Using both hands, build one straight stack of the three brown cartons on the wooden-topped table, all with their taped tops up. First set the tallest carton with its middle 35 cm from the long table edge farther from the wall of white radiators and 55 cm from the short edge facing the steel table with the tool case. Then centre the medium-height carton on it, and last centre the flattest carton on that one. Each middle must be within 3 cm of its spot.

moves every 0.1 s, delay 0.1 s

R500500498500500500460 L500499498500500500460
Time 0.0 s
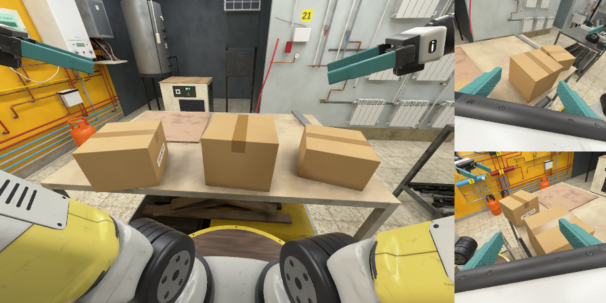C533 R559515354418539542543495590110e572494249 L420511359574539554559501419110e429495259

R500505503498502500460 L504506503498499500460
R501515509495504500460 L511515510496498500460
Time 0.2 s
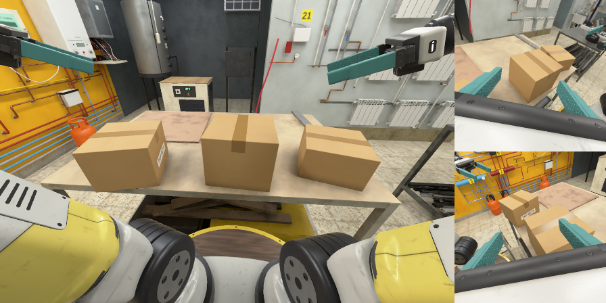C533 R559516355419540542545496589102e572494249 L420512360574540554559500419110e430495259

R501525516492507501460 L518525518493497501500
R502533521489510501460 L523533523490496501500
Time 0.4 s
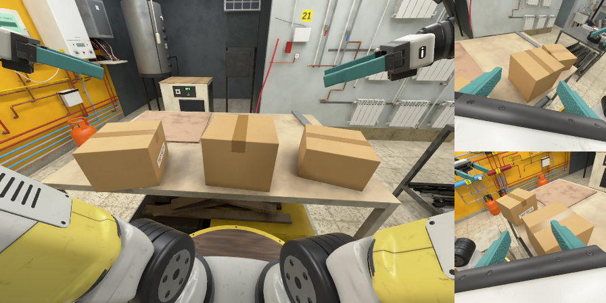C533 R559523360421543544550503586051e571492252 L425520365572544553561495421080e432494261

R502536523488511500460 L526538525488495501460
R502537523488511500460 L526538525488495501460
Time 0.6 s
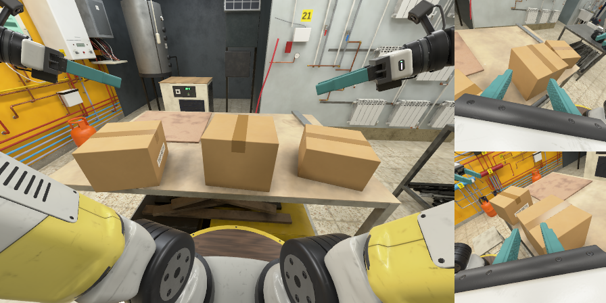C533 R559531365425547546557511581011e569491255 L431528371570549552564488424041e434492264

R503537522487511501500 L526538525489495501460
R502537522487511501500 L526538525489495501469
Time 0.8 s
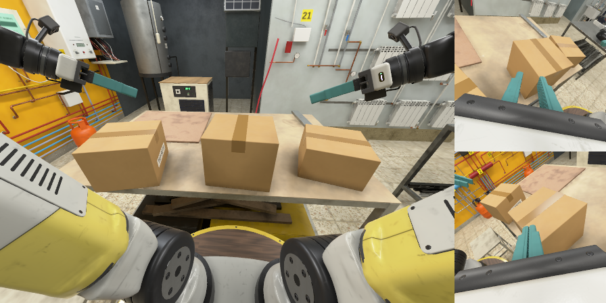C533 R560537369427550547562518577000e568489260 L435535375569552550566483427011e437490268

R502537523488511500500 L526538525488495501500
R502537522488511500500 L526538525488494501500
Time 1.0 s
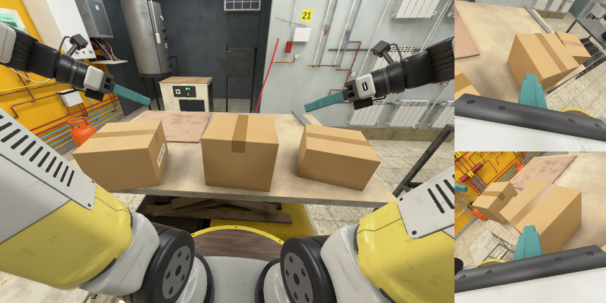C533 R560545374431554548568525569000e567488266 L441543381567557548569477431000e439489274

R501536521487511500500 L526538525488494501500
R501536521487511500500 L526538524488495501500
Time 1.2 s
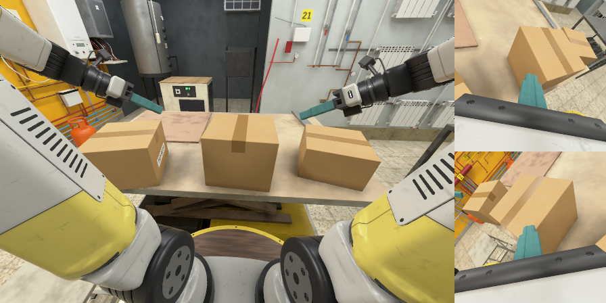C533 R560556380436560548574533558000e566487272 L448554388564563544572470438000e441488280

R500536522487512500500 L526538524488495501500
R499536522487512500500 L527538524488494501500
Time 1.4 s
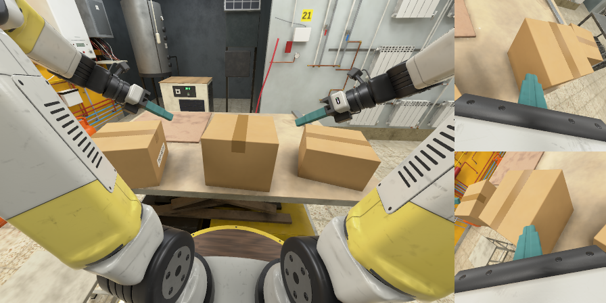C533 R560564385440564547579539548000e565487279 L454562394562567540575465444000e444487288

R498536521488511501500 L527538524488494501500
R496536521488511501500 L526537524489495501500
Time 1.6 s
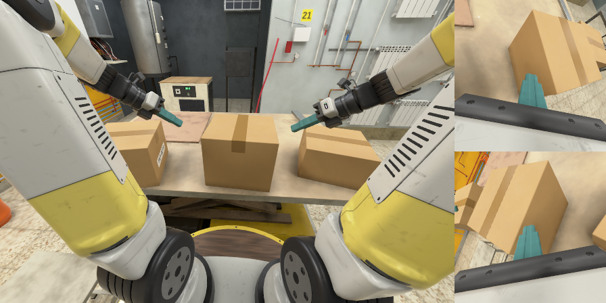C533 R560570389442567546581542540000e564487286 L458569398561570537577461449000e448487297

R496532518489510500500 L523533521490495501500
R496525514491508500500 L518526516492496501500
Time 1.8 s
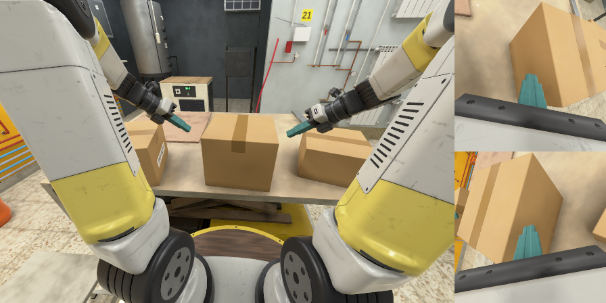C533 R558577393445571544584546530000e562487293 L463577403559574533579458455000e451488306

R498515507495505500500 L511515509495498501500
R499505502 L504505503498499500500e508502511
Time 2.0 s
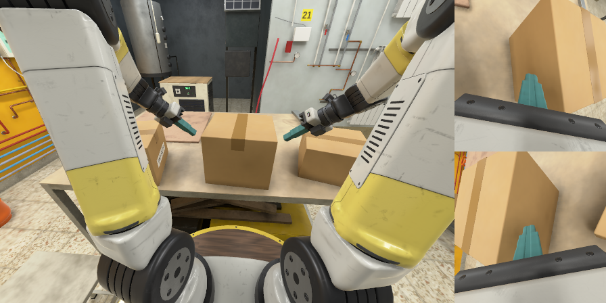C533 R558581396447573543585547524000e562488296 L466581406558576531580456458000e454489310

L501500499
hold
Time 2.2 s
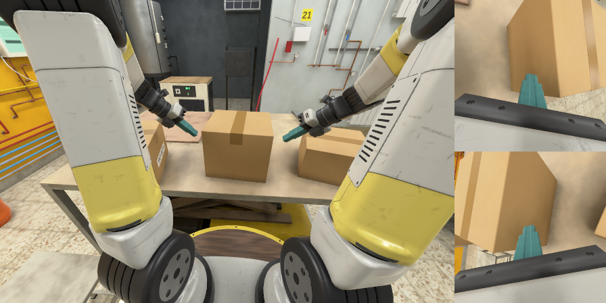C533 R558581396447573543585547524000e562488297 L466581406558575531580456458000e455489311

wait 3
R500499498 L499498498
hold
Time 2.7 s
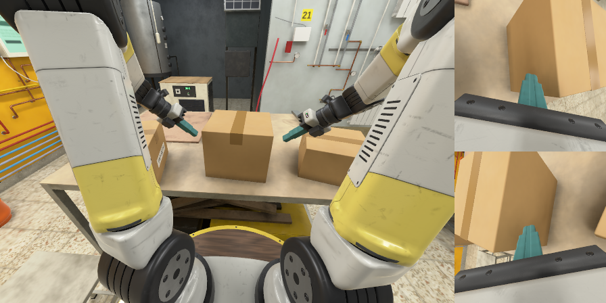C533 R558581396447573543585547524000e562488296 L466581406558575531580456458000e455489311

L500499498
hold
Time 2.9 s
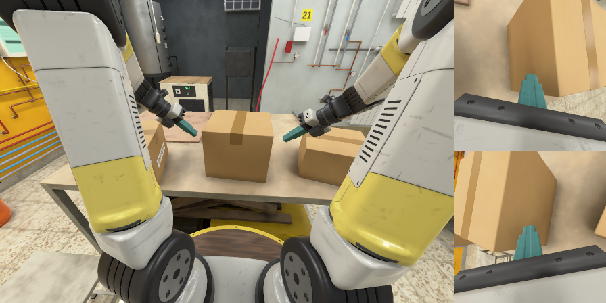C533 R558581395447573543585547524000e562488296 L466581406558575531580456458000e455489311

hold
R498504511497502500500 L504505512498499500500
R496510524495505500500 L509511527496499500500
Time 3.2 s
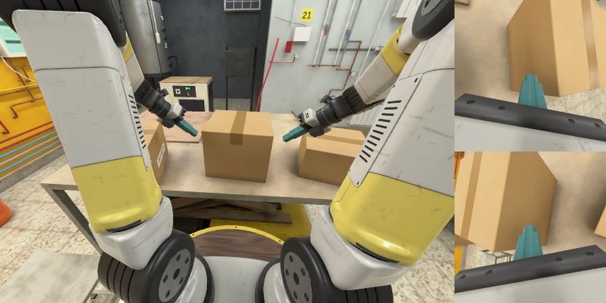C533 R558581396447573543585547524000e561488299 L466581406558575531580456459000e456490314

R494515534494506500500 L512516537494499500500
R494515536494506500500e486511542 L513516539494498500500
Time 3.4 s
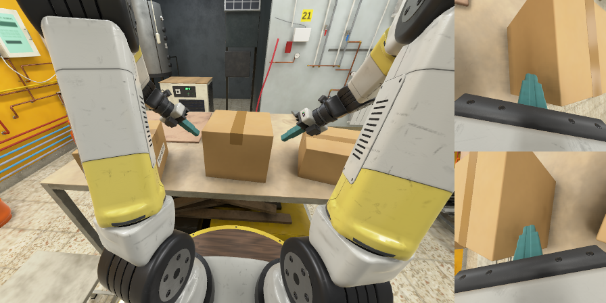C533 R557584403449575542586548518000e559490307 L469584414558577528580454461000e460493324

R495513532494506500500 L512514535495498500500
R494510526496505500500 L511511528496498500500
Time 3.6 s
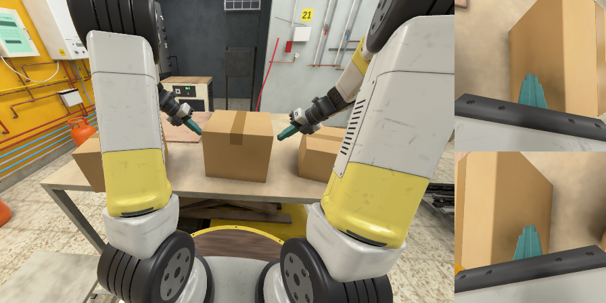C533 R555588411451577540586549512000e556492315 L472588422557578525580452464000e463498332

R489505515498503500500 L514506514
R482501507 L519501501
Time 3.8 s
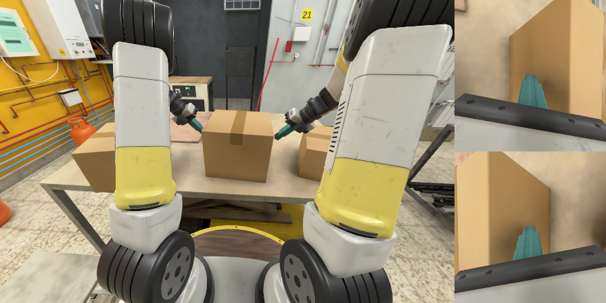C533 R554590416452578539587550508000e554494318 L474590427557579523581451467000e465500336

R479499502 L521499495
R480498502 L521497496500500500500
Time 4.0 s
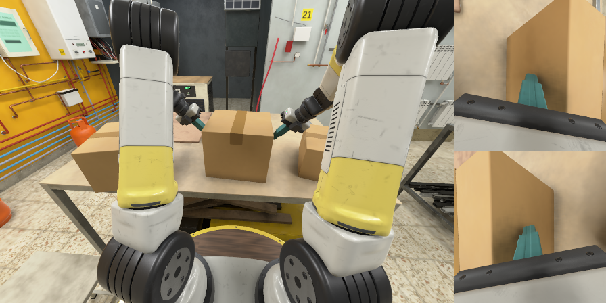C533 R551590417453579539587549507000e553493318 L477590428556579524582452468000e466499335

R480490503 L524489497
R483479506 L526479500
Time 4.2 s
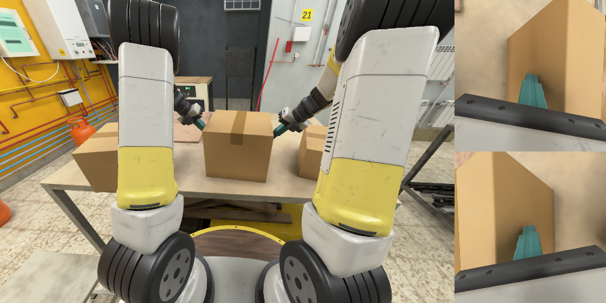C533 R551589417456580540588547505000e553493317 L478589428553581525583454469000e467498333

R491469515501497503500 L533469508499502495500
R500467527501496503500 L542468517499502493500
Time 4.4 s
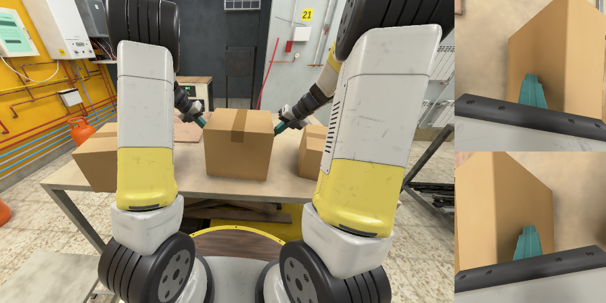C533 R553583420456581539589546505000e553493317 L480583430553581526584454470000e468498333

R508478537501495503500 L549479525499501492500
R511492542501495503500 L553492529500501491500e519519527
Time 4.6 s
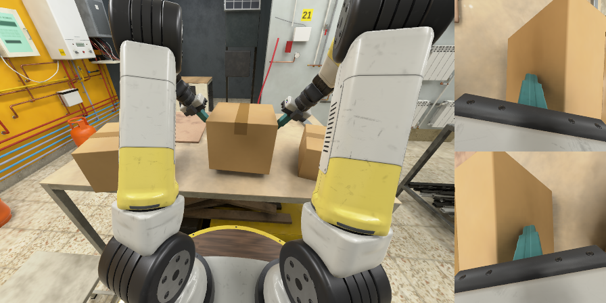C533 R559578428457582538589544506000e553496324 L486578436555580526583452471000e470500336

R512504543502495502500 L554502531500501491500
R511509541502495503500 L553507530500501492500
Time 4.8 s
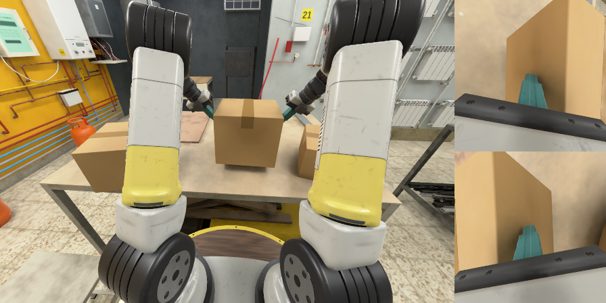C533 R566579436458583537590543507000e555503334 L493579443557578526582450472000e474504342

R507509537502495504500 L549508526500501492500
R503508531501495504500 L545507522
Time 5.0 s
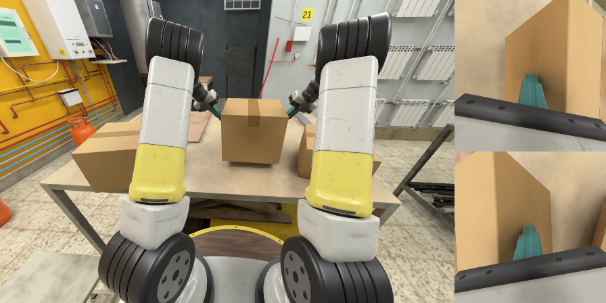C533 R571581442458583537590542508000e558510342 L497582449558577527581449473000e476509347

R497505524 L539504516
R492503517502497504500 L534502510
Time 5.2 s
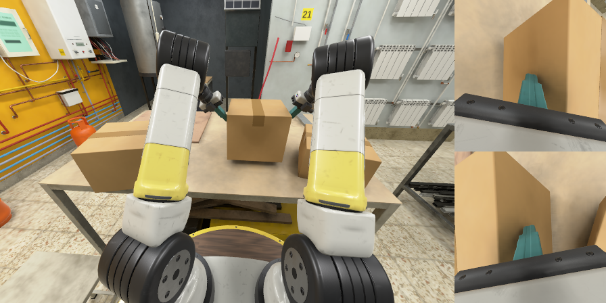C533 R576584449458583536590542509000e561516348 L503584454558577527581448473000e478512351

R486500509 L528499504
R481498504
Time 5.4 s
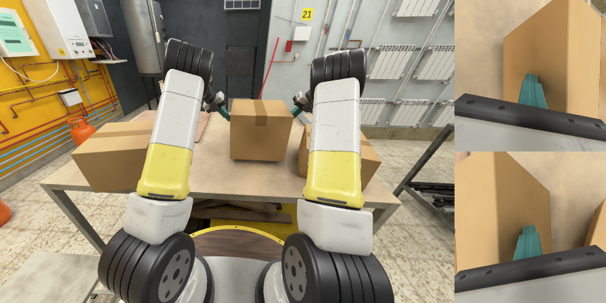C533 R578585451459583536591541509000e562518349 L504585456558577527581448473000e478514352

hold
R478496502
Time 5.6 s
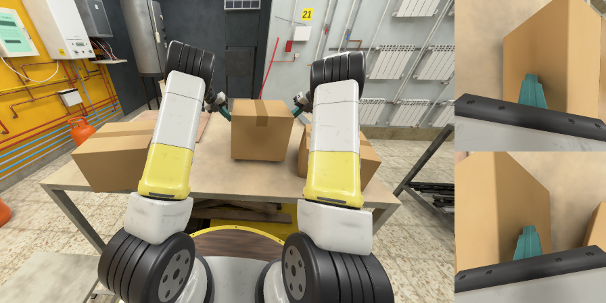C533 R578585451459583536591541509000e562518350 L505585457558577527581448473000e478514352

R478497502 L521497496
R478503503 L520503496
R478510504501496505500 L520509496500501495500
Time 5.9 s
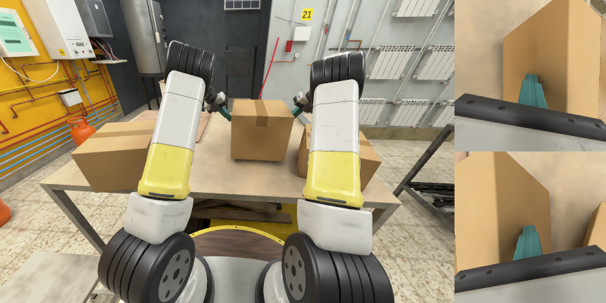C533 R578586452459583537591541509000e562518350 L505586457558576527581448473000e478514352

R478512503 L520511497
R480510501 L519509496
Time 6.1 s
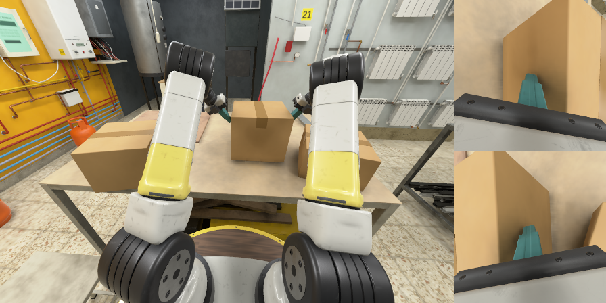C533 R578589452458583536591541510000e562520351 L504590457558576528581448474000e479515353

R488503500 L511503496
R498500500 L501499497
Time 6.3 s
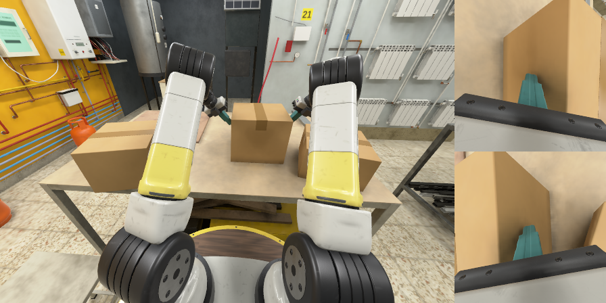C533 R578590452457583536590542511000e563520351 L504590457559576528580447473000e478515353

R509500499 L491499499499502496500
R518498497 L480498499
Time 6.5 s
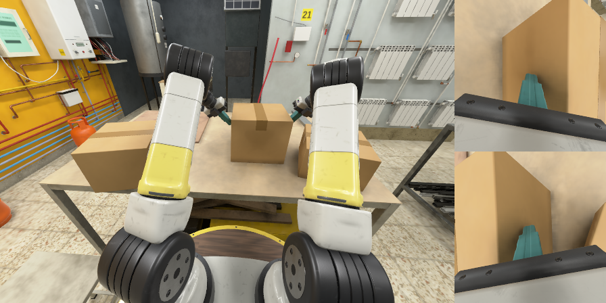C533 R579590452455582536589544512000e565522352 L503590457561574526579445472000e476516354

R519488492501499502500 L469493493501500499500
R513477487502498502500 L465488486502499499500
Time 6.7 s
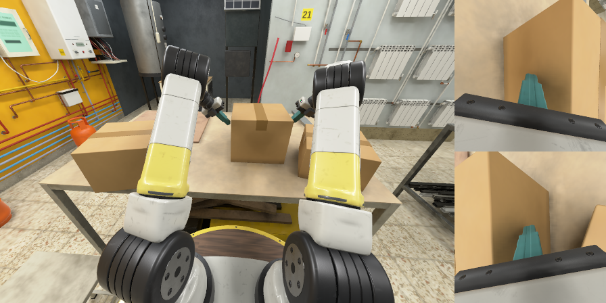C533 R584588451453581536588545513000e568523352 L497589456562574527578445472000e473515354

R510469482503497503500 L459484481502498499500
R508467480503497503500 L454483478502498500500e484486486
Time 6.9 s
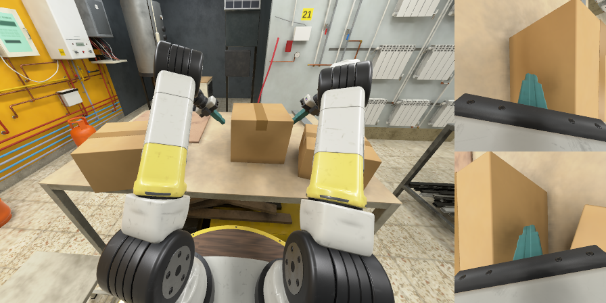C533 R585584449452580536588546515000e571520349 L491587453562573528578444472000e469511350

R504468479502497503500 L452483477503499500500
R500470479502496503500 L451484477503499500500
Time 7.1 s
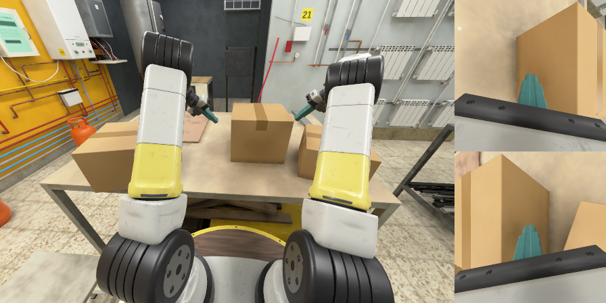C533 R587576445449578537586547518000e572517346 L481583448562573531579445472000e465507346

R496473479503496503500 L450485477502498500500
R491476478503496503500e496486487 L450486477502498500500
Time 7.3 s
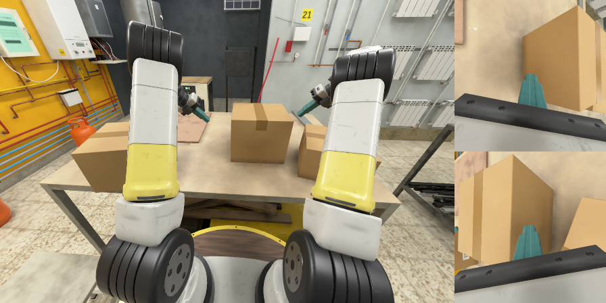C533 R587569439446576537584549522000e572514342 L467579442561572534579446472000e461504342

R486479478503496503500 L451487476503499500500
R482483479503496503500 L451487476503499500500
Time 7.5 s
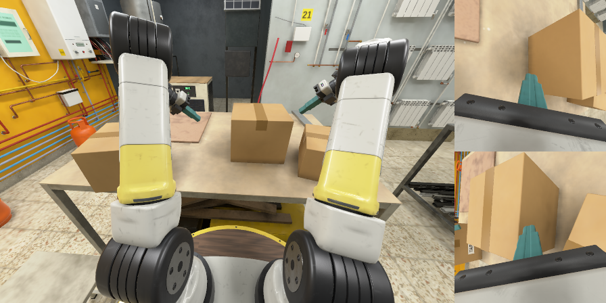C533 R584564435443574537582551526000e570510338 L457577437561571536579446472000e456502339

R479486479502497503500 L451487476502498500500
R476489479502496503500 L450488477502498500500
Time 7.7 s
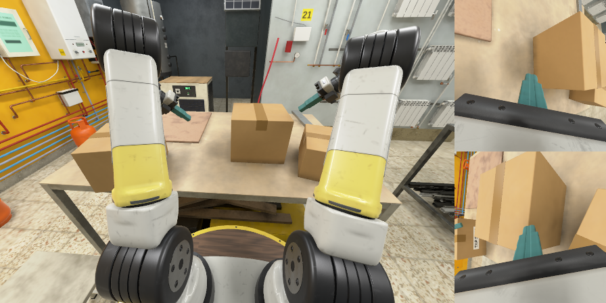C533 R580561431441572537581552528000e569505333 L446574432560570538580447472000e452501336

R471492480503496503500 L450489477502499500500
R468494481503496503500 L451489477502499500500
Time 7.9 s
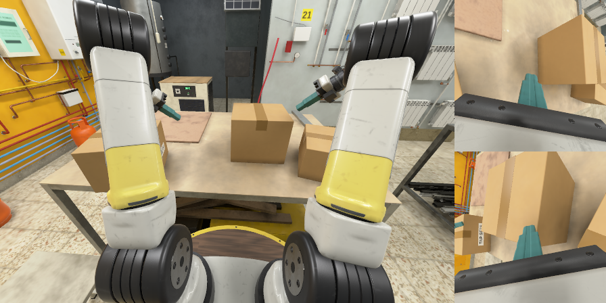C533 R575560427439570537579553531000e567502329 L438572429560569540580447472000e448500334

R464496480502496504500 L451489477502498500500e484503499
R462499481502497503500 L450489477503498500500e483505501
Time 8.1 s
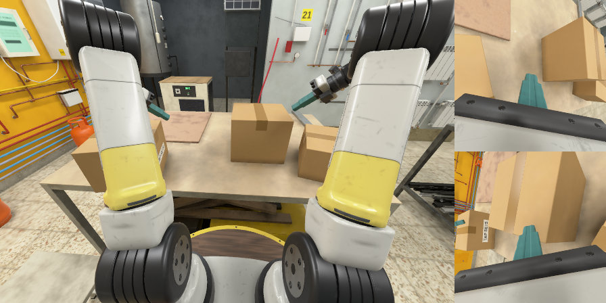C533 R568559423436568537577554535000e565498323 L427570424560569541580447472000e444501333

R458502482503497503500 L451490477503499500500
R455504482503496503500 L450491477502499500500
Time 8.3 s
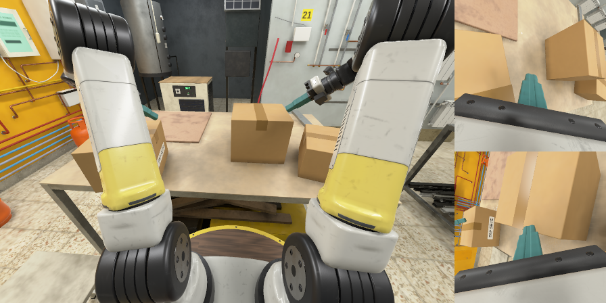C533 R559559420434565536575555537000e562495318 L416567419559568544581448472000e440502333

R452506483503496503500 L450492478502498500500
R450509484503496503500 L451492479502498500500
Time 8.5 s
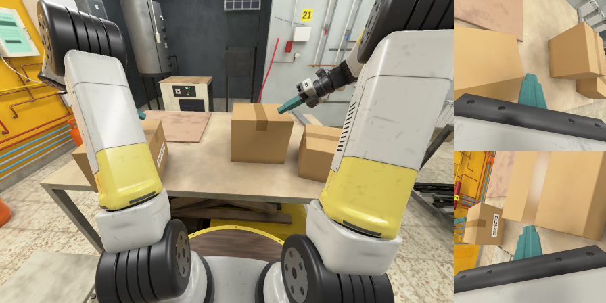C533 R547561415430562536572556541000e561492313 L402565413558567546581449472000e434504333

R448511484502496503500 L453493480502499500500
R448512486502496503500 L455495481502499500500
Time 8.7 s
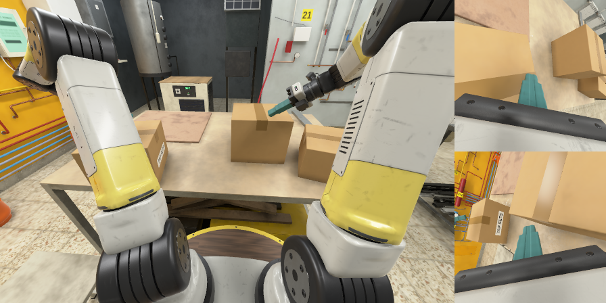C533 R538563413429560535570557544000e559491310 L394564410558567547581449472000e429507333

R447512488503497503500 L458496483503498500500
R448514489503497503500 L460498484
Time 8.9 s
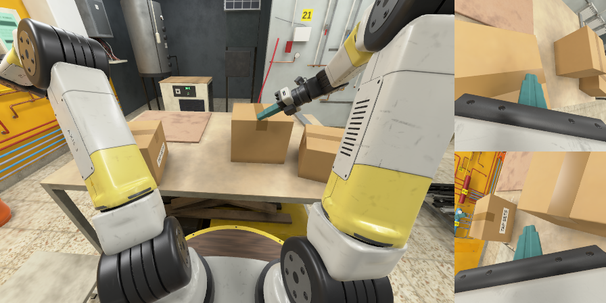C533 R523567410426558534567558547000e558490308 L382563405557566549582450472000e423510333

R449515491502497503500 L463500485502499500500
R449516493502497503500 L465502488502499500500
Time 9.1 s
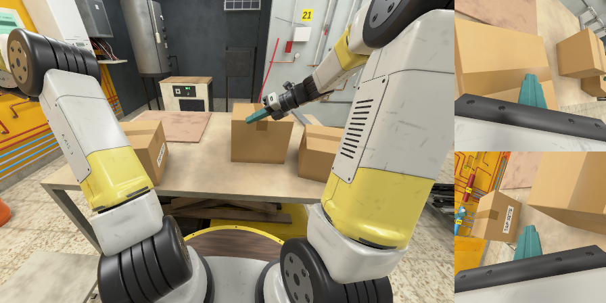C533 R512570408424555533564558550000e556490308 L374563402557565550582450472000e416514334

R448516494503497503500 L468503489502499500500e472519495
R448517494503497503500 L471505490502499500500e472518491
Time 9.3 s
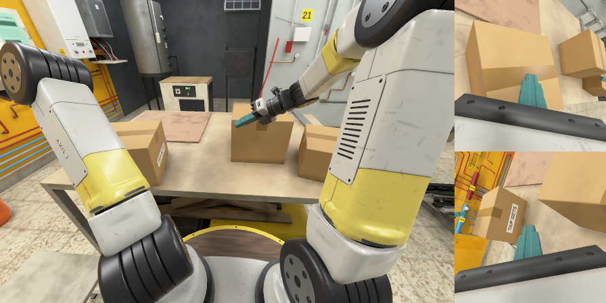C533 R500574407422553533562559553000e554490310 L367564400556565551582450472000e410518332

R449517496502497503500 L473508491502498500500e474518491
R449517498502497503500 L475510493502498500500
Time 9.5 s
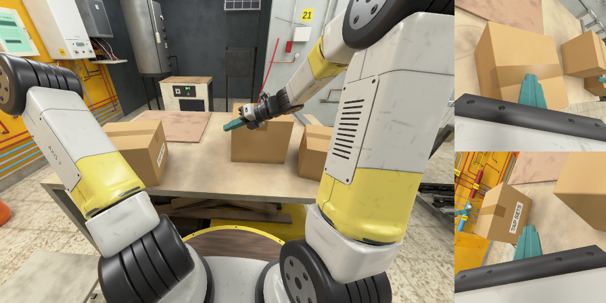C533 R491577406420551532560559554000e551491313 L362565398556564552582451472000e405522330

R449518499503497503500e478508523 L478512495502499500500
R449518501503497502500 L482515497502499500500
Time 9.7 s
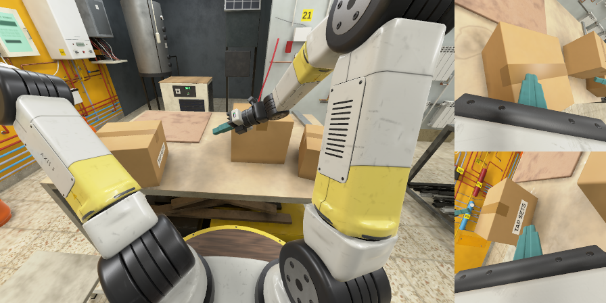C533 R477582406418549530557559557000e546493318 L355569397556563554583451472000e400526330

R449518503503498502500 L485518498502499500500
R450518504503498503500 L487521500502499500500
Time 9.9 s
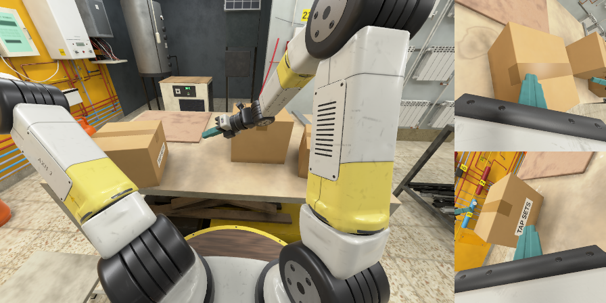C533 R466586407417547530555559560000e541495323 L352573397555562555583451472000e397530329

R450518506502497503500 L490525502
R452517508502497503500 L493527504501499500500
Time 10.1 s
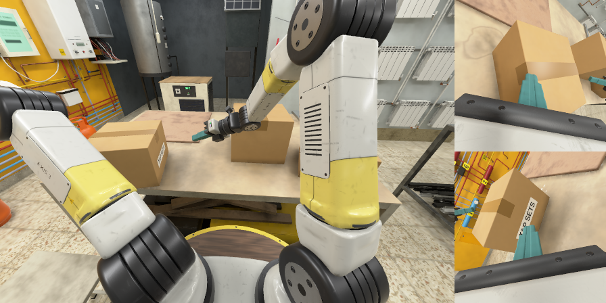C533 R457589408416546529553559561000e536499329 L349577397555562556583451472000e395534330

R460515507502498503500 L497524505501499500500
R471510505502499502500 L500519504501499500500
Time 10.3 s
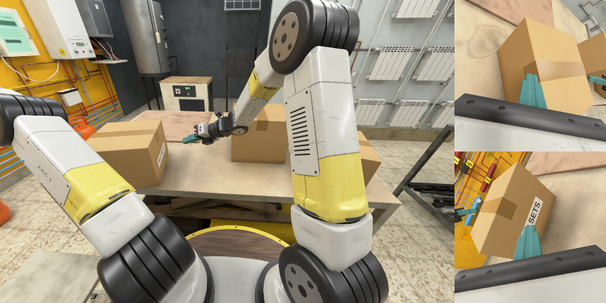C533 R447593409414544527550559563000e532503334 L348583398555561557583451472000e394536331

R485504503 L502509501
L502502499
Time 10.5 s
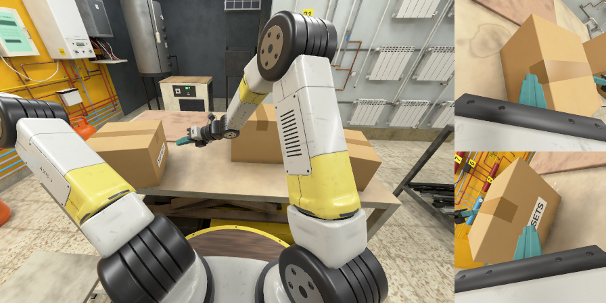C533 R441595411414542527549559564000e529504336 L348587399555561558583451473000e394537331

R502499499
hold
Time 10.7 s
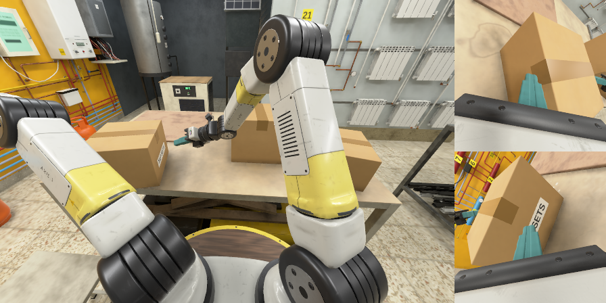C533 R441595411414542527549559564000e529504336 L348587399555561558583452473000e394536331

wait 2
R502499499 L502499499
hold
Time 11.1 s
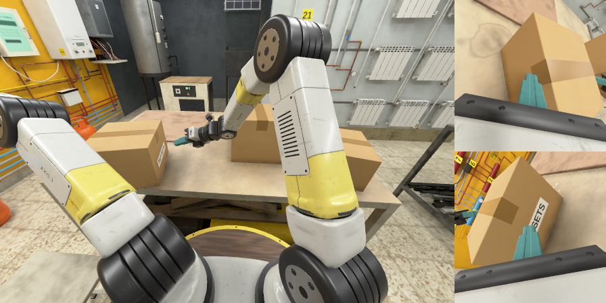C533 R441595411414542527549559564000e529504336 L348587399554561558583452473000e394536331

R502499499
L502498498
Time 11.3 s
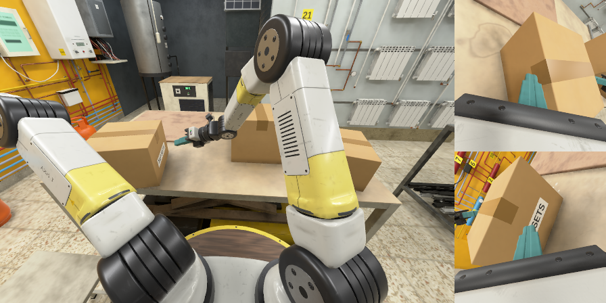C533 R441595411414542527549559564000e529504336 L348587400554561558583452473000e394536331

hold
hold
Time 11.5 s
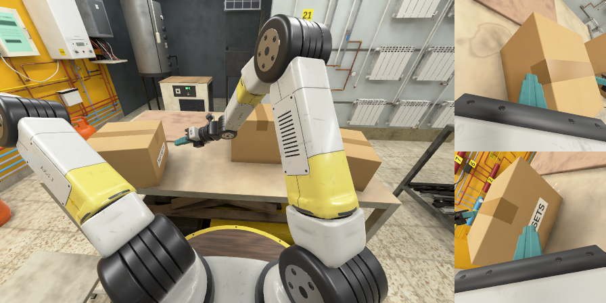C533 R441595411414542527549559564000e529504336 L348587399554561558583452473000e394536331

R486505503501499501500 L503513503501500500500
R470511508502498502500 L506527508501499500500
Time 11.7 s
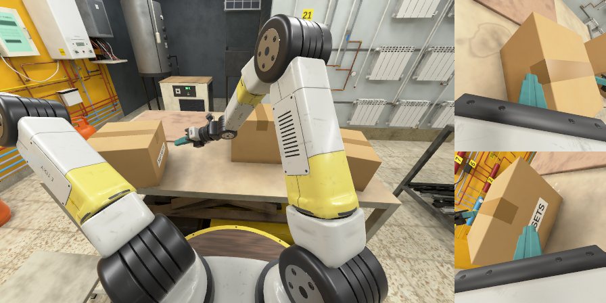C533 R441595411414542527549559564000e528506337 L348587400554561558583452473000e394536332

R464514511502498502500e475522519 L507533510501499500500
R467511509502499502500 L508528509
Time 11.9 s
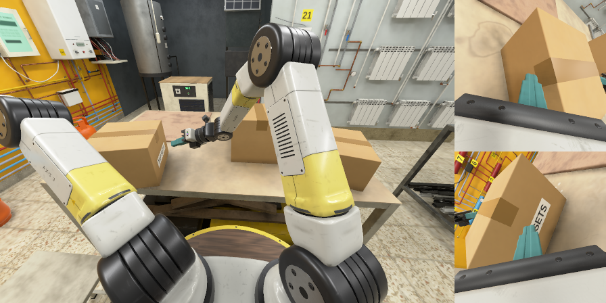C533 R433599413412541526547559566000e523510341 L350595402554560559583452473000e395538334

R472506503 L514516506
R478501498 L520504503
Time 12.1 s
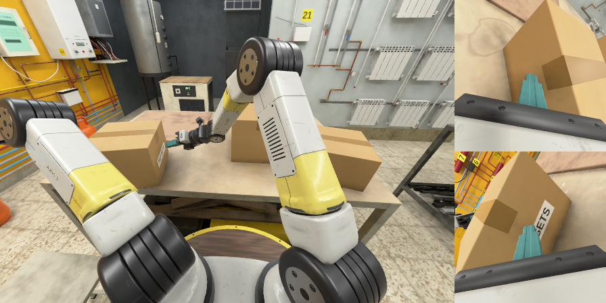C533 R426601415412539526546559567000e519513343 L351601404554560559583452473000e396537335

R480498495 L523498501
R482497496500500500500 L523497501
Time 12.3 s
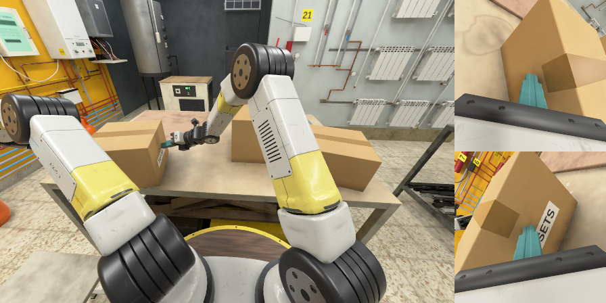C533 R422601415412540527547558567000e518514343 L355601404552561560585453474000e399533335

R481488494 L524488504
R485477493 L526477507e513489505
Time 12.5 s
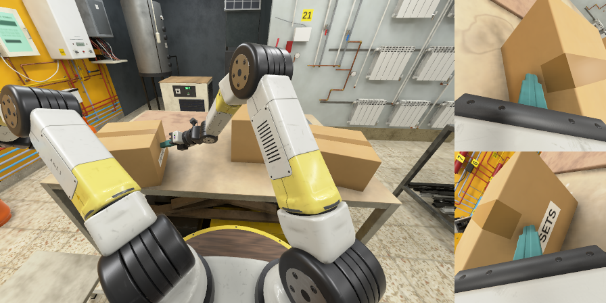C533 R423601416413542528548557566000e518513343 L356600404550562560586454476000e402530335

R494459493500499502500 L534463511501505497500e518484505
R506448494501501502500 L545454514501506497500
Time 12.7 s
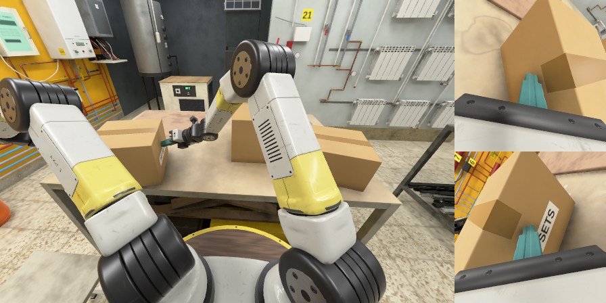C533 R424597416414542528549557566000e521509339 L358595404550562560586454476000e405526335

R513447496501501503500 L553452516501507497500
R516450497501501503500 L556455518501507496500
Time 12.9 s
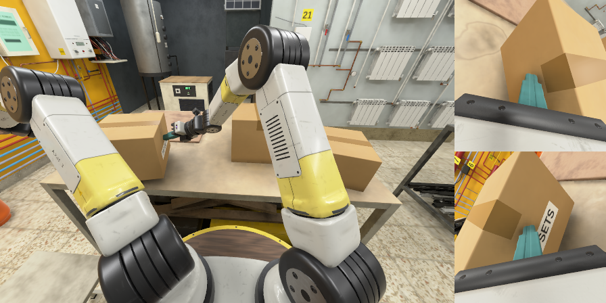C533 R431587417415543531552556564000e526503334 L364586406550563560586455475000e411519333

R518452499501501502500 L558458519501507496500
R519453499501501502500e511486479 L559458519501507496500
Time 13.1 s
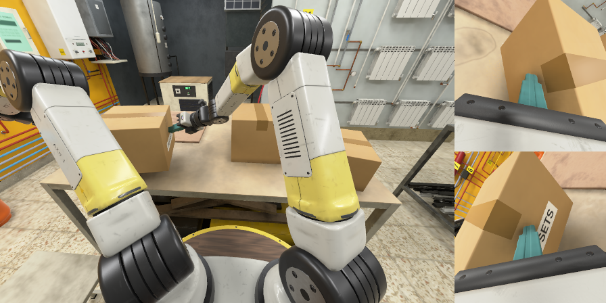C533 R441576419417545534556555562000e531499328 L374575410552563558585455473000e417513332

R520455500501501502500 L560459518501507496500
R521457500501501502500 L561460518501507496500
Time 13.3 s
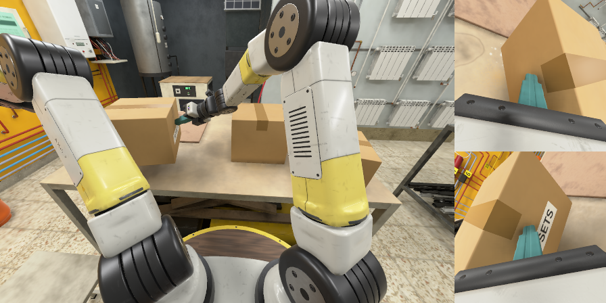C533 R450568421419546537558554560000e535496323 L383567413553563557584454472000e422508330

R522458501501502502500 L562461519501508496500
R523459502501502502500 L563462520
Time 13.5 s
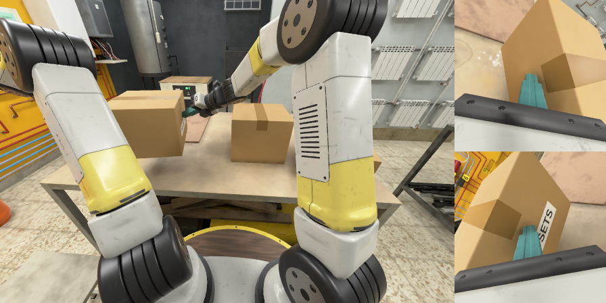C533 R456562423421547539561554559000e539493318 L389561415554563557584454471000e427505328

R523460503501502501500 L564464519501507496500
R525462504501501501500 L565465518501508496500
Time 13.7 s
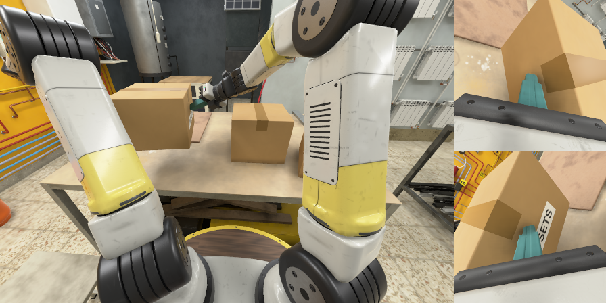C533 R468553425424548543565552556000e542491314 L401552420555562555583454469000e432501326

R525464504501501502500 L566466519
R527467505501502502500 L568467519501507497500
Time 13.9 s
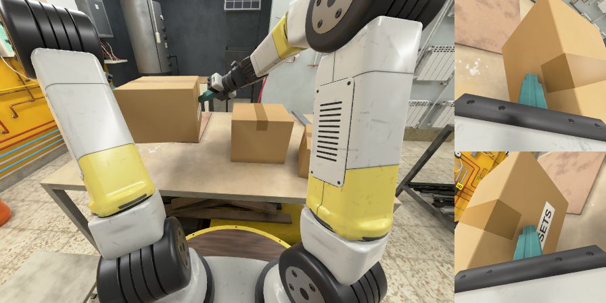C533 R478546428426550546567551554000e545490312 L410546423556562554583454467000e436499325

R528469505501502501500 L569469518501507497500
R529471506501502501500 L570472518501507496500
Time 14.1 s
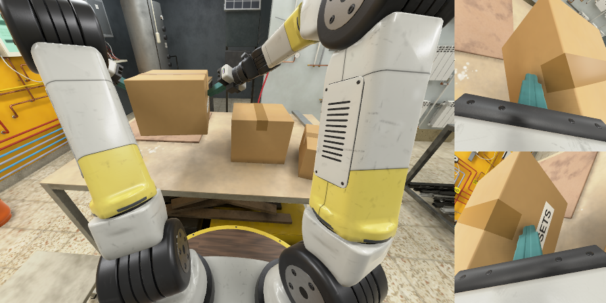C533 R488540430429551549570549551000e547490310 L420540427557563553582455466000e439497324

R530474507501502502500 L571475518501507496500
R531477508501501502500 L573478518501507496500
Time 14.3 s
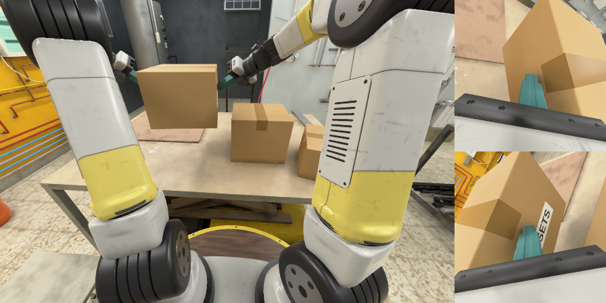C533 R496536432431552551573548549000e549490309 L428536430558563553582454465000e443496323

R532481509501501501500 L574481518501507496500
R533484509501501501500 L574484517501507496500
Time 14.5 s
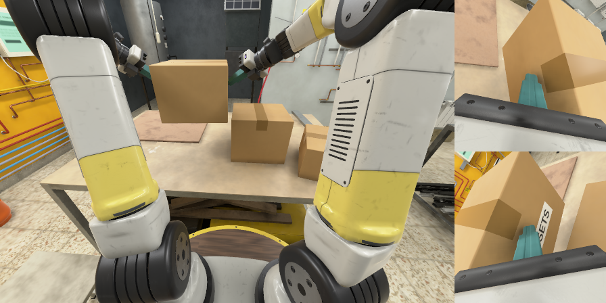C533 R507532434434553553575547547000e551490310 L439533434559563552581454463000e446495323

R533487509501501502500 L575487516501507496500e521501511
R534491510500501502500 L576490515
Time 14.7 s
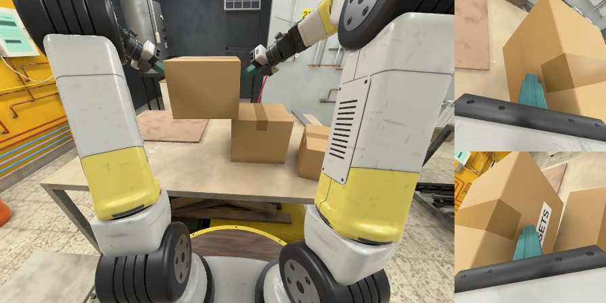C533 R521529437437554556578545544000e552491311 L453530439560562550580454461000e449495324

R535495511500501502500 L576493516501506496500
R534498511501500502500 L576496515501506496500
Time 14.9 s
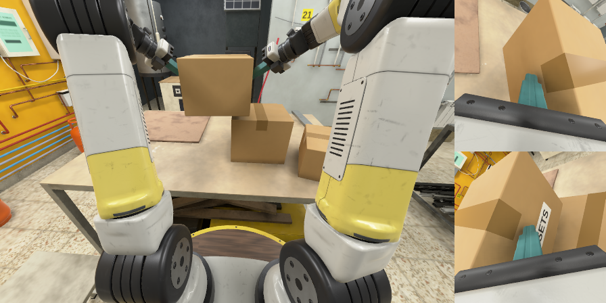C533 R533529440440555557580544541000e554492315 L465529443560562550580454460000e453495326

R534501512501500502500 L576499515501506496500
R534502513500499502500 L576501514500506496500
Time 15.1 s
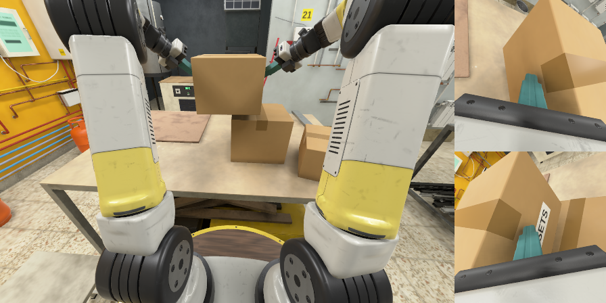C533 R545530443442556559581543539000e557494318 L477530447561562549579455459000e456496328

R534505514500499502500e510518532 L575504514
R532507514501499503500e512520532 L574505513501505496500
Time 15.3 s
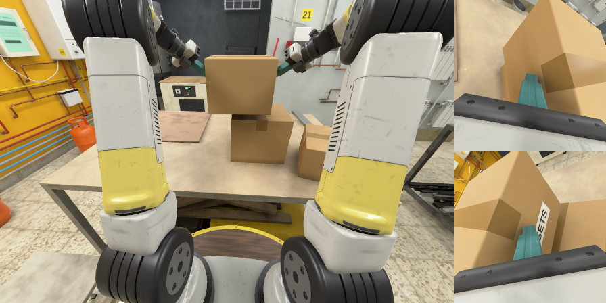C533 R556531446443557560582543538000e559497324 L488532451562563548579454459000e460497331

R526506513501498503500 L567506510501505496500
R519505512 L560505508
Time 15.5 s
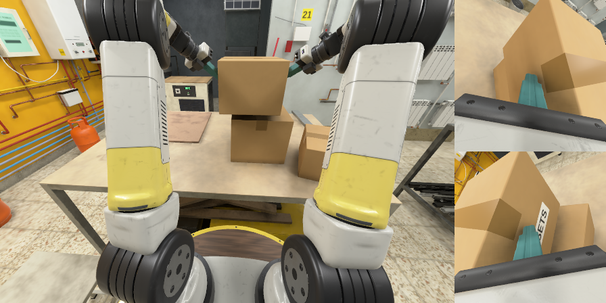C533 R566534449444557561583542537000e563501329 L499534454562563547578455458000e464498334

R509504510501497503500 L550502506
R500502508 L541500503
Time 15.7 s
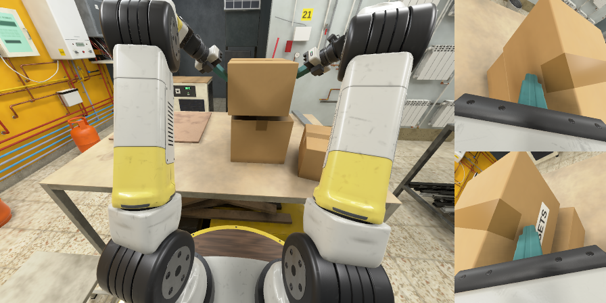C533 R573535451445557561583542536000e566505333 L505536457562563547578455457000e467500336

R490498504 L531498499
hold
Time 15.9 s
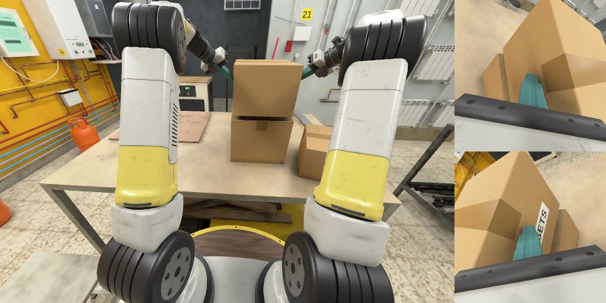C533 R575536452445557561583542536000e567506334 L508536458562563547578455457000e468500337

hold
R479496501
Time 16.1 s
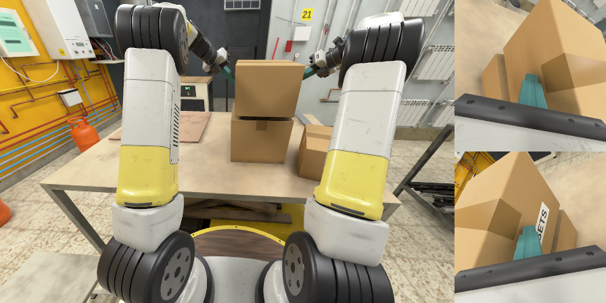C533 R576536452445557561583542536000e567506335 L508536458562562547578455457000e468500337

hold
R479501502 L520499495
R478507502 L519506494
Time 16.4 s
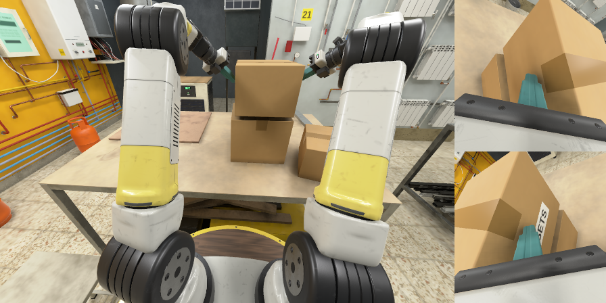C533 R576537452445557561583542536000e567506335 L508537458562562547578455457000e468500337

R477511502 L518511494500503496500
R478511501500495503500 L519511495
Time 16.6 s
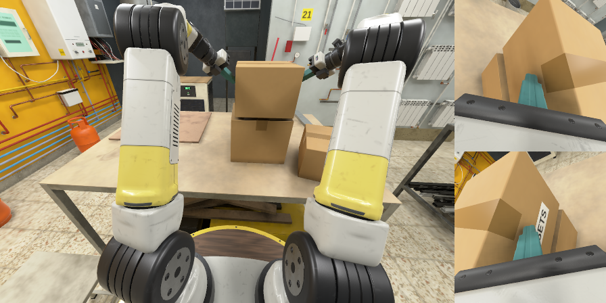C533 R576539452445557561583542536000e567506335 L508539458562562548578455457000e468500336

R485506500 L514505496
R495501499 L505500497
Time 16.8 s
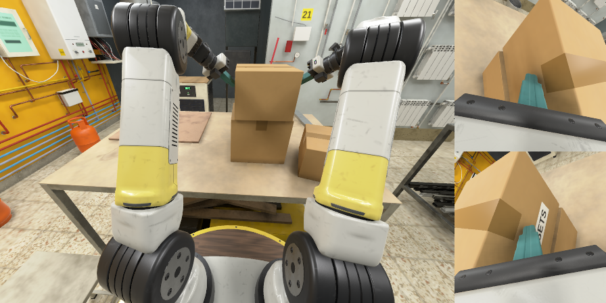C533 R575541452445557561583542537000e568507335 L508541458562562548578454457000e467500336

R505500499 L494499498
R516500498 L484499498
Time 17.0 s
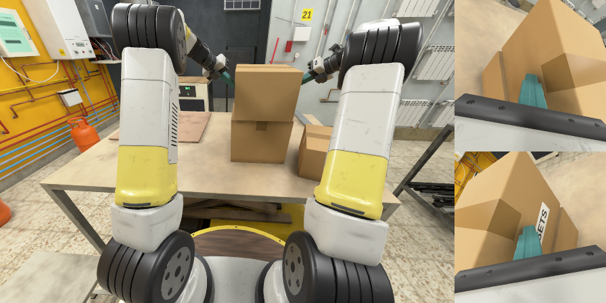C533 R576541452442556559581543539000e569509337 L507541458564561547577453456000e466500337

R527503494502500501500 L479503492501501499500
R531507489504501500500 L485508480503502499500
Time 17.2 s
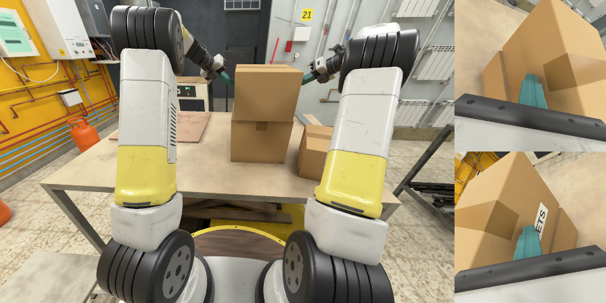C533 R580541452441555559581544540000e573510338 L503541457565560546576452455000e464500336

R536512484505502499500 L488512469504502498500
R542515481507503499500 L487515463505502498500
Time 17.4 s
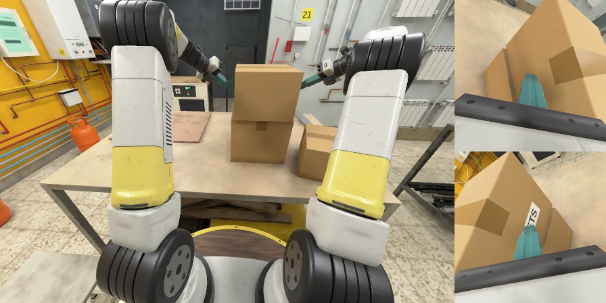C533 R587544450442553561581542540000e576510336 L501544452566558547575453453000e461496330

R547517480507503498500 L488516461505503499500
R548517480507503498500 L489515461505503499500
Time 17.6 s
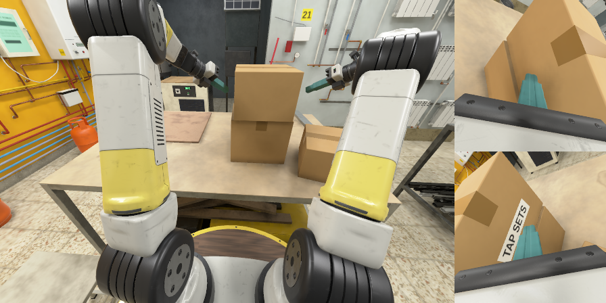C533 R600548445445550566583538541000e580510333 L498548442568555548573454449000e458493323

R547517481507503498500e519508498 L491515463505504499500
R547516480507503498500e520511499 L493514463505504499500
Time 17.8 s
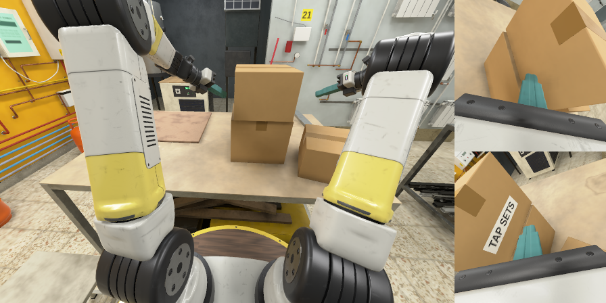C533 R608551442446548569584536541000e584511332 L496551436569553549572455446000e455491316

R547516480508503498500e523513498 L495515465505503499500
R548516480508503499500 L499515466506503498500
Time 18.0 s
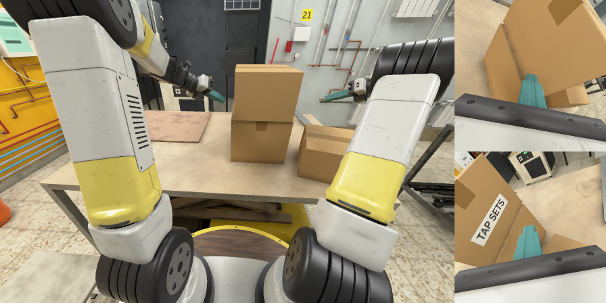C533 R621556437449544574586531541000e588513331 L495555427571550549570458442000e453489310

R548516481508503498500 L504515469506504498500
R547516481508503498500 L507515472506504499500
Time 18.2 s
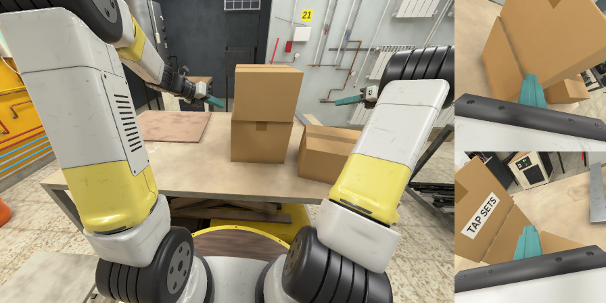C533 R632559433451540577587528541000e594517330 L496558420573546550567459438000e451488307

R546516481508503498500 L512517474506504499500
R547516481509504498500 L519519476506505498500
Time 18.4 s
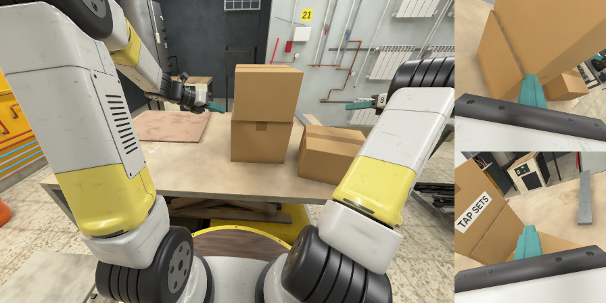C533 R642563429453536581588524541000e600521329 L498562415575543550565462435000e451488304

R546518482509504498500 L527521480507505498500
R544520483510504498500 L536524483508505498500
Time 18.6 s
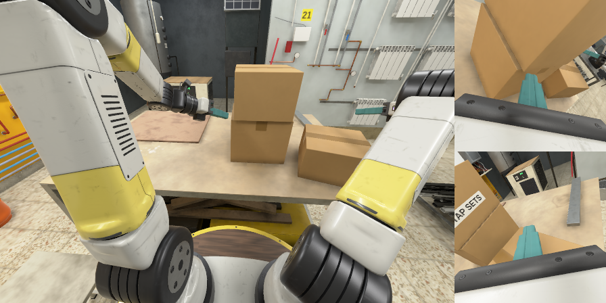C533 R653567426456531584590520540000e607526328 L504567410578539550562465430000e451488305

R539521484510504498500 L542525488508504498500
R531520487509504498500 L545525493507504498500
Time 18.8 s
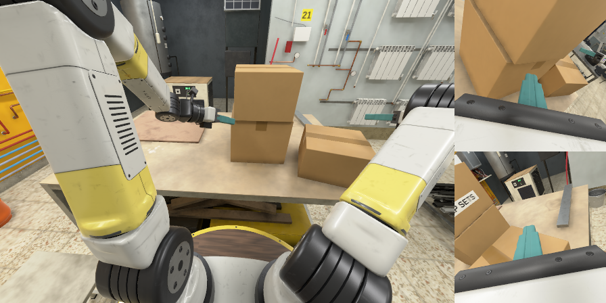C533 R660571423458527587591517539000e613532326 L511571408579536549560467427000e453489309

R524519490508503498500e516523499 L546525496507504498500
R518520492507503499500 L546524499506503498500e526511537
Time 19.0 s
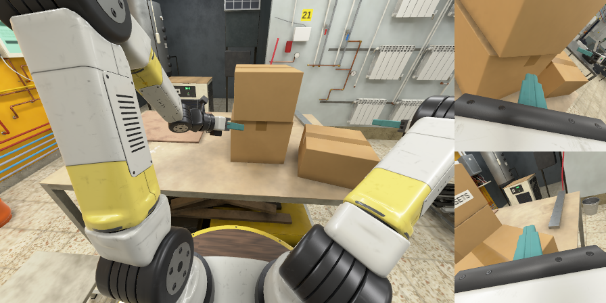C533 R666575421461521589592513537000e616537326 L521577407581533548557470424000e457491317

R513521494507503499500 L547523501506503498500
R510520495507503498500 L547523501506503498500
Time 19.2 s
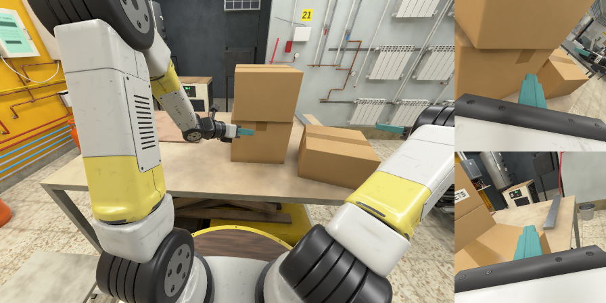C533 R670580419463517591593511536000e619541325 L532582408583529548555473421000e463493324

R506521497506502498500 L546524502505503498500
R503522497505502499500 L547523503505502499500
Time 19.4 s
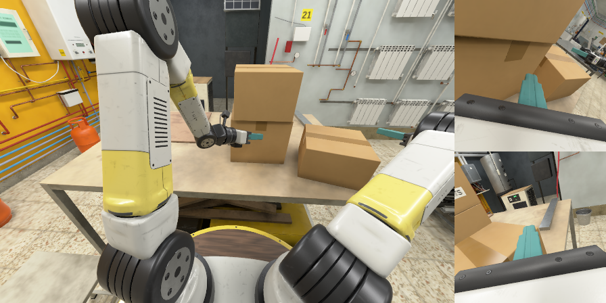C533 R672585419465513593594507535000e620544325 L542587408584526547553476419000e469497332

R500524498505502499500 L547523503505502499500
R498524499506502499500 L547523502505502498500
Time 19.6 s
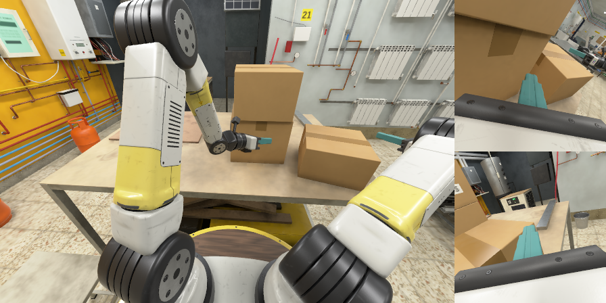C533 R673590418466510594594506533000e622547325 L553593409585524547552478417000e477502338

R496522500505502499500 L541521502504502498500
R496518500503501499500 L532517502503502499500
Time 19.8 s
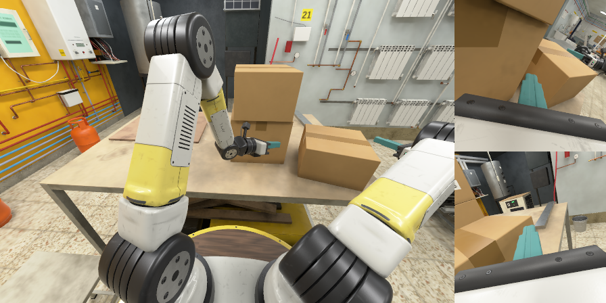C533 R672596418468506594595504532000e623550325 L563598410586521546550481415000e483507344

R496511500 L518509501
R498503499501500500500 L507503499
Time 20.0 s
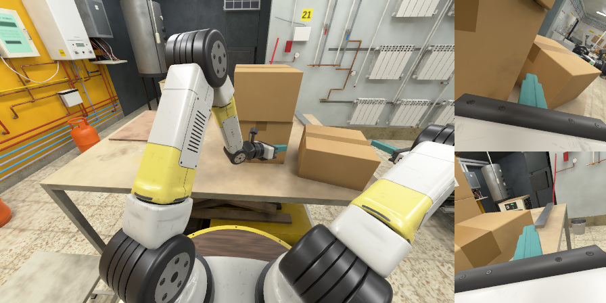C533 R672600419468504595595502532000e623551325 L570602411587520545548482414000e487510346

R498499499
hold
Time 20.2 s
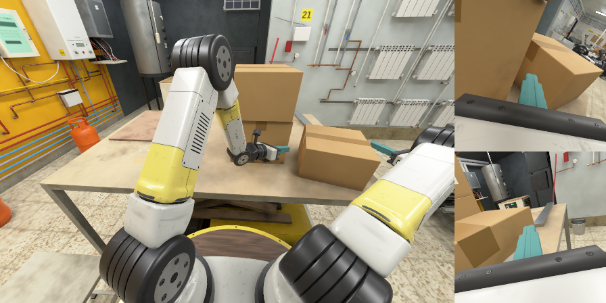C533 R672600419468504595595502531000e623551325 L570602411587520545548482414000e487510346

hold
hold
hold
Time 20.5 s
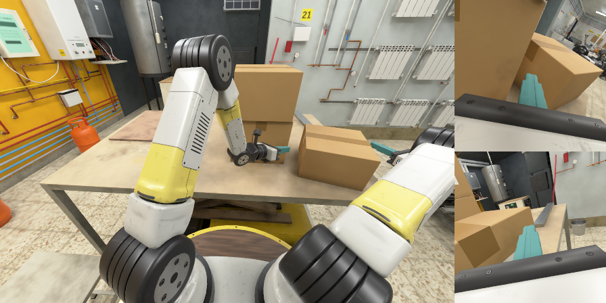C533 R672600419468504595595502532000e623552325 L570602411587520545549482414000e487510346

R497498499 L497498500
R496498499 L496499500
hold
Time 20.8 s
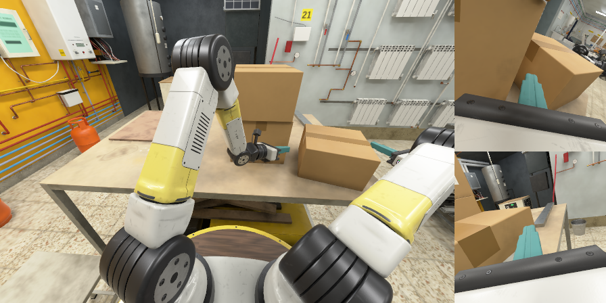C533 R671600419468504595595502532000e623551325 L570602411587520545549482414000e487510346

hold
R498500499 L501500499
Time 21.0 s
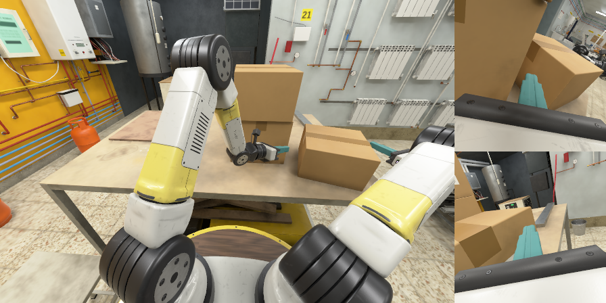C533 R671600419468504595595502532000e623551325 L570602411587520545549482414000e487510346

R496507501501501499500 L512506500502500499500
R494515503503501499500e501513507 L525512501503501499500
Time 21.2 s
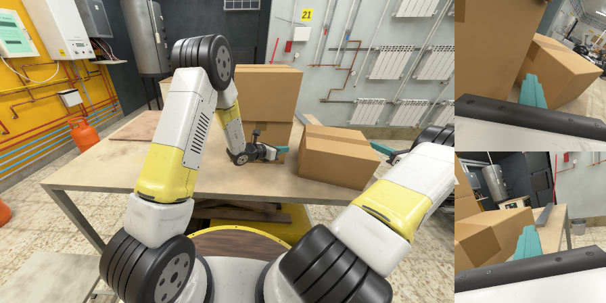C533 R670601419469503595595502531000e623551326 L572603411587519545548483414000e489512347

R494519504 L530516501
R493518504503500499500 L529515500502501499500
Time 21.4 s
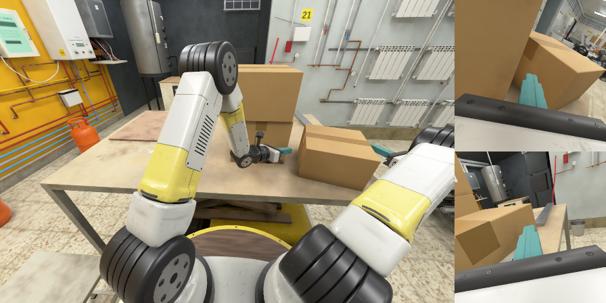C533 R669605420469502595595501531000e623554327 L577606412588519545548484414000e494516350

R487509505 L524508496e522514503
R481502505 L520502494501500500500
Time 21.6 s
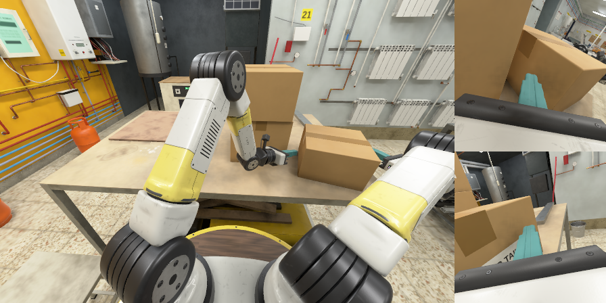C533 R667609421469500595595500531000e623556328 L584609411588517544547484413000e498519350

R477497501500500500500 L519498496
R478497497 L519497500
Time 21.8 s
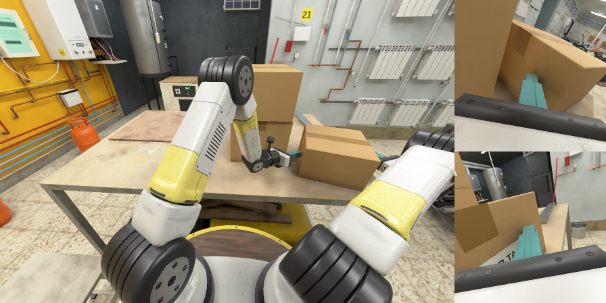C533 R665609422472500596596500528000e621552329 L587609411588518545547485413000e500519350

R477488498 L519488500
R477476500 L519476498
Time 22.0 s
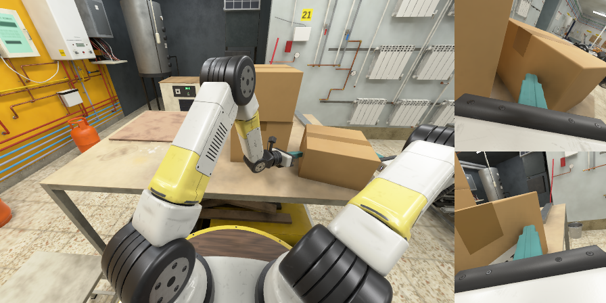C533 R664608421475501597597500525000e620548328 L587609411587519546548485414000e500518349

R478458500501494501500 L519456495
R476445497501494501500e484467497 L518442493501503498500
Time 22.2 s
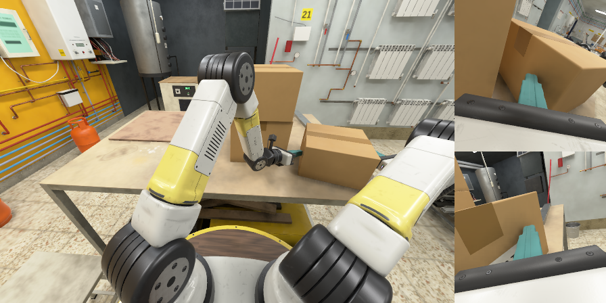C533 R664603420476502597597499524000e618542326 L586605411587519546549485414000e497513345

R475440494502494501500e481463495 L516436491501504498500
R473440493502494501500 L515437490
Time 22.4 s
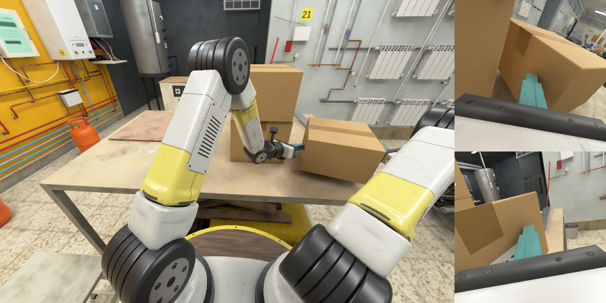C533 R663592418477502597597499523000e614533324 L586593411587519545548485414000e491506339

R473441491502495501500 L514438488502505498500
R472441490502495501500 L514438487502506498500
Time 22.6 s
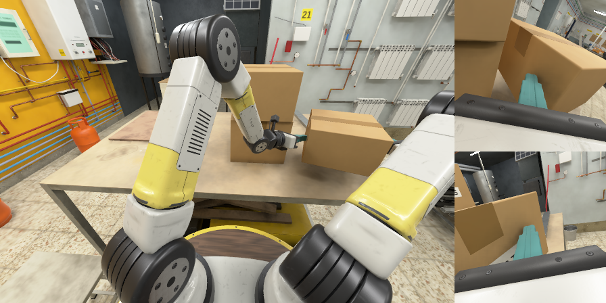C533 R663580416479502598598499521000e610524320 L585581409587520544547485413000e485500333

R471441489502494501500 L512439487502505498500
R471441488502494501500 L512440485502505497500
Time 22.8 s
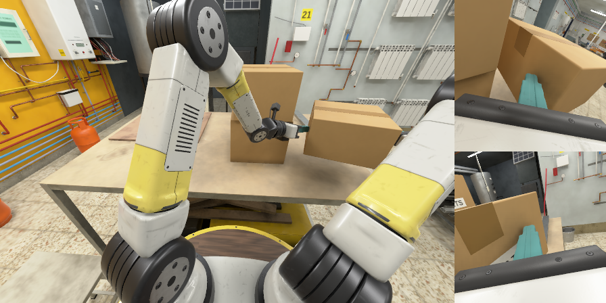C533 R661569412481502598598500519000e605516316 L583570408588520542545485412000e479496327

R470442487502495501500 L511440484501506497500
R469442486502496501500 L510440485501506498500
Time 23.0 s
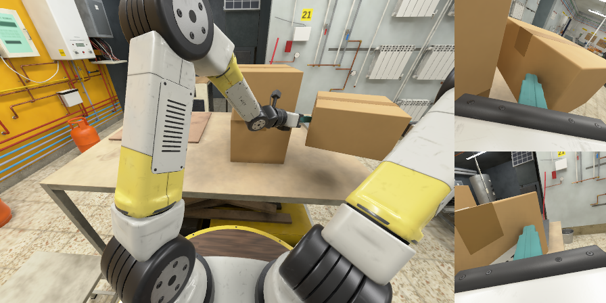C533 R659555408484502599599500516000e599509311 L581555405590520540543485411000e474492321

R469442486502496500500 L510441484502506498500
R469442486502495500500 L510441484502506497500
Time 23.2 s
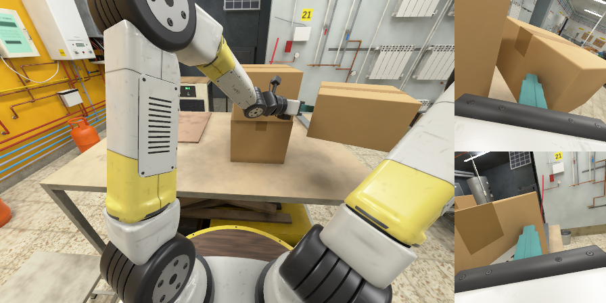C533 R658546404487502599599500513000e593503305 L580547404590520538541485410000e469490316

R468442487502495500500 L509441484502506497500
R467442488502495500500 L507441484501506498500
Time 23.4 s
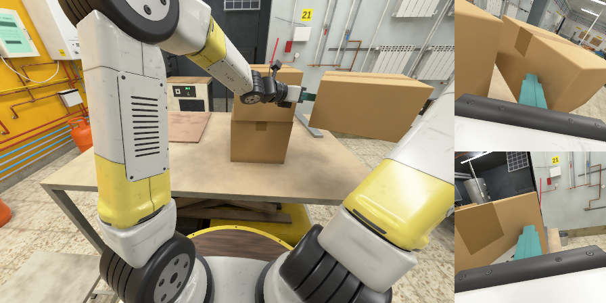C533 R656532399490502599600500510000e587498300 L578533401591520536539485409000e465488311

R466441490502495500500 L506441484501505498500
R465441492502495500500 L506442486501505497500
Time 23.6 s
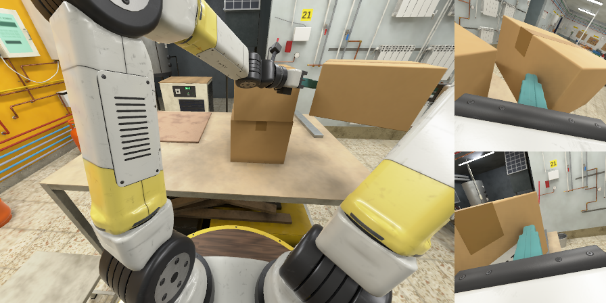C533 R653521396492502600600500508000e581494294 L575521400592520534537485408000e462487306

R463440495502495500500 L504442489
R461441501 L501443493501504498500
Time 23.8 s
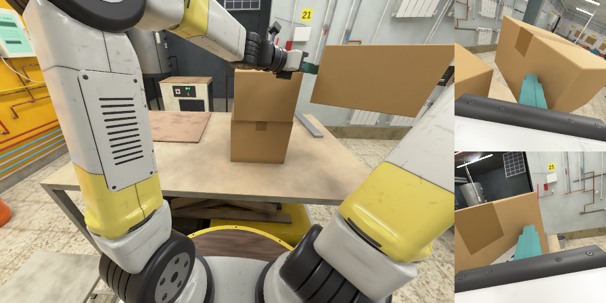C533 R650510394495501600600501505000e575491289 L572510399592520532536485408000e461487303

R457444511 L497445498502502498500
R454448521502490499500 L494450504502499497500
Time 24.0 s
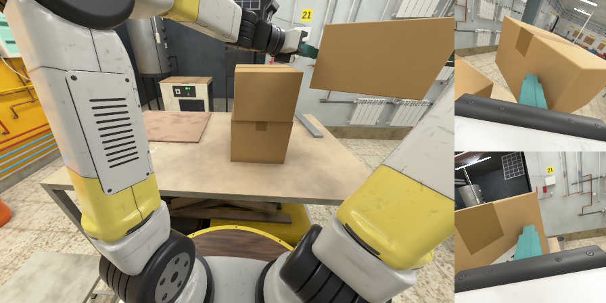C533 R647502394495502600600501505000e571489286 L569502400592521532535486407000e460486302

R451457534502488499500 L490460511501496497500
R449468543502486500500 L489471515501494498500
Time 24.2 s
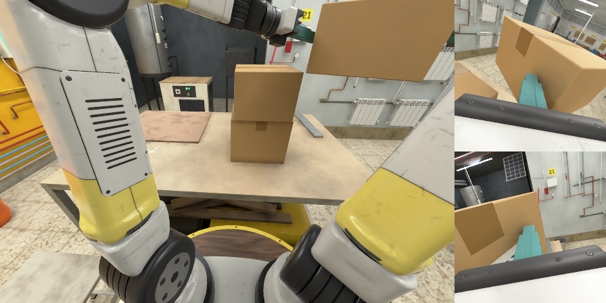C533 R642493398493501600600500507000e570489287 L564492402591520535538486409000e459486301

R447479548502484500500 L488482519501493498500
R446485549502483499500 L487489519501492498500
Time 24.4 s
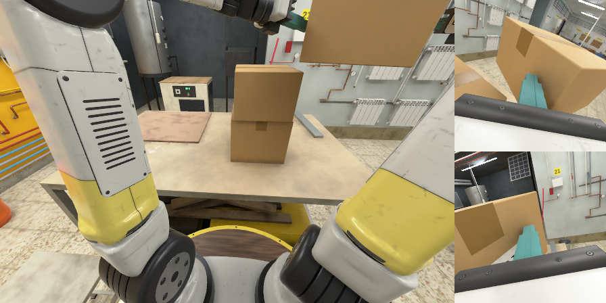C533 R634488410487501599599501513000e572490290 L556487409588521543546487412000e458486300

R444490549502483499500 L487495518501491498500
R442493547502483500500 L486497517501491498500
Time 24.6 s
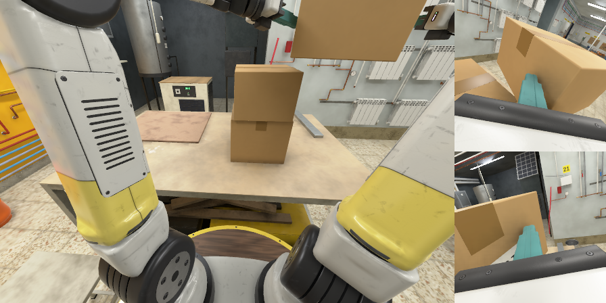C533 R627487421480502598598501520000e574491296 L549487414584521550553487416000e457486299

R440495545502483500500 L486499516501492498500
R439496543502482499500 L485501516501492498500
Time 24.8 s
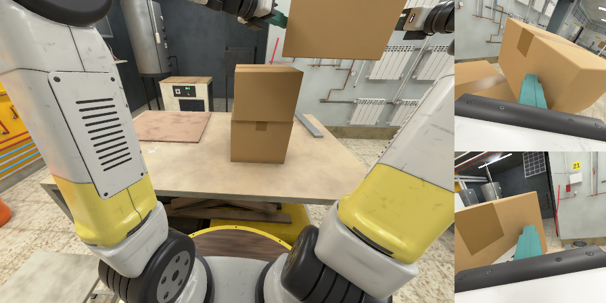C533 R619488430473501596596501527000e576493302 L542487418580521557560488421000e456486298

R437497541502482499500 L485503516501492497500
R436498539502483500500 L484503515501492498500
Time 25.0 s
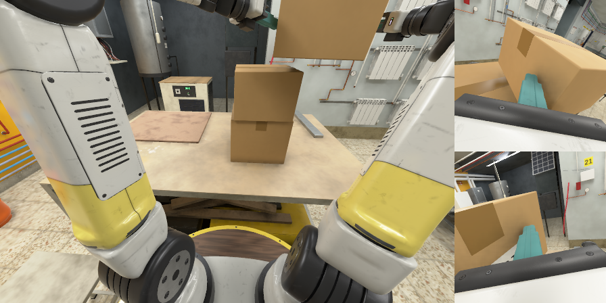C533 R613489437467502595595501533000e578496308 L537488421576521562564488425000e454486296

R434498536502483500500 L482502516501492498500
R433497534502484500500 L481503517501493498500
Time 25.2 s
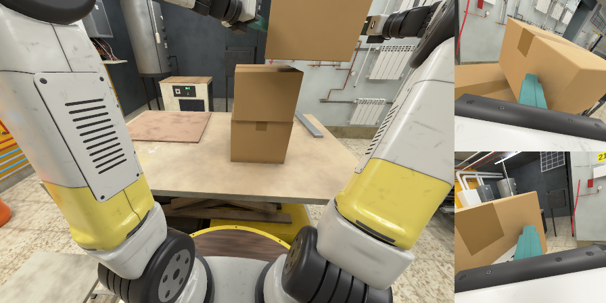C533 R602490448460501591591501540000e578498314 L527489425570520569571488431000e453486294

R432498533502485500500 L481504518501494498500
R433498531502485500500 L481503518501494498500
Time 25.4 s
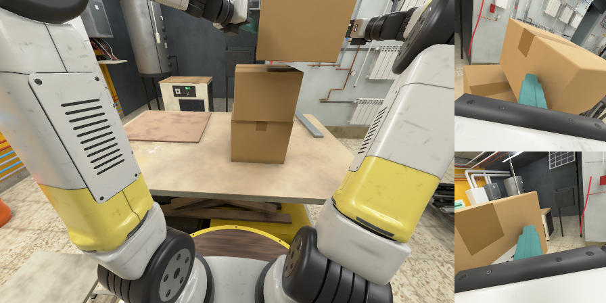C533 R595491454456501590590501544000e578501321 L522490428566521572575488435000e453486294

R438498526502486500500 L485503519501496498500
R446498521502488500500 L491503519501498498500
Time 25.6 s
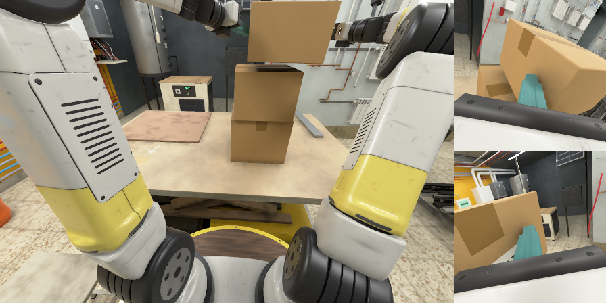C533 R586492462451501587587501549000e578505327 L514492432562520576578488439000e452486294

R455498515 L498503518
R463497509 L505502515501501498500
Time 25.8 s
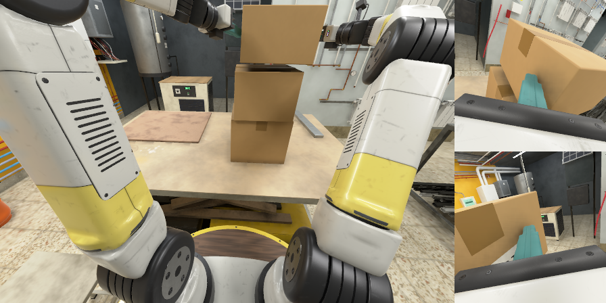C533 R580494468449501586586501551000e577507331 L509493436560521577580488441000e453486296

R470494502502492500500 L512500509
L516498503
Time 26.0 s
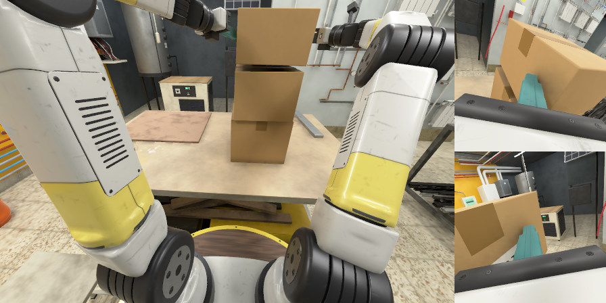C533 R578495470449501586586501551000e576508332 L506494438559521578581488442000e453486297

hold
hold
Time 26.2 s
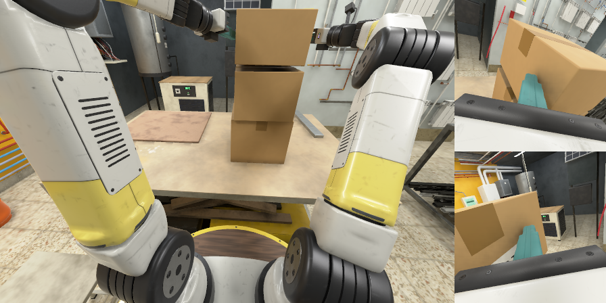C533 R577495471448501586586501552000e576508333 L506494438559521578581488442000e453486297

R477494493e496504508 L518498501
R476500493502492500500 L518505500
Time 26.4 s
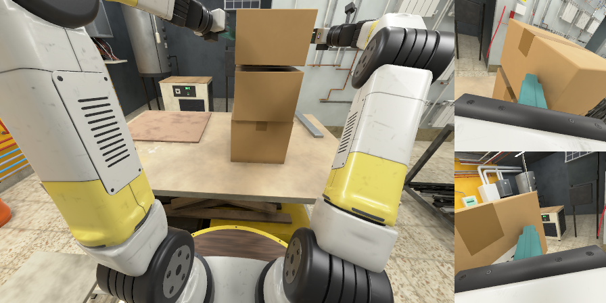C533 R577495471448501586586501552000e576508333 L506494438559521578581488442000e453486297

R475505493 L517511499501502498500
R476507493502492500500 L518512499
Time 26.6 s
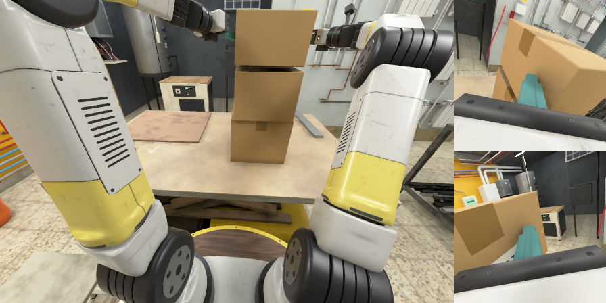C533 R577497471448501585585501552000e576508332 L506496438559521578581488442000e452486297

R478505493 L517510499
R486501498 L510505496
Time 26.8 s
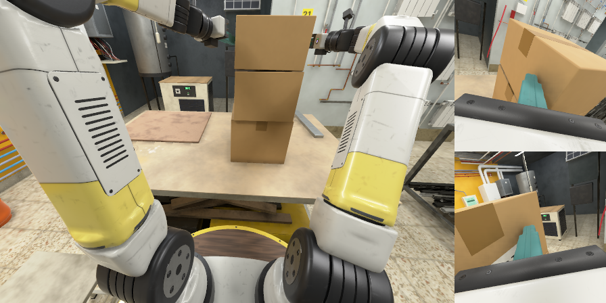C533 R577499470448500585585501552000e576507332 L506499438559520579581488443000e452486296

R496499502 L502500493
R508499502 L492499496500502499500
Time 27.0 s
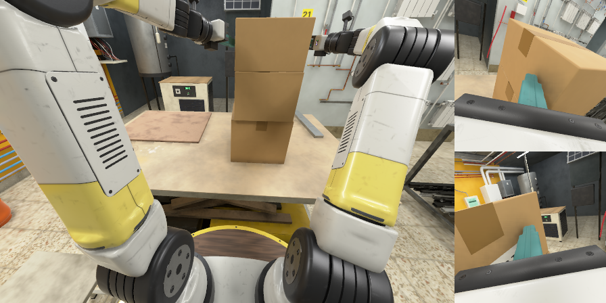C533 R576499471445500584584500555000e577510335 L506499437560519578580488442000e452486296

R520500498500497500540 L479500498500501499540
R529499488500498500540 L468499491500500500540
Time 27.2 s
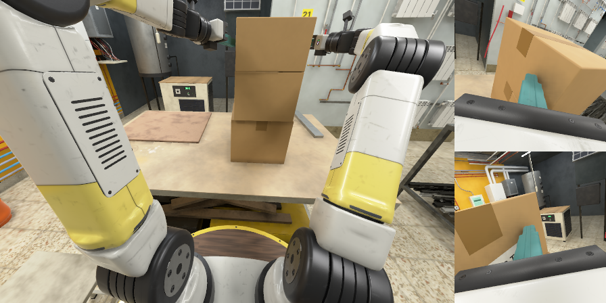C533 R579499472443500582582500557000e580514338 L503500436561519577580487441000e451486295

R533499476500499500540 L463499480500500500540
R532498464501500500540 L463498468500500500540
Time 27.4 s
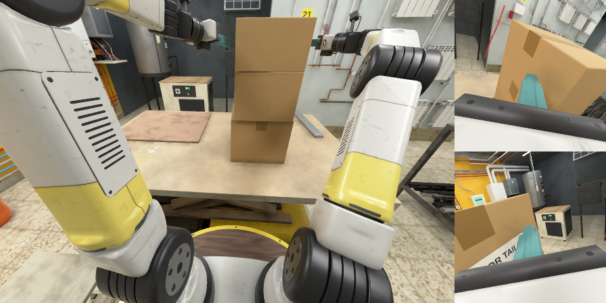C533 R588499467442500581581500558010e583514336 L494500432561519577580487441006e450486291

R529498456501500500540 L464499460500500500540
R523499450500500500540 L470499453500500500540e487503459
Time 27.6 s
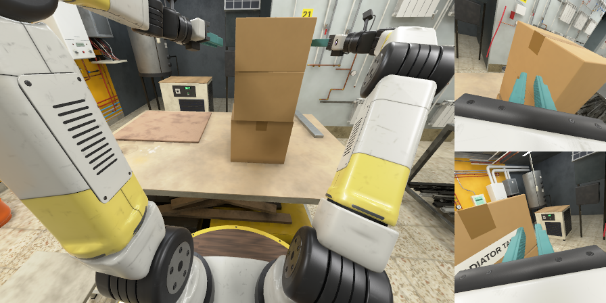C533 R594499458442499582582500558051e585510329 L487499424560519577580487441046e448486283

R516500448500500500540 L476500451500500500540
R509499454500499499539 L483500455499500500540
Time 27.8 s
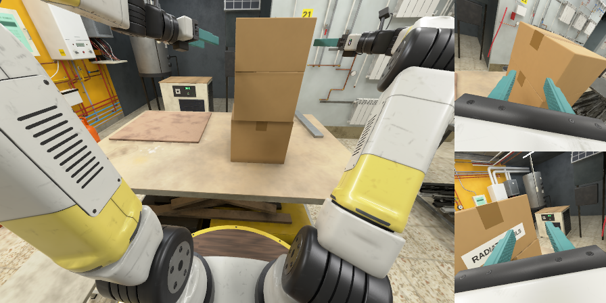C533 R598499450442499582582500558082e585504320 L483499416560518578580487441077e444488272

R505500464 L488501465499500500524
R503501480499500500500 L495501481
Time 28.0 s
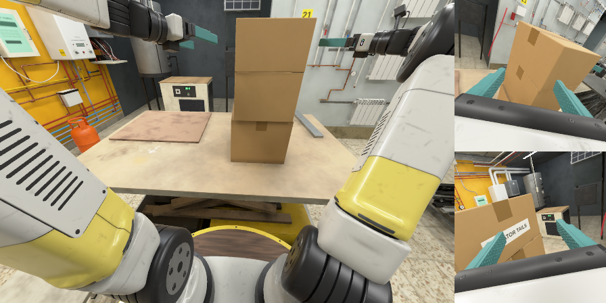C533 R600499441442499582582500558110e584501315 L479499407560519578580487441110e443489265

L498500493
hold
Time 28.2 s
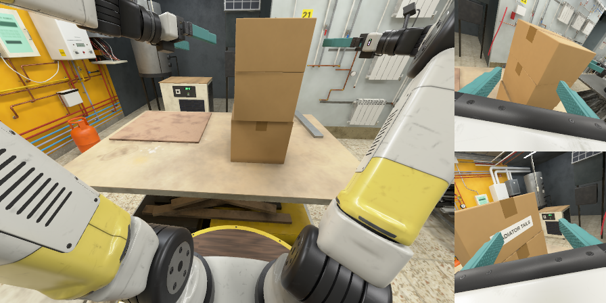C533 R600499437442500582582500558110e583500314 L479499404560519577580487441110e443489264

R499499499
hold
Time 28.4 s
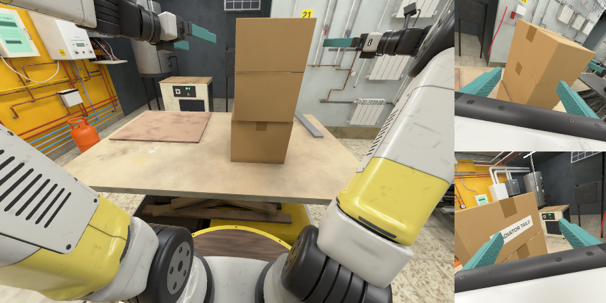C533 R600499438442500582582500558110e583500314 L479500404560519577580487441110e443489263

hold
R500499498 L500499498
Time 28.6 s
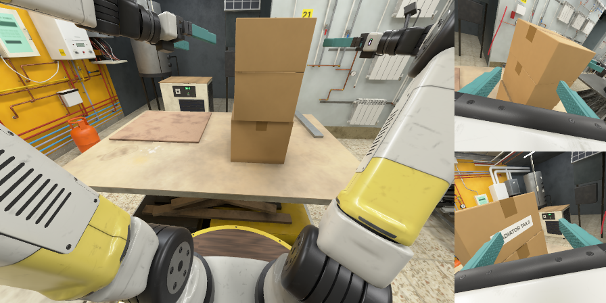C533 R600499437442500582582500558110e583500314 L479499404560519577580487441110e443489263

R500499497
hold
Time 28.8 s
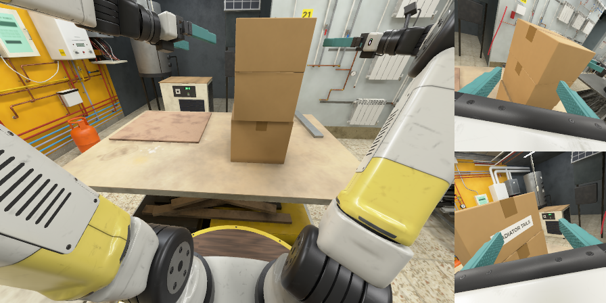C533 R600499437442500582582500558110e583500314 L479499404560519577580487441110e443489263

hold
hold
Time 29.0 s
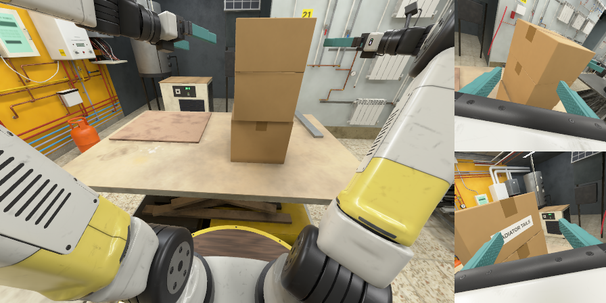C533 R600499437442500582582500558110e583500314 L479499404560519577580487441110e443489263

hold
hold
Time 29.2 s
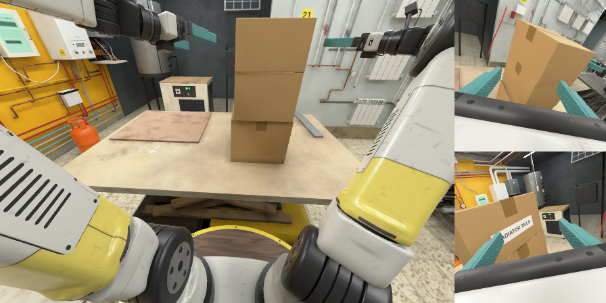C533 R600499437442500582582500558110e583500314 L479499404560519577580487441110e443489263

hold
hold
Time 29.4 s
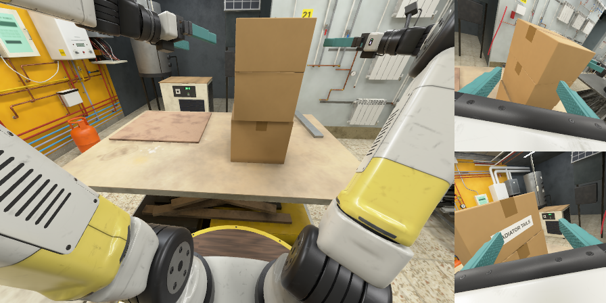C533 R600499437442500582582500558110e583500314 L479499404560519577580487441110e443489263

hold
hold
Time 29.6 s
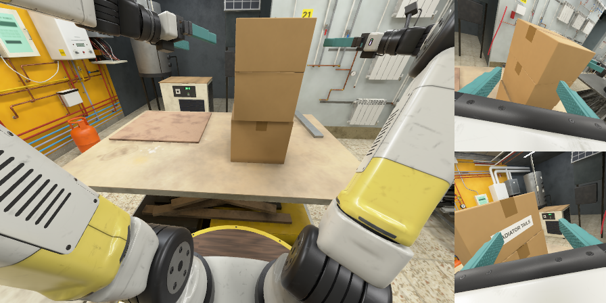C533 R600499437442500582582500558110e583500314 L479499404560519577580487441110e443489263

done
